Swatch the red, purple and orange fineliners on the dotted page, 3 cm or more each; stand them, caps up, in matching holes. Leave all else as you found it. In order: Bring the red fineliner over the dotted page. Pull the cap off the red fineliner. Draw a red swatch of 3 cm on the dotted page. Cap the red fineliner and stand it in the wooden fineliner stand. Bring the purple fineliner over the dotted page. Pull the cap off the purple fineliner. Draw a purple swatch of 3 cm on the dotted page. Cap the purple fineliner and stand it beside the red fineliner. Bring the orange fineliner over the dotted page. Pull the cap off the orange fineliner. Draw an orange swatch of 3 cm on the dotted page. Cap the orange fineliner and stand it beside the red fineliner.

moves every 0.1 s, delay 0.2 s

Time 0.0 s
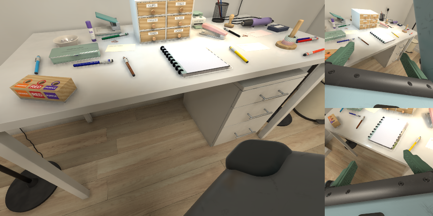C546 R579509325434559546555498583110e640525246 L444502265546519587588502453110e382558199 E461546

hold
R500499500 L500499500
R500496500e501496499 L500496500e500496498
R501492499e501491498 L501492499e501491496
R501489499e502487497 L501489499e501488494
R501486499e503483497 L500486499e502486493
R500483500e504480497 L500483500e503483493
R500480500e504477498 L500480500e504480493
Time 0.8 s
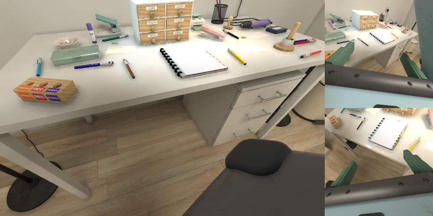C546 R578509325434559546555498583110e640524246 L444502266546518587588502453110e382557199 E461546

R500478500e504475498 L500477500e504477493
R500475500501500500500e504474498 L500474499e503475494
R500475500e504474499 L500475499501500500500e503475495
R500480500e504478499 L501480500e504480494
R500481500e504478499 L500481500e504480494
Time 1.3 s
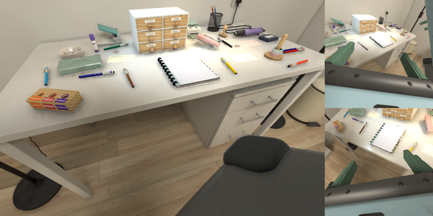C546 R575510329434559546555497583110e639524249 L441503269546518587588502453110e381558199 E461546

R500480500e504478499 L500480500e504479495
R500479500500500501500e503478499 L500480500e503479495
R500481500e503479499 L500481500e503480496
R500482500e503480500 L500483500e503482496
R500483500e503480500 L500483500e503482496
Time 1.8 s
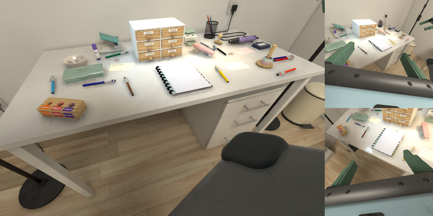C546 R573511332433559546555497583110e638524252 L439504272546518587588502453110e380559199 E461546

R500482500e503480500 L499482500e503481496
R500482500e503480500 L499482500e503480496
R499480500e502478501 L500480501e502479497
R499480500e502479501 L500480500e502479498
R500482500e502481500 L500482500e502481497
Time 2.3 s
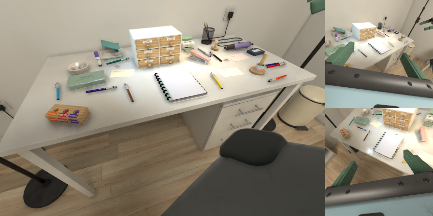C546 R571512335433558546555497583110e637524255 L436505275546518587588502453110e379560200 E461546

R500482500e502481500 L500483500e502482497
R500481500e502481501 L500482500e502481498
R500481500e502481501 L500481500e502480498
R500482500e502480501 L500481500e502480498
R500479500e501479501 L500479500e502478498
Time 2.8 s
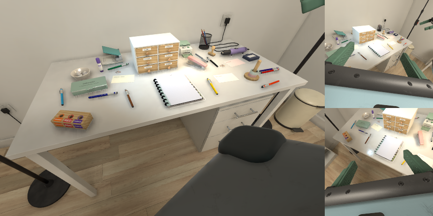C546 R569512337433558546555497583110e636524258 L435505277546518587588502453110e378560201 E461546

R500479500e501479501 L500479500e501478498
R500481500e501480501 L499480500e501479498
R500481500e501481501 L499481500e502480498
R500481500e502481501 L500481500e502480498
R500480500e502480501 L500480500e502479498
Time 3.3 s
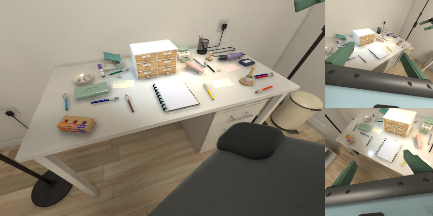C546 R567512340433559546555497583110e635524260 L433505280546518587588502452110e377560202 E461546

R500480500e502479500 L500480500e502479497
R500480500e502479500 L500480500500500501500e502478497
R500479500e502479500 L500480500e502478497
R500479500e502480501 L500479500e502478496
R500480500e503480500 L500479499e503479496
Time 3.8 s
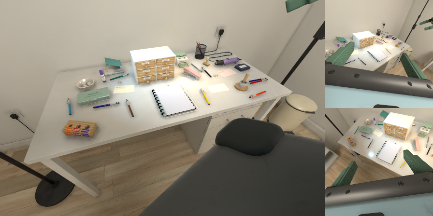C546 R565513342433558546555497583110e634524263 L431505282546518587588503452110e376560203 E461546

R501478500e503478500 L501478499e503477495
R500478499e503478500 L501478500e503477495
R500480499e504479500 L500480500e504478494
R500480500e504478500 L500480500e504478493
R500480500e504478499 L500480500e505478492
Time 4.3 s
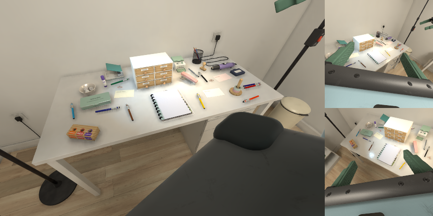C546 R562513346433558546555497583110e632525267 L428506286546518587588503453110e374560204 E461546

R500482500e505478500 L500482500e506480491
R500484500e506478499 L500484500e507480489
R500487501e506479499 L499487501e507482488
R499491501e505483500 L499492501e506487491
R499494501e502489501 L499495501499500499500e504492494
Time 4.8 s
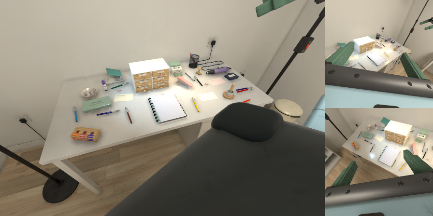C546 R557517352433558546555497583110e630527274 L423510292546518587588503452110e372562206 E461546

R499497501e500493501 L498499502e502496497
R499499501499500500500 L499500501
L500499500
hold
hold
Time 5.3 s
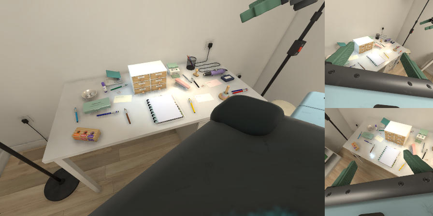C546 R553521357433559545555498583110e628527279 L418514297547519587588501452110e371565207 E461546

L501498499
hold
B501498499
B502495498
B504492496
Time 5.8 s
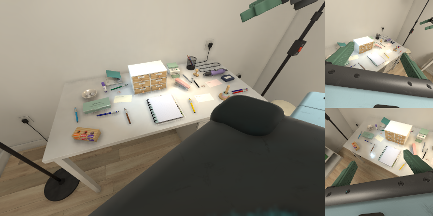C546 R553520357433559545555498583110e628527279 L419514297546519587588502452110e371565207 E461546

B505489495
B506486494
B507483493
B508481492
B509479491
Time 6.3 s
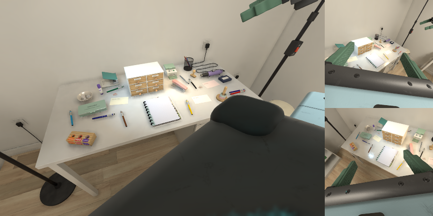C545 R553520357434559545555498583110e627527278 L419514297546518587588502452110e371565206 E461546

B510476490
B510474489
B511472488
B512470487
B513468486
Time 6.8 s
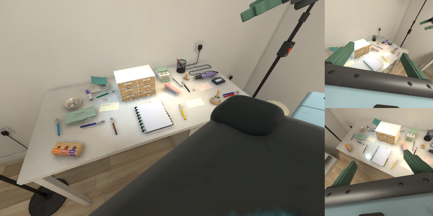C546 R553520357433559545555498583110e627527278 L419514297546519587588502452110e370564205 E461546

B514467485
B515465485
B515464485
B515463484
B516462483
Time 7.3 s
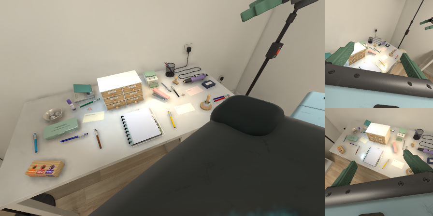C545 R553520357433559545555498583110e627527277 L419514297546518587588502452110e370564205 E461546

B516461483
B516461483
B516460483
B516460483
B516461483
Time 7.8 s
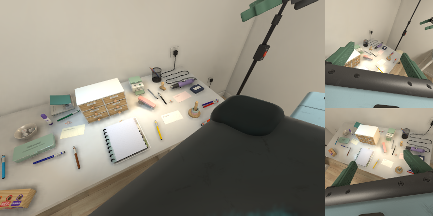C546 R553520357433559545555498583110e626527277 L419514297546519587588502452110e370564204 E461546

R500500500 B516461483
B516462484
B516462484
B515463484
B514465485
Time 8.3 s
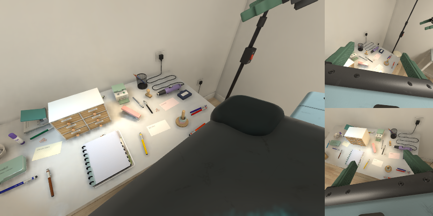C546 R553520357433559545555498583110e626527277 L419514297546519587588502452110e370564204 E461546

B514466485
B514467486
B513469487
B512471488
B511473488
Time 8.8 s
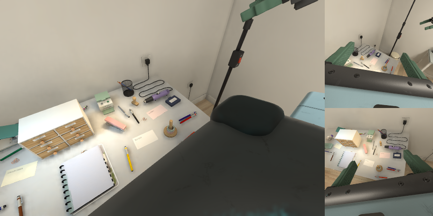C546 R553520357433559545555498583110e627527277 L419513297546519587588502452110e370564205 E461546

B510476489
B509478490
B508480491
B508482493
B507485494
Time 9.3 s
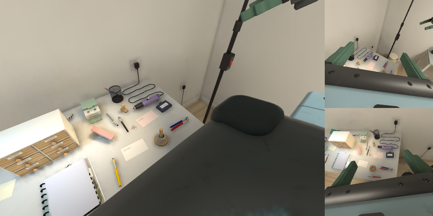C546 R553520357433559545555498583110e627527278 L419513297546519587588502452110e370564206 E461546

B505488495
B504491496
B503494497
B501496498
hold
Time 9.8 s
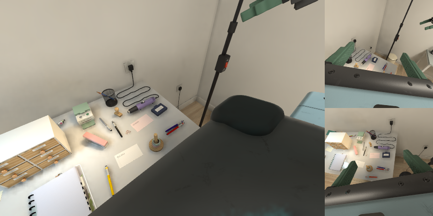C546 R553520357433559545555498583110e627527278 L419513297546519587588502452110e371564207 E461546

hold
hold
hold
hold
hold
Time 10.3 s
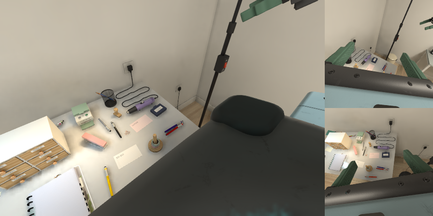C545 R553520357433559545555498583110e628527279 L419513297546518587588502452110e371564207 E461546

hold
hold
E505500
E525501
E556503
E590505
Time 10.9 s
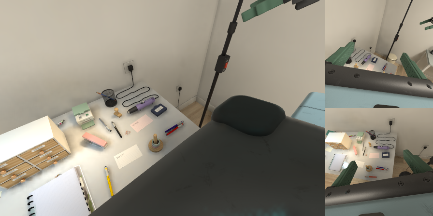C546 R554520356434559546556498583110e628527277 L420513298547518586587502451110e371564209 E462546

E615506
E626506
E620505
E598504
E563503
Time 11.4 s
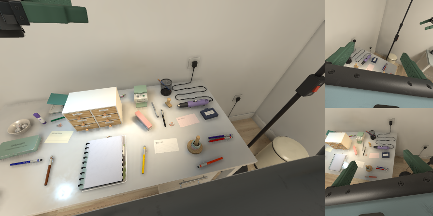C547 R610520310466559573590498544110e635526204 L464513327584519551551502414110e377564274 E492547

hold
hold
hold
hold
hold
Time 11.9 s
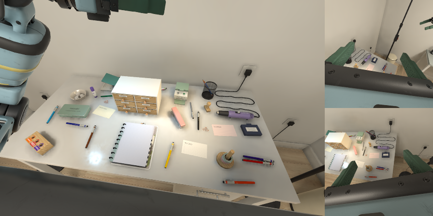C548 R628519274488559580599498517110e622526166 L493513332595519525525502403110e395564305 E508548

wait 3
L498502502499499500500
L496505504
L494508506498498499500e497508496
L492511508497496499500e497512495
L490514510496495499500e496513494
L488517511495495499500e494514492
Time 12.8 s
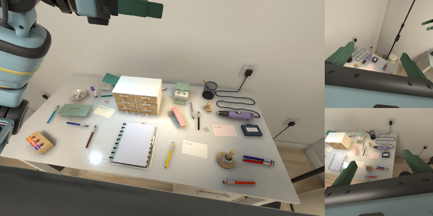C548 R628519274488559580599498516110e622526166 L491515334594518527528499404110e394565304 E508548

L485520512495494499500e493516489
L482522513494493500500e492517487
L480526514493492500500e491518485
L479530515493491500500e490520483
L477532515492490500500e489521481
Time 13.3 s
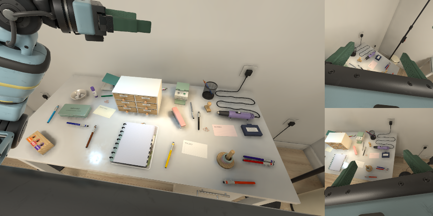C548 R628519274488559580599498516110e622526166 L483526341591521536539489408110e390574299 E508548

L474534513492489500500e488520479
L472537511492489501500e487520476
L470539510491488502500e487518474
L468540509491488502500e486516473
L467542506491487503500e485515471
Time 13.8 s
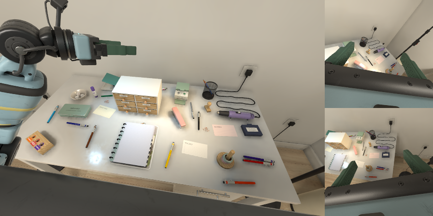C548 R628519274488559580599498517110e622526166 L469545348582527550556476420110e384585288 E508548

L465543504491487504500e486513470
L464541501492487504500e486510469
L464542498491487505500e485508468
L464541495492487506500e485505468
L463537493492488506500e486502468
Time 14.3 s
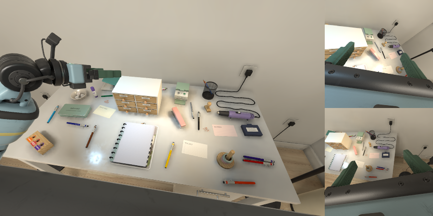C548 R628519274488559580599498516110e622526166 L450568350567541562575469441110e376593271 E508548

L464537490492488507500e486500469
L465534489493488508500e486497470
L466532487493489508500e487495472
L467527486494490508500e488493473
L469526485494491508500e488491475
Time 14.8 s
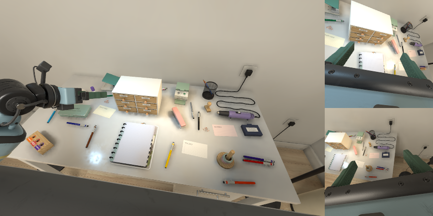C548 R628519274488559580599498517110e622526166 L431588346545557568589472464110e368594254 E508548

L471523485495491508500e489489477
L473520485495492507500e490489479
L475516486496493507500e491488482
L477515486496494507500e491488483
L480512487496495507500e492488487
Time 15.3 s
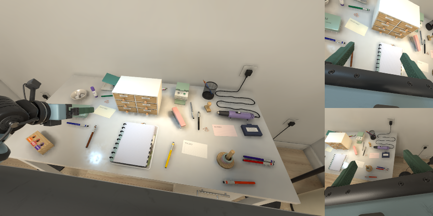C548 R628520274488559580599498516110e622526166 L414600338525569568597483482110e362589240 E508548

L483510488497495507500e494489489
L484508489498496506500e495489490
L486507491498497505500e495489492
L489507492498497504500e496491494
L491503494499498504500e497492495
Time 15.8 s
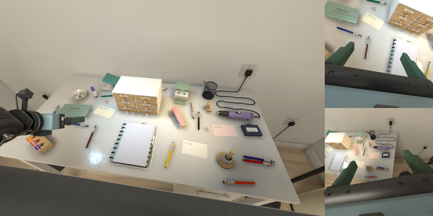C548 R628520274488559580599498516110e622526166 L404606332510575566599494492110e358583233 E508548

L493503494499499503500e498494496
L495502496499499502500e498495498
L497502497499499502500
hold
hold
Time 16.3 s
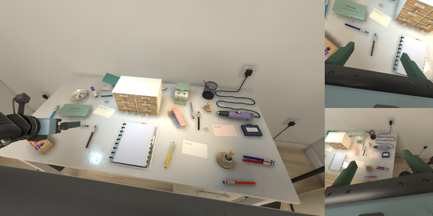C548 R628519274488559580599498517110e622526166 L400608329504576564600500495110e356579230 E508548

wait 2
R500501501
R501504502499501502500
R501508503497502504500e503502504
R502511504496503505500e506505506
R502515506495504507500e507506508
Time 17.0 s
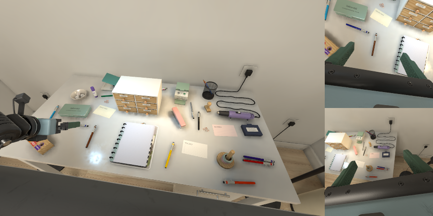C548 R629521275488560579599500515110e622526166 L400608328503577564600500495110e356579230 E508548

R502520508494505508500e508505510
R502525510492506510500e510507513
R501527511490507511500e511507515
R501531513489508512500e512508519 L500501500
R500534514488510512500e512510520
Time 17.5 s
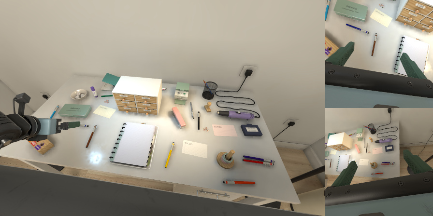C548 R630531279485567573598517505110e626529171 L400608329503576564600500495110e356579230 E508548

R498536514486511512500e512510521
R496540514485512512500e512510524
R495542514484513512500e512511526
R493543514483514511500e511510528
R491543514482515509500e511512531
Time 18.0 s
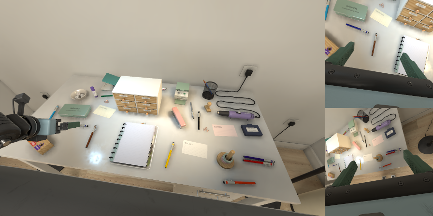C548 R629551287481579558590538479110e633534182 L400608328503577564600500495110e356579230 E508548

R489544514481516507500e510512532
R488542513482517505500e509512533
R487544511482518504500
R487540510483519501500
R486541509482519499500
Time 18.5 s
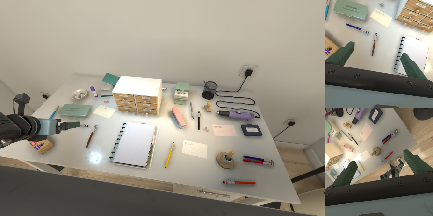C548 R623575294482592534572536441110e639541199 L400608328503577564600500495110e356579230 E508548

R486538509484519496500
R487535508486519494500e500508534
R487532506488518492500e498506533
R488528506490518490500e496505534
R488527505491518489500e495505533
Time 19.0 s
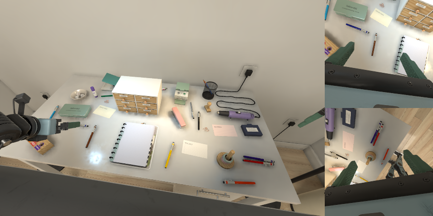C548 R616596299496599509546510412110e640546219 L400608328503577564600500495110e356579230 E508548

R490523506494517488500e493505533
R491520505496515487500e493505529
R492517505498514487500e492503527
R493515505499513487500e491502526
R494512505501512487500e491502524
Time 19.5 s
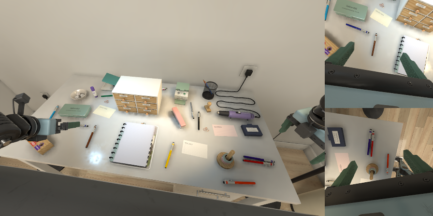C548 R611609302519598495516492402110e637548236 L400608328503577564600500495110e356579230 E508548

R495511505502510488500e491502522
R495509504502509489500e492501519
R496505504503508490500e492500517
R497505504504506492500e493501514
R497504504503505493500e494501511
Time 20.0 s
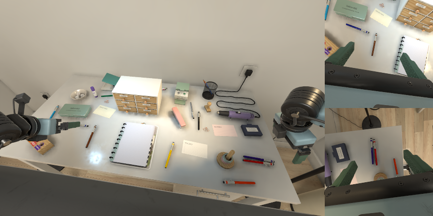C548 R608614305539591491493493400110e632549249 L400608328503577564600500495110e356579230 E508548

R497503503503504494500e495500510
R498502502502503496500
R499502501501502498500
hold
hold
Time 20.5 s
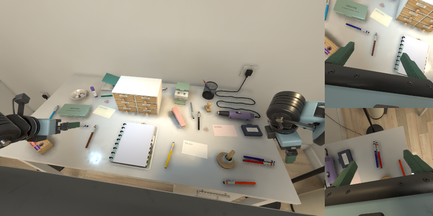C548 R607616306549587492485499401110e629550255 L400608328503577564600500495110e356579229 E508548

hold
R499507501500500501494 L500500500500500500495
R498516502500500502478 L500500500500500500481
R497527504501500504500
R496537505501500507481 L500500500500500500483
R494543506501500508500
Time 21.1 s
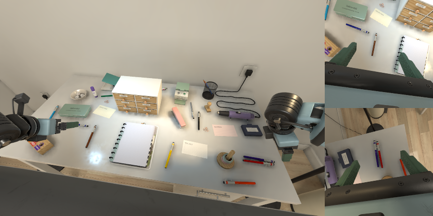C548 R606619307548587492484500401090e629551256 L400608328503577564600500495093e356579229 E508548

R494543507502499508482e495515504 L500500500500500499484
R494541506502499508500e495513503
R495537505501500508488 L499500501500500500485
R495533504501500508500
R495529503501500507495 L500500500500500500494
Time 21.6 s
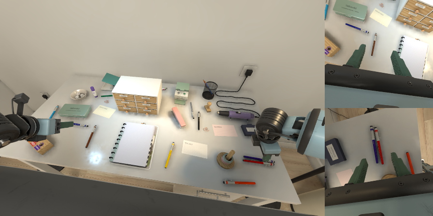C548 R604641311535593495485500401056e626559258 L400608328504577564600499495061e356579229 E508548

R496521503502500505500
R498513502501500504500
R499506501
hold
hold
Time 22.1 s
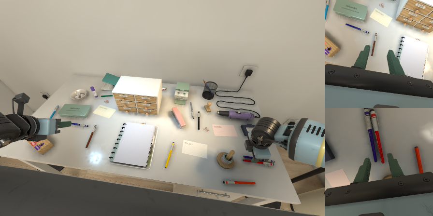C548 R602655313525597496485500401040e624566258 L400608328503577564600500495041e356579229 E508548

hold
R497502499501500502495
R493505499501500504482
R489509499501500507500
R486511499502500509494
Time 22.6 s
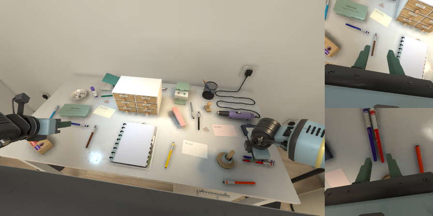C548 R601656313522597497485500401029e625566258 L400608328503577564600500495041e356579229 E508548

R487512499502501508500
R489512499501501506500
R493510500500500504500
R497506501
hold
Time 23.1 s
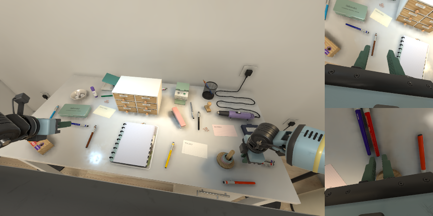C548 R594662312509600499484500401016e624569256 L400608328503577564600500495041e356579229 E508548

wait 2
R500501500
R500503500
R500504500
R500504500
R500505500
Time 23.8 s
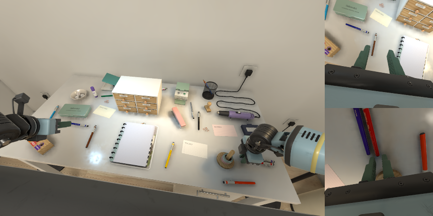C548 R594664312509600499484500401016e624570257 L400608328503577564600500495041e356579229 E508548

R500505500
R500504500
R499504500
R499505499
R500500500
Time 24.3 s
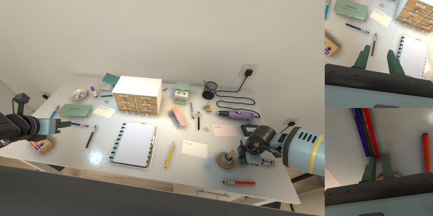C548 R594666313509600499484500401016e623572257 L400608328503577564600500495041e356579229 E508548

hold
hold
hold
hold
hold
R501500499
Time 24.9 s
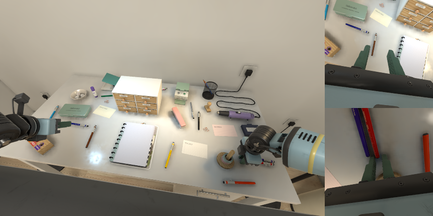C548 R594666313509600499484500401016e623572257 L400608328503577564600500495041e356579229 E508548

R503499499
R505499498
R506499497500500499500
R508500495499500497500
R512500494499500494500
R518499495498500488500
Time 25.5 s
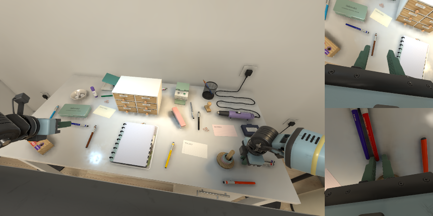C548 R596666311510600499484500401016e624571256 L400608328503577564600500495041e356579229 E508548

R523499495498500484500
R525499496498500482500
R525499497497500482500
R520500498497500486500
R514500498498500490484
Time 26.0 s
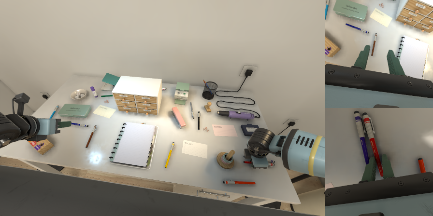C548 R608665308535594495484500401016e623571257 L400608328503577564600500495041e356579229 E508548

R509500499499500494500
R503501499500500498500
hold
R500500500
R500495500 L501500501501499497500
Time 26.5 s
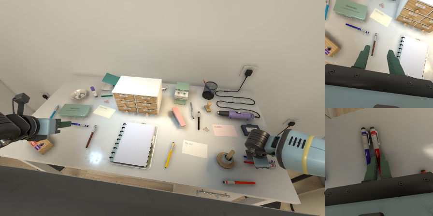C548 R613665308547588493484500401009e621572260 L400608328503577564600500495041e356579229 E508548

R499487500 L503501502502497494500
R498474501500499500500e507484498 L505501503503495490500
R496464501500498500500e509479497 L507501503505493486500
R490455502500496500500 L509502504506491483500
R483452502499493500500 L510503503505491482500
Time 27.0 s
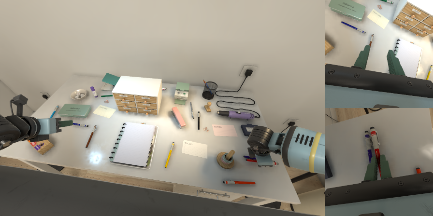C548 R612657308547588494485501401009e623569259 L402608330509573567599488500041e358582228 E508548

R474452505500487500500 L510502502504492481500
R465458506500481500500 L511501500504493481500
R454470508500472500500e493488514 L512501498503494480500
R445481511500464500500e488491520 L514501496502495480500
R440488511500460500500e485495522 L514502495501495480500
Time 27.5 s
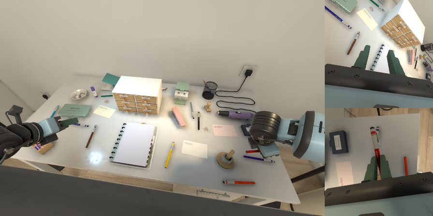C548 R598633311547588506511501401009e626559259 L407609331522562575588454512041e367595221 E508548

R437491511500458500500e483497523 L514501494501495480500
R435492511500457500500e481497523 L515501492500496480500
R434493510501456501500e480495522 L516501491499496480500
R434492509501456501500e480493521 L517501490498497479500
R434493508500457501500e478493520 L517502490497498479500
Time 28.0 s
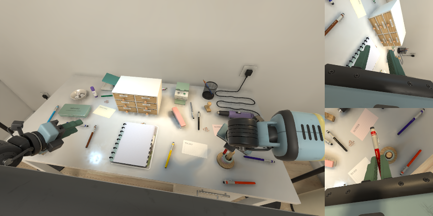C548 R564627317530588537578500437009e617555271 L415610327537550578562424519041e377604212 E508548

R433491508500457501500e477492520 L517501490497498480500
R433492507500456501500e476491519 L517501489497499480500e512503487
R433493506500456501500e474490519 L517502489495500479500e510502488
R434491506501457501500e471488519 L517500489494500480500e510502490
R434492505501457501500e468487518 L518501489494501480500e510503491
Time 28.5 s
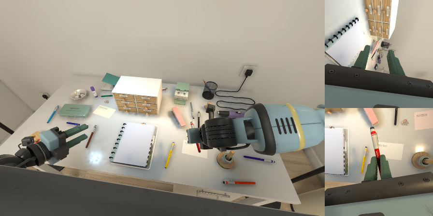C548 R528623322493588546599500515009e605551282 L424610321552537577528408526041e385607204 E508548

R435492503500457501500e465487518 L518501489494501481500
R441491503500461501500e464486516 L515501492495501484500
R448493503500465501500e463486513 L512501494496501487500
R451493504501467501500e463492511 L511500497497501490500
R454493504501468501500e464502509 L509501500498500494500
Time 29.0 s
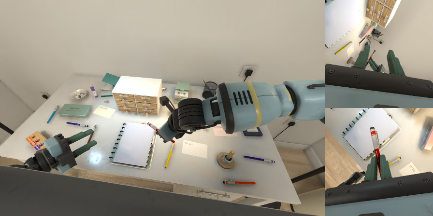C548 R493618324462589527559500581009e586544293 L433611316564526573496407536041e391609199 E508548

R455495502501469501500 L508502503498500496500
R454493503501468501500e461528505 L508502506
R452494502501466500500e453542501 L508503507
R456495501501469500500e450538497 L507503509
R468496501501476500500 L508503509
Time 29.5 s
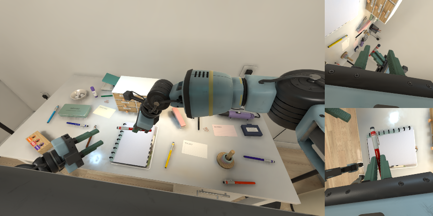C548 R467615326453588500502501600009e565548298 L438612317567522571488409539041e393611201 E508548

R481498501501485500500 L508503509
R492498501501494501500 L509502508
L507502507
L505502505
L503501504
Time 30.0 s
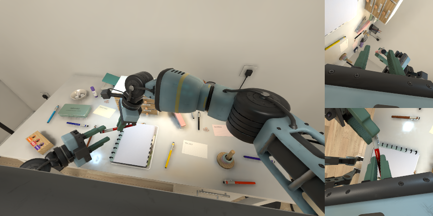C548 R455613326455588486470500595009e546558296 L443613322567522571488409539041e395614206 E508548

hold
hold
hold
L500500500500500501496
L500499501500500501487
L500498503500500502500
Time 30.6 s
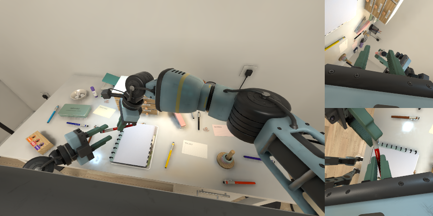C548 R455613326455588486471500596009e546558296 L444613323566522571488409539041e396616208 E508548

L500497503499500502495
L500497503499500502500
L500498502500500501476
L500499501500500501500
hold
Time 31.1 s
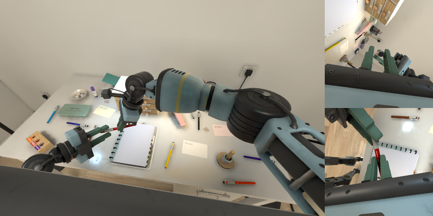C548 R455613326455588486471500596009e546558296 L444612324566525571491409540023e395616210 E508548

hold
hold
R504501501
R509501502
R517501506
R522501507500499500500
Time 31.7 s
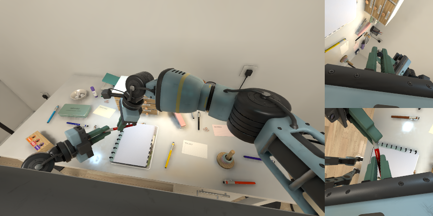C548 R455613326455588486470500596009e547558296 L444612324566525571492409540010e395616211 E508548

R522503509502497501500
R519505510506494502500
R510510512513488506500
R501516514520482509500
R495520516527477509500
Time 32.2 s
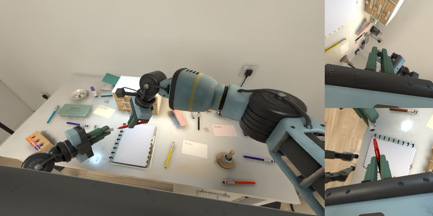C548 R466615330454588488466496594009e556559297 L444612324565525571492409540010e395616211 E508548

R491521517532475508500
R490521517535475506500
R491521517537476503500
R492521517538478498500
R492521516538479495500
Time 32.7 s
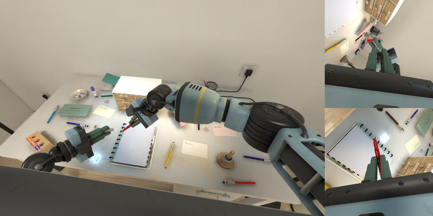C548 R463625339443582509436449557009e559568294 L444612324565525571492409540010e395616211 E508548

R492520515537480491500
R493520515536482488500
R494519514531486488500
R495520511524490489500
R498519507515494492500
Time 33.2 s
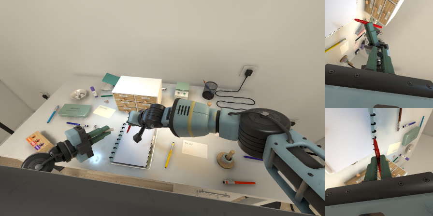C548 R459637348443572540419444485009e555572293 L444612324565525571492409540010e395616211 E508548

R499518503508497496500
R500513501
R500509500
hold
hold
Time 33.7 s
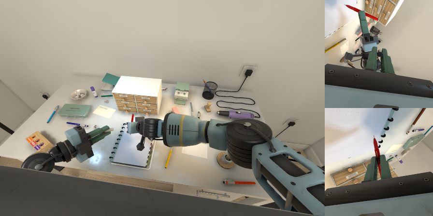C548 R458646352446567552416461463009e549579290 L444612324565525571492409540010e395616211 E508548

hold
R501501500
R501503500
R500505500
R499505500
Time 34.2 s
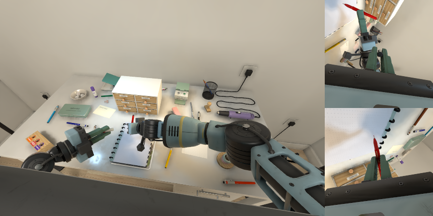C548 R458648352447567552416461463009e549579290 L444612324565525571492409540010e395616211 E508548

R500505500
hold
R500502500
hold
R500502500
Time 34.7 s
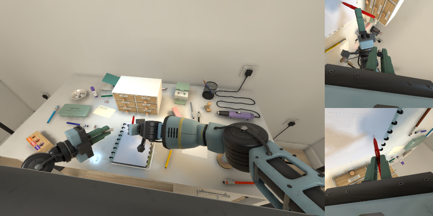C548 R458650352447567552416461463009e548581289 L444612324565525571492409540010e395616211 E508548

hold
R500501499
R500501500
R500502500
hold
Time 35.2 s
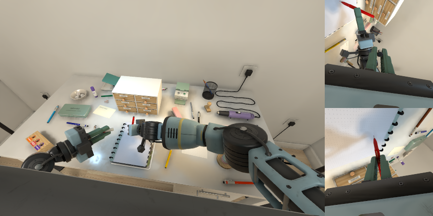C548 R458651352447567552416461463009e548581289 L444612324565525571492409540010e395616211 E508548

R500501500
R500501500
R500502500
R500502500
R500502500
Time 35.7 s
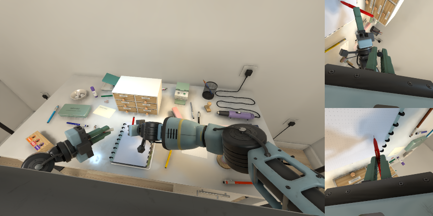C548 R458652352447567551416461463009e547582289 L444612324565525571492409540010e395616211 E508548

hold
R500501500
R500501500
R500502500
R500502500
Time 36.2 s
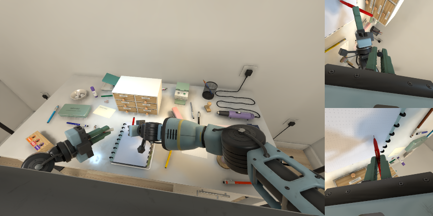C548 R458652352447567552416461463009e547582288 L444612324565525571492409540010e395616211 E508548

R500500500
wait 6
R500501500
hold
R503501500
R507501499
R511501499
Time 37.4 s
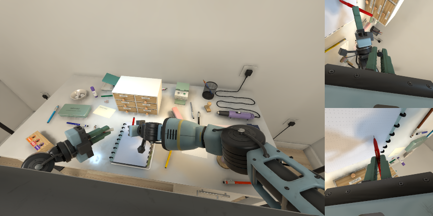C548 R458652352446567552416461463009e547582288 L444612324565525571492409540010e395616211 E508548

R513501499
R514501498
R515501498
R515501498
R514501499
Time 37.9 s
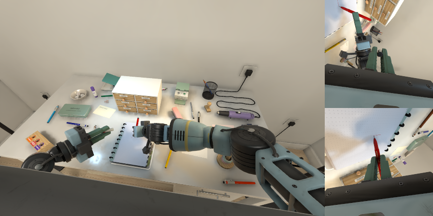C548 R464652351446566552416460463009e553583289 L444612324565525571492409540010e395616211 E508548

R511500499
R508501499
hold
hold
R500500500
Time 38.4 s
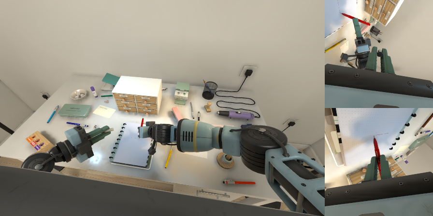C548 R470652350446567552416461463009e560583288 L444612324565525571492409540010e395616211 E508548

R500496500
R500491500499500500500
R500484499496502503500
R500479496490504505500
R500477493481508509500
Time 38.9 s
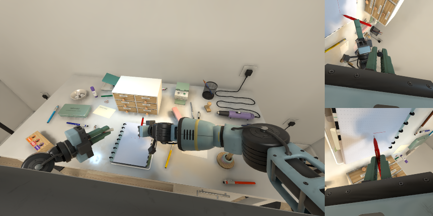C548 R470650350446567551416460464009e561582289 L444612324565525571492409540010e395616211 E508548

R500477490473512512500
R500477488468515512500
R500476487465517511500
R500477487464519508500
R500477486464520504500
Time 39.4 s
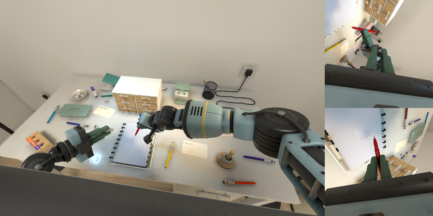C548 R470637345441575531423437506009e565571293 L444612324565525571492409540010e395616211 E508548

R501476486465521501500
R501476486466522498500
R502476486467523495500
R502476486469524492500
R499478487474522491500
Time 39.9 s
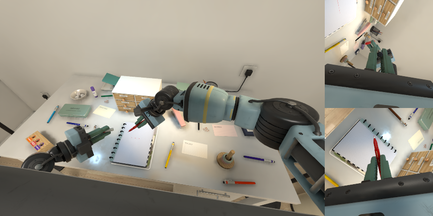C548 R470624337445583502443460571009e565565295 L444612324565525571492409540010e395616211 E508548

R495481487479519491500
R491488490486513493500
R487494492493506497500
R487498495498502499500
R491499497
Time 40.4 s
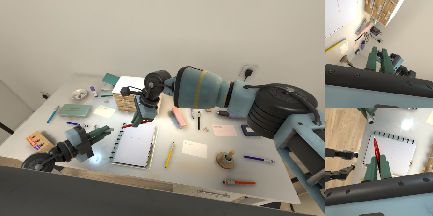C548 R468614330455588486469499595009e558556297 L444612324565525571492409540010e395616211 E508548

R496499499500500500500
R499500500
hold
hold
R496500498
R491500497
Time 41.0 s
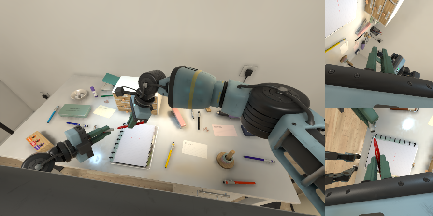C548 R464614329455588485470500595009e554556297 L444612324565525571492409540010e395616211 E508548

R486500496
R484500495
R483500494
R484500494
R485500495
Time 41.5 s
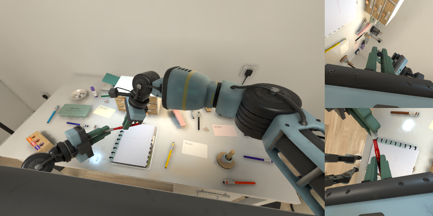C548 R459614328455588485470500595009e549556297 L444612324565525571492409540010e395616211 E508548

R488499496
R488499495
R488499495
R489499495
hold
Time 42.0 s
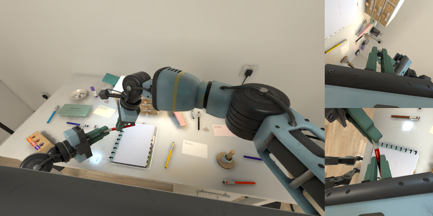C548 R454614326456589486470500596009e544555296 L442612324565526572492409540010e395615210 E508548

hold
R496500496
R501500498
R504500500
R506501501500500501517
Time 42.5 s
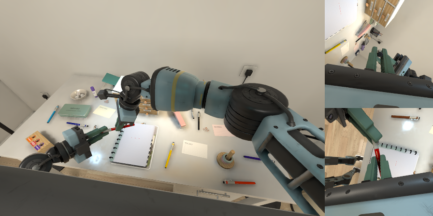C548 R453614326457589486470500595009e543555296 L442612324565526572492409540010e395615210 E508548

R505501501
hold
hold
R501498500499500500504
R505492502499501500500
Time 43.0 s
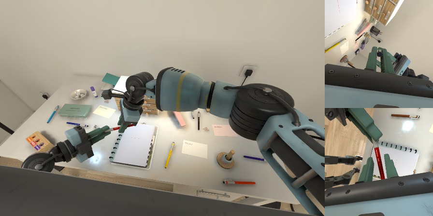C548 R456614326455588486470500595026e546556297 L444612324565525571492409540010e395616211 E508548

R511486504500503500505
R523483504500510500500
R534485503500519500500 L499500500
R543493503500527500500e552474500 L495500500501500503500
R547503501499533500500e550471496 L489501500502501506500
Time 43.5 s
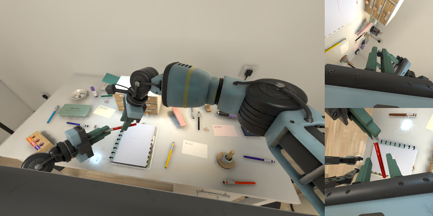C548 R461609327455588489477500597035e553552298 L444612324565525571491409540010e395616211 E508548

R547507500499535500500e545474492 L481502499503502510500
R546508499499535499500e539483491 L472503499504502514500
R547509499498536499497e539503489 L467504500505502517500
R551511499498539499500e540519487 L462505500506503519500
R555509500499542499500 L459504500507504521500
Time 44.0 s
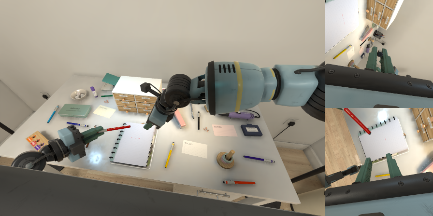C548 R486609328457588518536499593035e579539295 L435613324563531571506407536010e388612210 E508548

R558511500499543500500 L457505499506505522500
R560511499499544500500 L455505499505506523500
R561512498499544499500e524509486 L455505499504507522500
R561512498499544499497e520507487 L455505499504507522500
R561512497498545499500e519509487 L455505499504508522500
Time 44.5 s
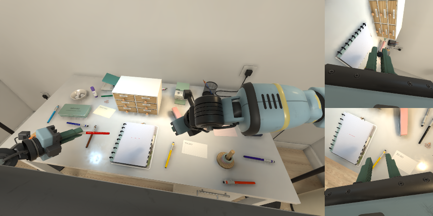C548 R516615327481589542592501540032e599547286 L413616324553546571545414523010e376601209 E508548

R562512495498545499497e518510486 L456505499503509521500
R561511495499544499500e517509486 L456505499502509521500
R561511494499544500500e516508485 L455504499502510521500
R561512493498545500500e516508485 L455505498501511520500
R560511493499545500497e515507485 L456504498500511520500
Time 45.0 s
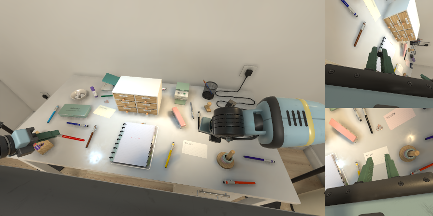C548 R550620324518589542591501459028e610552278 L388618324542561567578438508010e367591210 E508548

R559511492499544499500e514507484 L456504498499512520500
R558511491499543500500e514506484 L455504498499512519500
R556512491499543500500e513506484 L455505498499513518500
R552517491499540500500e510508486 L456505498498514517500
R543524494500531500500 L456503499497514516500
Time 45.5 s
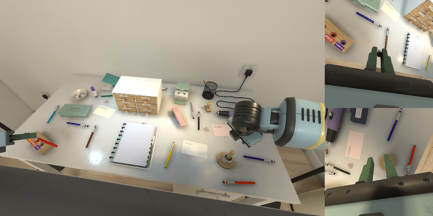C548 R583626319542590514530500405025e619555269 L364621323530574560595471488010e360582214 E508548

R534537495500521500500 L457506500497512515500
R523546497500511500500 L460506505498509512500
R514548498 L465506509499506508500
R508539499 L475505509499503504500
R505525500 L485503507
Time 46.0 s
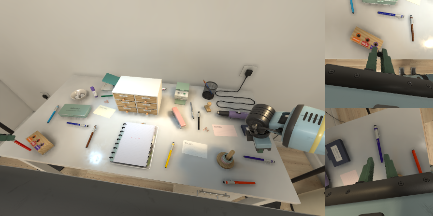C548 R604643316543590491479500402025e621563264 L340624324521584550594497466010e355575223 E508548

R502511500 L493501504
R500503500
hold
hold
R504502499500500500497 L503501505
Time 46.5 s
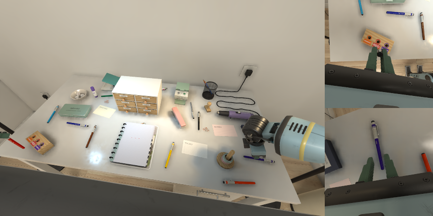C548 R607655315543590491480500402025e619569264 L332625327519585549593500464010e353572229 E508548

R509505498500500500493 L505501512
R514510497 L508501521
R517513497 L511502526
R515514497 L510504523
R510514498500501500500e499503500 L507507516
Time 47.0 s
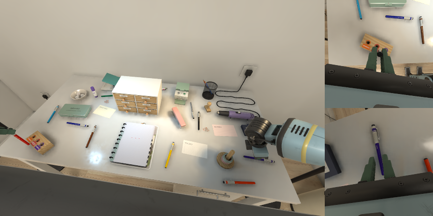C548 R611658314543590491480500402018e620570262 L335626334519585549593500464010e353571233 E508548

R505513498e497503502 L503510508
R502511500 L501511502
R500508500 L500508500
R500505500 L500506500
L500503500
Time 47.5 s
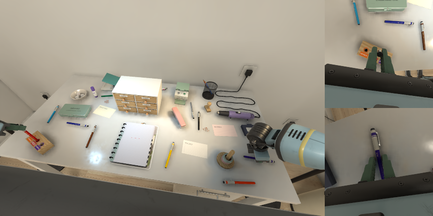C548 R615665314543590490479500402018e619572262 L338630339519585549593500464010e352569240 E508548

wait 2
R500501500
hold
L500503500
L500508500
L501512500
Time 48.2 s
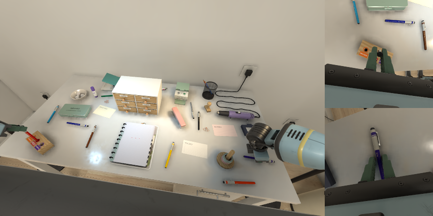C548 R615665314543590490479500402018e619572262 L338631339519585549593500464010e353570241 E508548

L501513501
L500510500
R500500500500500500482 L500506500500500500511
L500503500
hold
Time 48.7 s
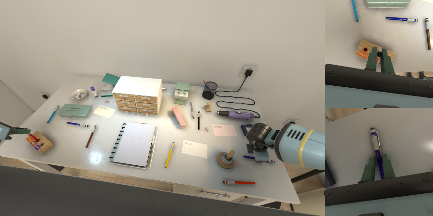C548 R615665314543590490479500402018e619572262 L338637339519585549593500464011e354572242 E508548

hold
R500499500
R500494500 L499497498
R500486500 L498494494
R499475501500499500500 L496490490500501500503
R496464501500498500500 L495487486500500499504
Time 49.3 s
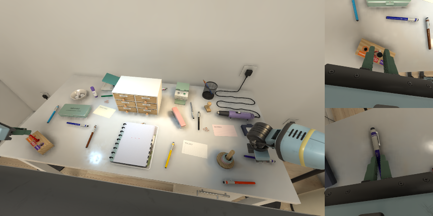C548 R615663314543590490479500402009e619572262 L337637339519585549593500464021e354572241 E508548

R489455502500496500500 L496485484
R482450502500492500500 L499486484501498498500
R473452504500486500500e505478502 L510488487501495495500
R465459505500480500500e500481507 L521491489502492491503
R453473507499471499500e494488512 L533493492503489486500
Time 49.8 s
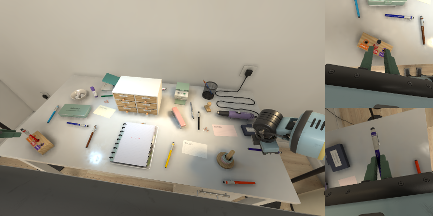C548 R609641315543590496489501401009e625563259 L336630331520584551594498466025e353571233 E508548

R444484508500464500500e489494516 L541494494503486483500
R439491508500459500500e487497518 L545496495502485482500
R436494508500457500500e485499520 L546496494502486481503
R434495508500456500500e482498521 L547495494502487480500
R433495508501456501500e481497520 L546495494501487479500
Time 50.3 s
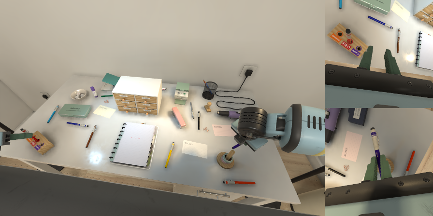C548 R581629319539590522550499414009e621556266 L357626327530574560595472488031e356578220 E508548

R433495507501456501500e480496520 L546495494500488478500
R433496506500456501500e478496521 L546497494499489478504
R433494505500456501500e477494520 L546495494499490477500
R433494504500456501500e475493520 L546495494498490477500
R433494504501456501500e472492520 L546495493497491477500
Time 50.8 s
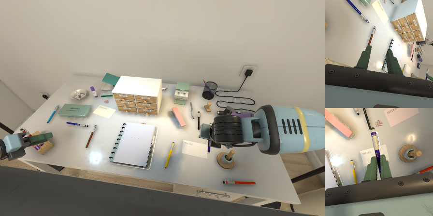C548 R544627323509590543598499480009e610554278 L382623323542560568577436508035e363585209 E508548

R433495503501456501500e470492519 L546495493497492476503
R433494503501456501500e466491519 L546494493496493476500
R434495502500457501500e463491518 L545495493495494476500
R438495501500460501500e460489517 L542496493495495477500
R443494501501462501500e459488514 L539496494495496479503
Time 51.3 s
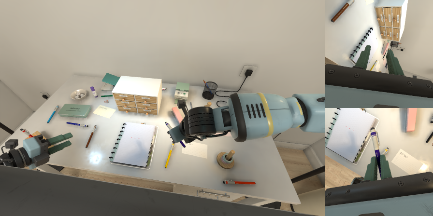C548 R507624325474590536580499560009e594550289 L407620319554543572539411523038e371593202 E508548

R448496501501464501500e458491512 L537497494494498480500
R451495501501466500500e459500509 L534496495495498482500
R453496501501467500500e460513506 L532497496495498483500
R452495501501467501500e458524503 L529497499496499486500
R452496500501467500500e452530499 L525499503497499489500
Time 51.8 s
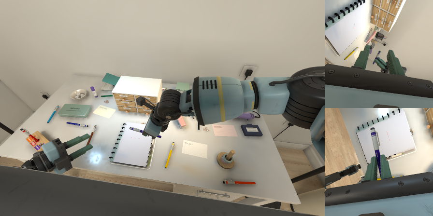C548 R477622326458590511523500597009e571546297 L428618315563527572501406534041e380600199 E508548

R459498499501471500500 L520502507498500493500
R470498500501478500500 L516503511499500497500
R483499501501487501500 L513504512
L512504512
R500500500500499500500 L510503510
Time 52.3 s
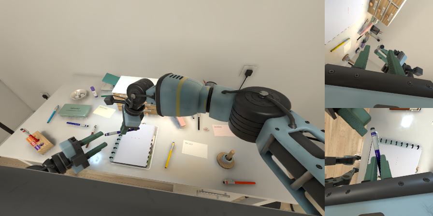C548 R456620326458590488472500596009e547557296 L440618319566521572487409538041e384606203 E508548

L507502508
L503502504
hold
L500500500
hold
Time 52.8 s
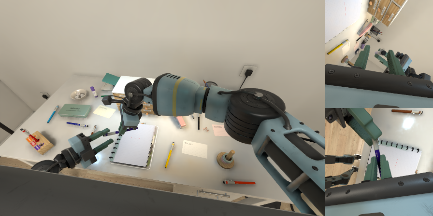C548 R455620326458590487470500595009e544558296 L444620323566521572487409539041e386609209 E508548

L500500500500500500496
L500500501
L500499501499500501489
L501499502499501502500
L501498504499501502496
L501499504
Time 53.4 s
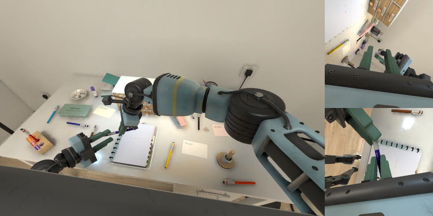C548 R455620326458590487470500595009e544558296 L444620323566522572488409539028e385610209 E508548

L502499503499500501476
hold
R500499500
L500500500
hold
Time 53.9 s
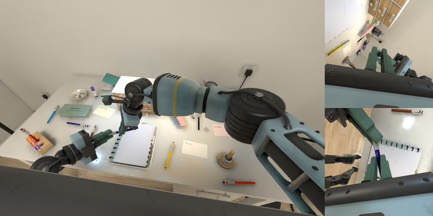C548 R455620326458590487470500595009e544558296 L444619325566525571491409540010e385610212 E508548

R502500501
R506500502
R514500505
R522500508 L498500500500500501500
R523501508501498501500
R521504508504496502500
R513508509509490505500
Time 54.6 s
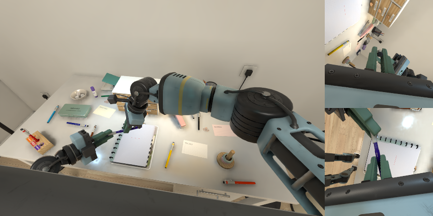C548 R461620328458590487470500596009e549558296 L444619325566525571491409540010e385610212 E508548

R504513511516483508500
R496517511524477510500
R491519511530474510500
R490520512533474508500
R490520512535475505500
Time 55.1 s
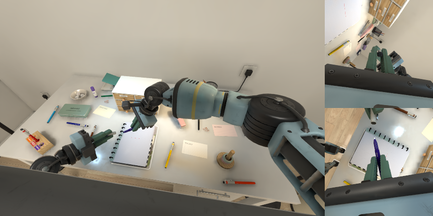C548 R466625333450587497449474582009e557563296 L444619325566525571491409540010e385610212 E508548

R489519512537476501500
R490519512537477498500
R491518511536480495500
R493518510534483492500e488502499
R493517509532485490500e487507497
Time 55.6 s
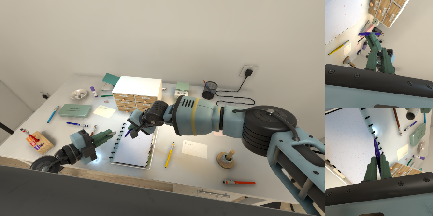C548 R460636340441577524425436517009e557570294 L444619325566525571491409540010e385610212 E508548

R494517508528487489500
R496519506522491491500
R498518505513495495500
R500516502506498498500
R500511501502500499500
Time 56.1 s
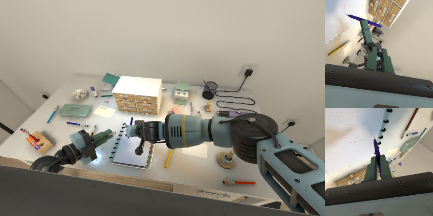C548 R457646345444567548417456464009e551576291 L444619325566525571491409540010e385610212 E508548

R500507500
R500503500
hold
hold
hold
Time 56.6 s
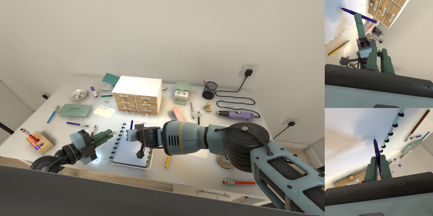C548 R457652346444566551417460461009e549581289 L444619325566525571491409540010e385610212 E508548

R500501500
hold
R500502500
hold
R500502500
hold
R500501500
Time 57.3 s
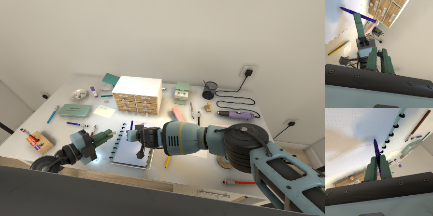C548 R457653346444566551417460461009e549582289 L444619325566525571491409540010e385610212 E508548

R500501500
R500502500
R500500500
hold
hold
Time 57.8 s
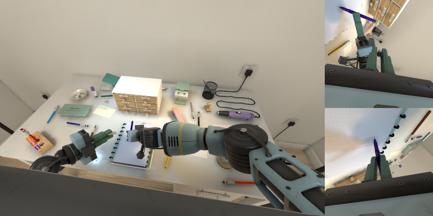C548 R457653346444566551417460461009e549582289 L444619325566525571491409540010e385610212 E508548

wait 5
R500501500
R502502500
R505502500
R509501499
R513501498
R515501498
R515501499
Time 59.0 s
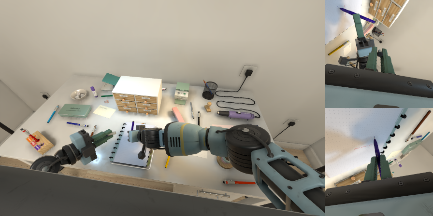C548 R458653345444565551417459461009e551582289 L444619325566525571491409540010e385610212 E508548

R515501499
R514501498
R512501499
R509501499
R506501500
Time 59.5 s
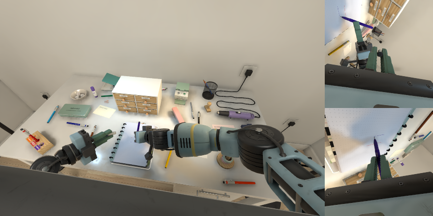C548 R466653344444565551417459461009e559583289 L444619325566525571491409540010e385610212 E508548

hold
hold
R501497500
R501492500
R500484499496502502500
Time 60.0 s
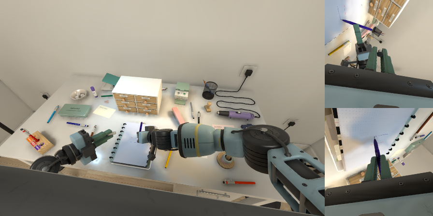C548 R468653344444566550417459461009e562583289 L444619325566525571491409540010e385610212 E508548

R499480497489504505500
R500479495480508508500
R500480493473512510500
R500481493470514510500e503477508
R501483493470514508500e504489503
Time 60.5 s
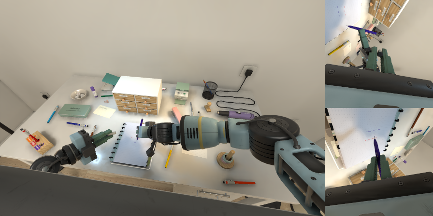C548 R469645343443570544418449475009e564574292 L444619325566525571491409540010e385610212 E508548

R502484492469516506500
R502481491466519504500
R502481490465521501500
R502480490466523498500
R502480490467524494500
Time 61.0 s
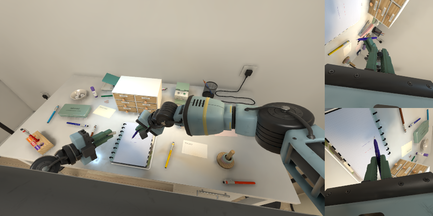C548 R469635338442579518428439534009e565567294 L444619325566525571491409540010e385610212 E508548

R503480491469525492500
R501481491473524490500
R499483492478522490500
R493487492484516492500
R488493492491509495500
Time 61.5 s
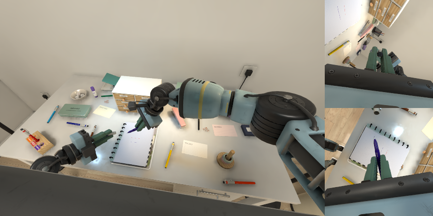C548 R471624333452588493455482587009e560560296 L444619325566525571491409540010e385610212 E508548

R487498494496504498500
R489499496
R494500498
R498500500
hold
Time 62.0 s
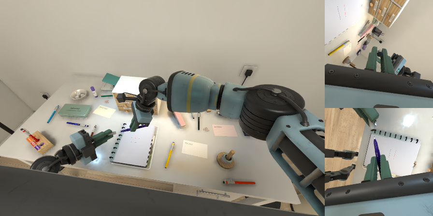C548 R465620329458590486469501595009e552557297 L444619325566525571491409540010e385610212 E508548

hold
R496500499
R491500497
R486500495501501499500
R484500494
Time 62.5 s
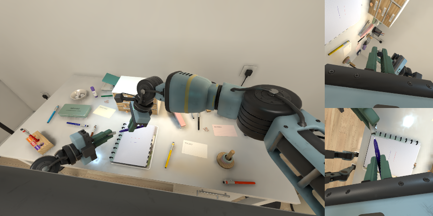C548 R463620329458589486469500595009e551557297 L444619325566525571491409540010e385610212 E508548

R484499495
R484499495
R485499496
R488500496
R488500495
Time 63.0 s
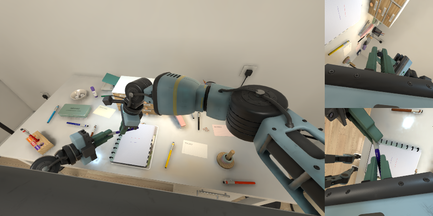C548 R455620326459590487470500595009e544556296 L444619325566525571491409540010e385610212 E508548

R488499495
hold
hold
hold
R496500496
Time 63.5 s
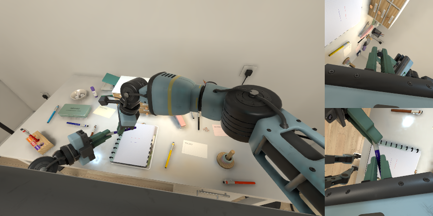C548 R453620326460591488471500596009e541556296 L442619325565525571491409540010e384609211 E508548

R501500498
R504500500
R506500501499500502517
R505500501500500501500
hold
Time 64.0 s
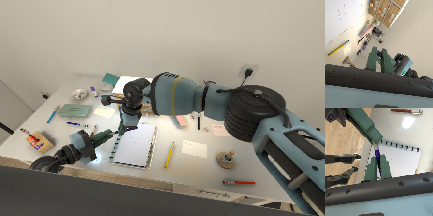C548 R455620326458590487470500596009e543556296 L444619325566525571491409540010e385610211 E508548

hold
R501499500500500500504
R505493501
R511485502500500500505
R523482500500501500500e526484504
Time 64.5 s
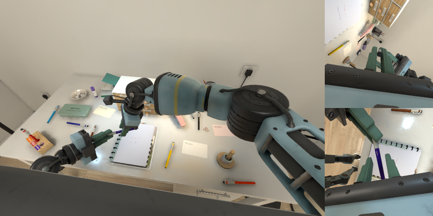C548 R456620327458590488470499596030e545556296 L444619325566525571491409540010e385610212 E508548

R535484496499502500500e540483504 L499500500500500501500
R546492490499503501500 L493500500501500504500
R553502485499503501500 L485501499503501508500
R557506484500504501500 L473500499505502514500
R557508483500504501497 L463501498506503519500
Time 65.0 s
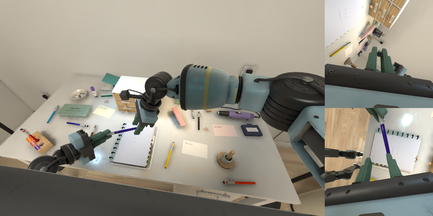C548 R474613323457589489474500597035e562549297 L442619325565527571495408539010e384609211 E508548

R557509482499504501500 L457502498507504522500
R558510482499504501500e555499477 L454502498507504523500
R558510483499504501500e553498472 L453501498506505524500
R558508484499504501497 L453501498505506524500
R558509483499504500500 L453502498505507523500
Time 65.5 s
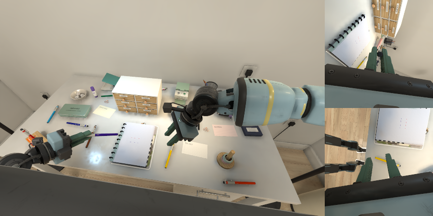C548 R506617314454588492482499598032e595549288 L420620324557542571533409527010e372597209 E508548

R557510483499504500500 L453503498504507523500
R557509483500504501500 L453501498504508523500
R558509483500504501500e538500453 L454501497503509522500
R558509483500504500500e534498452 L453501497502510522500
R558509484500504500496e529500450 L453501497501511522500
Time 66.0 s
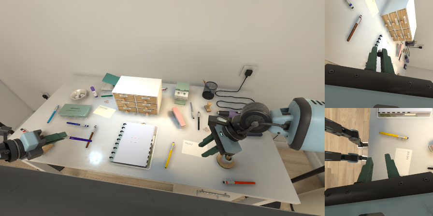C548 R537622304451587496490499600029e621550267 L395621323544558568572431512010e363585208 E508548

R558510483499504501500e524501449 L453502497500512521500
R558509484500504501500 L453501497500512520500
R557511483500504500500 L454502497499513520500
R554514484499504500500 L454501497499513520500
R544524487499503500500 L453500497498514519500
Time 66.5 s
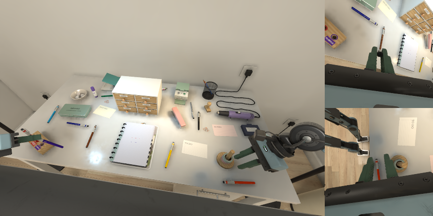C548 R569627294449586500498499600025e636550239 L369622322532572561593465492010e358577210 E508548

R534535490500502500500 L454502497497514518500
R523545493 L461503500497513515500
R515548496e497512513 L469504503498511512500
R509540498 L481505506498507508500
R505526499 L492505507499504505500
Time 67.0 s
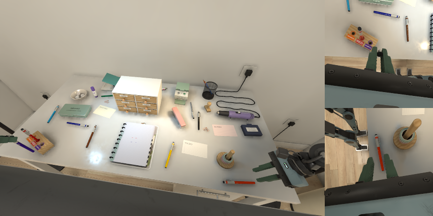C548 R588645288449586501502500600025e639553227 L345622321522583552595495468010e354571217 E508548

R502512499 L497502505
hold
hold
hold
R496502500500501500497 L503501505
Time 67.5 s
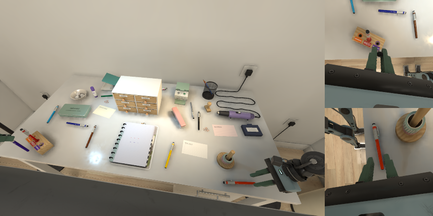C548 R590654287449586501502500600025e637557231 L341624323519585550593501463010e353568222 E508548

R492505500500501500493 L505502511
R486510500 L507503519
R482513500 L509504523
R484514500 L508507520e496489519
R489514500500500501500 L505509513
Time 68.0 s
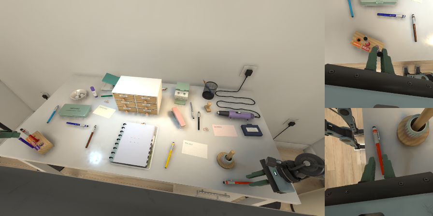C548 R586657287449586502503500600018e637558233 L344625329519585549593500463010e352567226 E508548

R495513500 L502511505
R498512499 L501511501
R499508500 L500507500
R499505500 L500505500
hold
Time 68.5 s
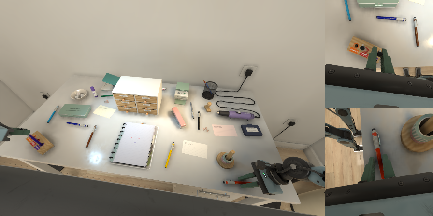C548 R582665287448586502503500600018e634563238 L346630334519585549593500463010e351564233 E508548

L500501500
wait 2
R500501500
L500501500
L500504500
L500507500
L500511500
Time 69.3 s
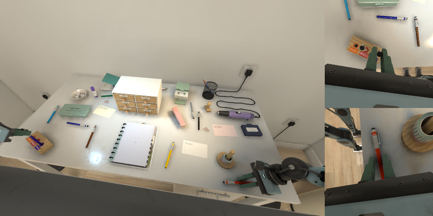C548 R581666287448586502503500600018e634564239 L346632334519585550593500464010e351565233 E508548

L500513500
L500511500
R500501500500500500482 L500506500500499500511
L500502500
L500501500
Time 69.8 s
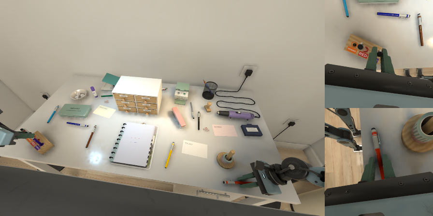C548 R581665287448586502503500600018e634564239 L346637334519585550593500464010e351565235 E508548

hold
R500500501 L500500500
R500495501 L499497498
R500488500 L498495494
R499476500 L497491489500500499503
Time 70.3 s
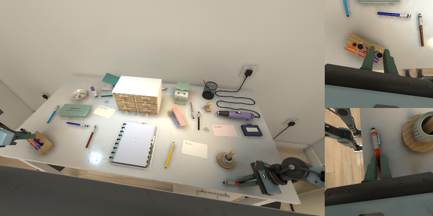C548 R581665287448586501503500600009e634564239 L346637333519585550593500464021e351565235 E508548

R496466500 L496487486500500499504
R491457503 L496484484
R485453505e504480495 L499485484500498498500
R477453507499499500500e502483501 L511487487501494494500
R469457509499498500500e499489509 L523490491502490490504
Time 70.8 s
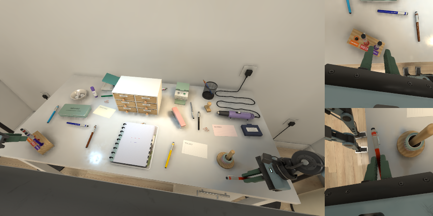C548 R579648288449586502503499600009e637557233 L344631327519584550594499465025e352567227 E508548

R459469512500497500500e494494523 L535493494503485485500
R451480514500496501500e488498537 L544494495503483482500
R446488516500496501500e482500546 L547495496503483480500
R443493517500496501500e477502550 L547495496502483479503
R442493517500495501500e471502551 L547495496502483478500
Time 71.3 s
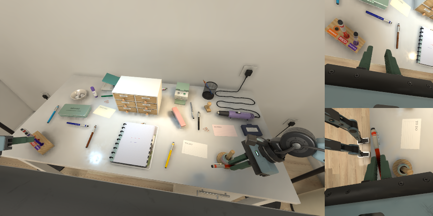C548 R558631295449586499498500600009e635551243 L361626322527576559596476488029e355571215 E508548

R442494516500495500500e467502549 L547495495501484478500
R442494517500496500500e463501547 L547494495500486477500
R443494516500496501500e460502543 L547495495500486476504
R443493516500496501500e457502539 L547495496500487475500
R443493517501496500500e454502536 L547493495499488475500
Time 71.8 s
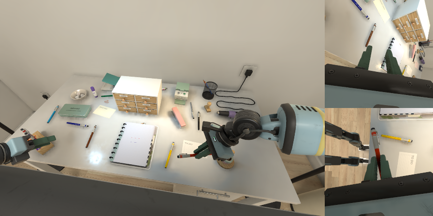C548 R526627304449586494489501599009e618552270 L387623319537562569578439514036e361578205 E508548

R443494517501496500500e451503532 L546494495498489475500
R443494516500495500500e449504528 L547495495497490474503
R443494516500495500500e447504524 L547494495497491474500
R443495517500496501500e446505519 L547494494496492474500
R443494517501496501500 L546494494496493474500
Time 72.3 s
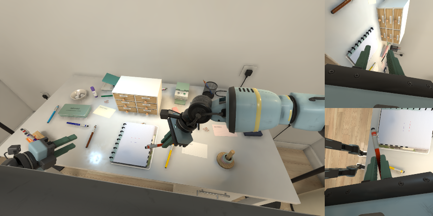C548 R495624314450586490481501598009e592553289 L413620316547545576536411530039e371590199 E508548

R444493517501496500500 L544495496496494475500
R446494516500496500500 L537498500496495480500
R450495515500497500500 L530499504497497486503
R462496511501498500500 L521502510498499492500
R476497508501498500500 L514505514
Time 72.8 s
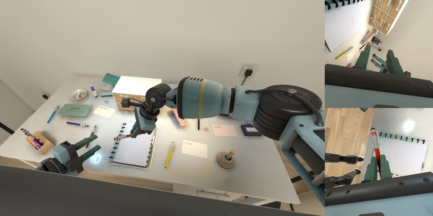C548 R464621324451586485473501596009e561557297 L436617315553528580492408538040e390605195 E508548

R489499505 L511505515
L510505513
L507504510
L505503507
hold
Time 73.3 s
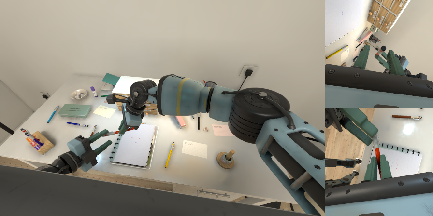C548 R455620326451586484470500595009e546558296 L443619322554527579487409540042e398614202 E508548

hold
hold
L500499501500500500495
L500499502500500500486
L499499504
L499499504500500501496
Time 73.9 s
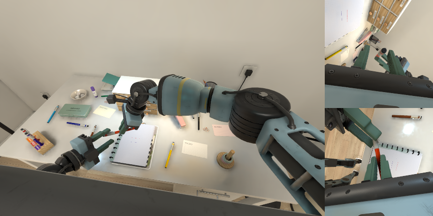C548 R455620327451586485470500596009e547558296 L444620323554527579487409540038e399616204 E508548

L499498503
L499499503500500501476
hold
L500500500
hold
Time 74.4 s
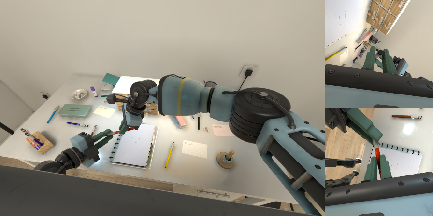C548 R455620327451586485470500596009e547558296 L443619325554528579489409540011e400616206 E508548

R501500500
R504500501
R509500503
R517500506
R522500507
R522502508503498501500
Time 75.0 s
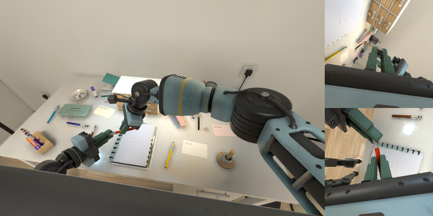C548 R457620327451586485471500596009e548558297 L443619325554528579489409540010e400617206 E508548

R518504508506494503500
R509508508513488505500
R500512508521482508500
R494515508528477508500
R490516508533475507500
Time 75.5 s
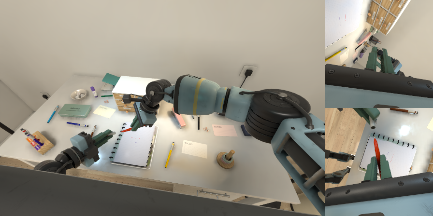C548 R466622331449585489461489592009e558560297 L443619325554528579489409540010e399616206 E508548

R489516508535475504500
R490517508536475501500e499503500
R490516508537476498500 Le497499500
R490516507537477495500
R490515507536478491500
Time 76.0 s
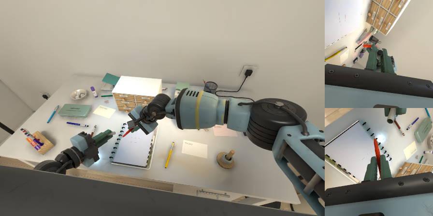C548 R462631336441580513431442542009e560565295 L443619325554528579489409540010e400616206 E508548

R491518506535480488500
R493517507530483488500
R495517506524487489500
R497517504515493493500
R498517501507497497500
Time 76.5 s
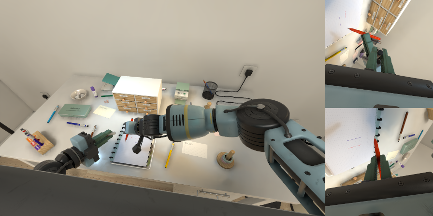C548 R457640340444573539417451473009e553566295 L443619325554528579489409540010e399616206 E508548

R500513501
R500509500
R500505500500500500500
hold
hold
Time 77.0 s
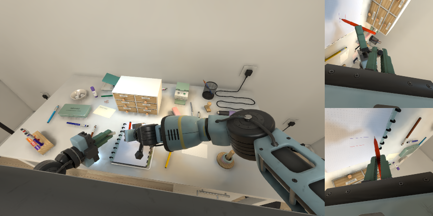C548 R456648341446571546416462460009e549573293 L443619325554528579489409540010e399616206 E508548

hold
R500502500
R500504500
R500504500
R500504500
R500505500
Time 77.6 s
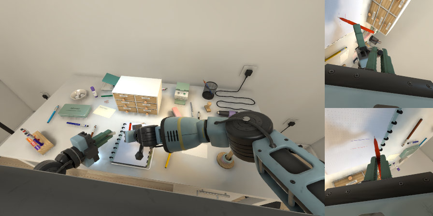C548 R456649341446571546416462460009e549574292 L443619325554528579489409540010e399616206 E508548

R500505500
R500504500
R500504500
R500503500
R500502500
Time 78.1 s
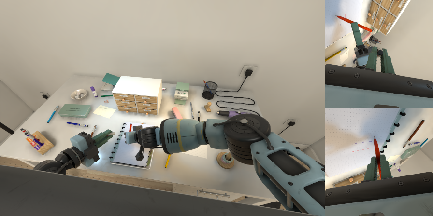C548 R456652341446571546416462460009e548575292 L443619325554528579489409540010e399616206 E508548

hold
R500501500
R500502500
R500500500
hold
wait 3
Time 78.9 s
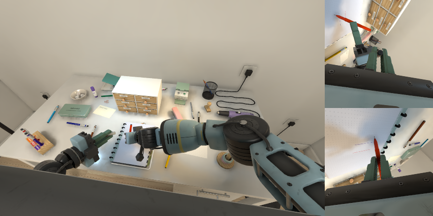C548 R456652341446571546416462460009e548576291 L443619325554528579489409540010e399616206 E508548

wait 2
R500501500
hold
R503501500
R506501499
R510501499
R513501498
R515501498
R515501498
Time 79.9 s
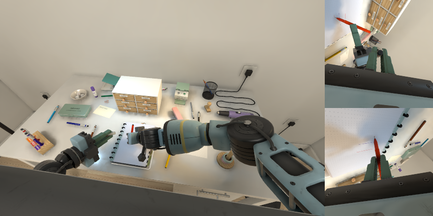C548 R459652341446570546417462460009e551577291 L443619325554528579489409540010e399616206 E508548

R514501499
R513501499
R512501499
R509501499
hold
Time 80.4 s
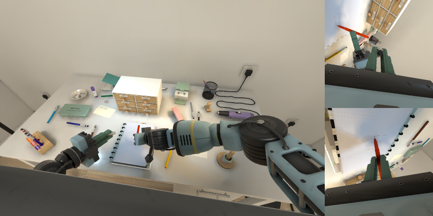C548 R466652340446570546417462460009e559577292 L443619325554528579489409540010e399616206 E508548

hold
hold
R501497500
R501492500
R500484500496502502500
R499479499490505505500
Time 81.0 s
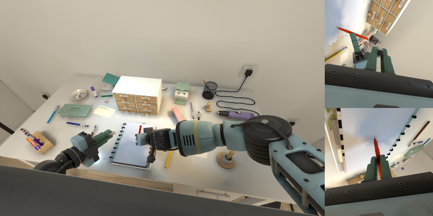C548 R468652339446571546416462460009e561576292 L443619325554528579489409540010e399616206 E508548

R500479497481510508500
R501480496474514511500
R502482496471517511500e506485504
R502483496470517509500e508496500
R502483495468518507500
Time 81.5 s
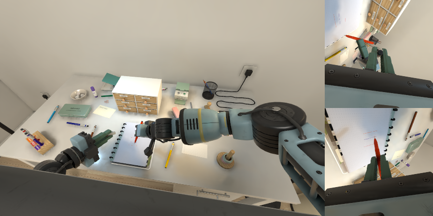C548 R468642338443575535418445485009e563567295 L443619325554528579489409540010e399616206 E508548

R502482495466521505500
R502481494466522502500
R503481494466523500500
R503481494467524497500
R503481494468524494500
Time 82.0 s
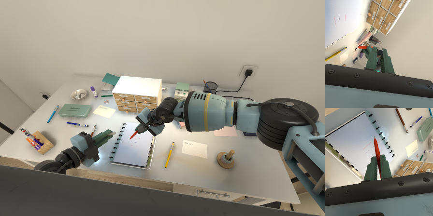C548 R470632335442581509432446550009e566565295 L443619325554528579489409540010e399616206 E508548

R501482494472522492500
R498484494476520492500
R493489494483515494500
R487494494491508496500
R487498495497503498500
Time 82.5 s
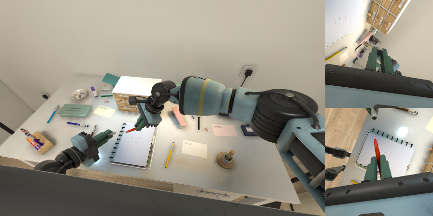C548 R470622332449585487463492592009e560559297 L443619325554528579489409540010e399616206 E508548

R490499496
R494500498
hold
hold
hold
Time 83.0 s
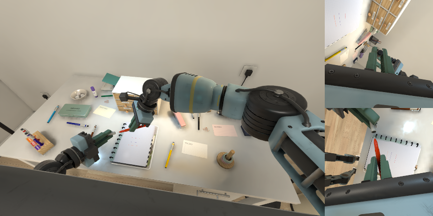C548 R465620329451586484470500595009e554557297 L443619325554528579489409540010e399616206 E508548

R496500499
R492499497
R487499496
R485500495499501501500
R484500495
R485499495
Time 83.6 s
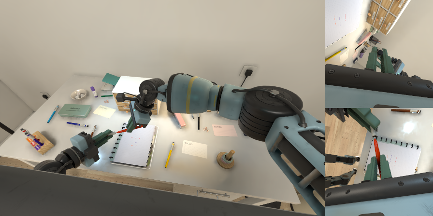C548 R461620328451586484470500595009e551557297 L443619325554528579489409540010e399616206 E508548

R487499495
R489500496
R490500496
R490500496
R491499496
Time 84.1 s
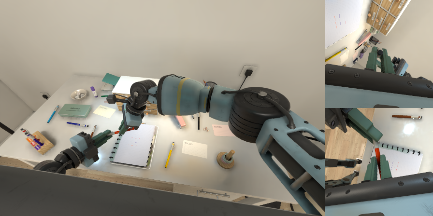C548 R455620326451586484471501596009e546558296 L443619325554528580489409540010e399616206 E508548

hold
hold
hold
R497500497
R501500498
R505500500
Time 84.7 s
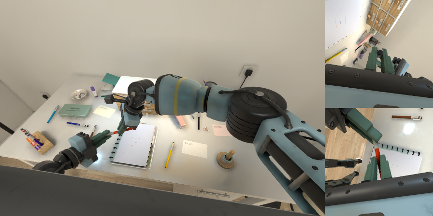C548 R454620326452586484471501596009e544558296 L442619325553528580489409539010e398616205 E508548

R506500501500500501517
R505500501
hold
hold
R500499500500500500503
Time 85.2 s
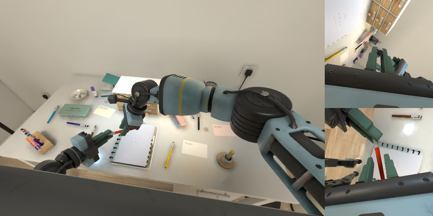C548 R456620327451585484471501596026e548558296 L443619325554528579489409540010e399616206 E508548

R503495501
R508489503500500500506
R516483504500502500500
R524481505500505501503e529483504 L499500500500500501500
R532486505499510501500 L491498500501501504500
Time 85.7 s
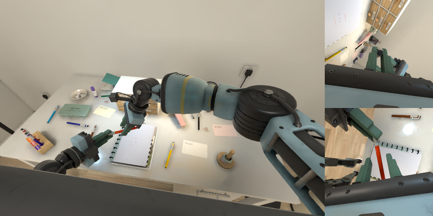C548 R458617327450585484471500596035e550556297 L443619325554528579489409540010e399616206 E508548

R539493503499515501500 L481496500502502508500
R542497502500518502500 L466494500504503514500
R543500502499519503504 L452491500505504520500
R543501502499519502500 L444489500506506523500e449461501
R544501502500519502500 L442489500506507524500e451456500
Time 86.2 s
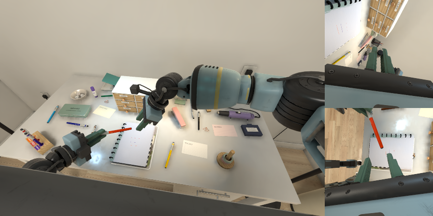C548 R476611329446584496493500600038e572548296 L435617325552532579501407536010e390612206 E508548

R544501502500519502500 L441488501506508525500
R545502502500519502505 L441489500505508525500
R544500502500519502500 L441488500505509524500
R545501502500520502500e532488480 L441488500504509524500
R545501502500520501500e532492478 L441488500504510524500
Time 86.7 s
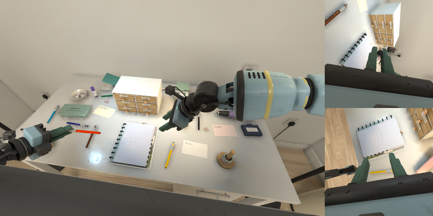C548 R500612330445582517529500596047e595541288 L403611325545546577547415523010e367590206 E508548

R545501502500519501504e532500476 L441489500503511523500
R545502502501519502500e532506474 L442489500503512523500
R546502503501520502500e531509472 L442489500502513523500
R546502502501520501500e529511471 L441489499502513523500
R546501502501519501504e526510471 L441490499501513522500
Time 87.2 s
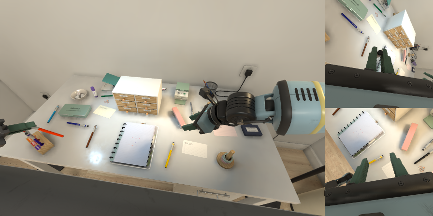C548 R525612331452579538562500578051e613539276 L371605326537558572582443504010e360580209 E508548

R546501502501519501500e523510471 L445497499501513520500
R547501503502520501500e521509470 L448506500500513519500
R547501502502520501500 L454522499500512517500
R547501502501519500504 L460536499500511514500
R545502501501518500500 L466543502500509512500
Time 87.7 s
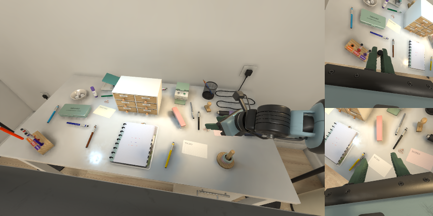C548 R551613331467576556587501550055e627544259 L340602325529569566596479480010e355573219 E508548

R541500501502517500500e511503478 L473540505499508511500
R531501500501513500500 L484530506499505508500
R520500501501509500500 L493518507500502504500
R510500500 L498508505
R503501500
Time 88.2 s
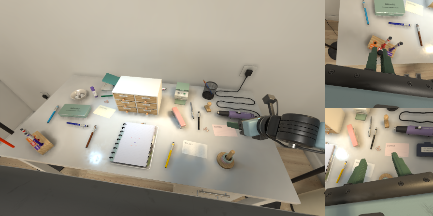C548 R573613331486575565598500520059e634547246 L324621327524575561593499464010e353573229 E508548

hold
hold
L502501505
L505502511
L507502519
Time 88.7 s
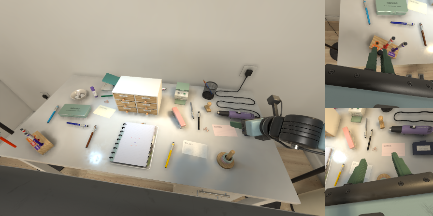C548 R576613331489574566599500516059e634548245 L323623328524575561593500464010e353573231 E508548

L509503525500501500500
L510503528
L509504527
L507506519
L505508512
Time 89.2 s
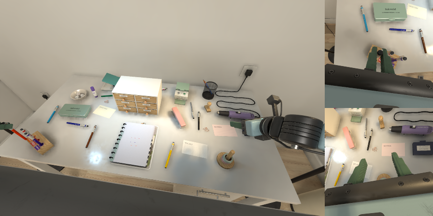C548 R576613331489574566599500517059e634548245 L328625340524576561593500463010e353571240 E508548

L503511505
L501511501
L500508500
L500505500
hold
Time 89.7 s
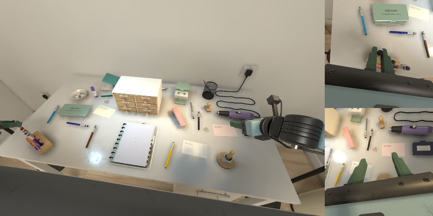C548 R576613331489574566599500517059e634548245 L330630345524575561593500463010e354573246 E508548

hold
hold
L500503500
L500508500
L500512500
L500514500
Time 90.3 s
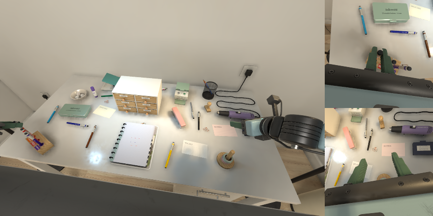C548 R576613331489574566599500517059e634548245 L330631345524575561593500463010e355574246 E508548

L500511500
L500506500500500500511
hold
L500501500
hold
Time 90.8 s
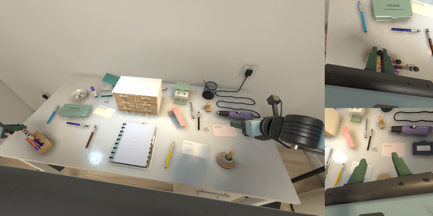C548 R576613331489574566599500517059e634548245 L330637345524575561593500463010e357577248 E508548

L500500499
L498497496
L496494492
L494489486500500500503
L493485481500500500510
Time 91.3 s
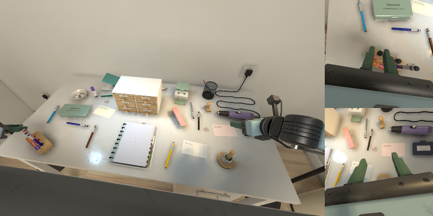C548 R576613331489574566599500517059e634548245 L329637344524575561593500463021e356577247 E508548

L491481478
L491479477500500500516
L491476476
L490475474499500500518
L490474475
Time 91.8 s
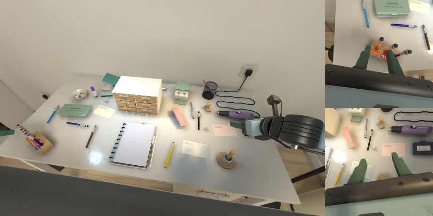C548 R576613331489574566599500517059e634548245 L325628334524575561593500463045e353571237 E508548

L491475477500500500509
L493481483
L496488489
L498494495
hold
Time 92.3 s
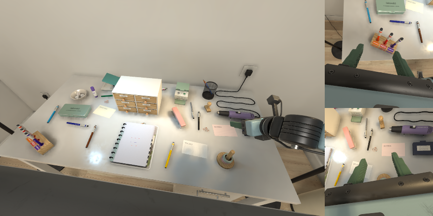C548 R576613331489574566599500517059e634548245 L320615322524576561593500464070e352569226 E508548

hold
hold
hold
hold
hold
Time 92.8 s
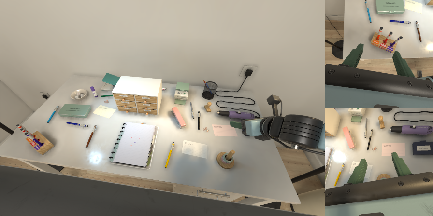C548 R576613331489574566599500517059e634548245 L320614320524576561593500463070e352569225 E508548

hold
hold
hold
hold
hold
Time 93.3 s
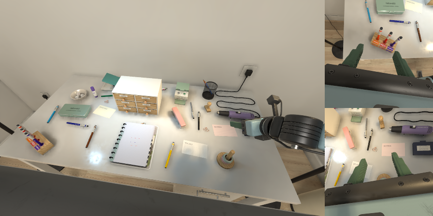C548 R576613331489574566599500517059e634548245 L320614320524576561593500463070e352569225 E508548

done
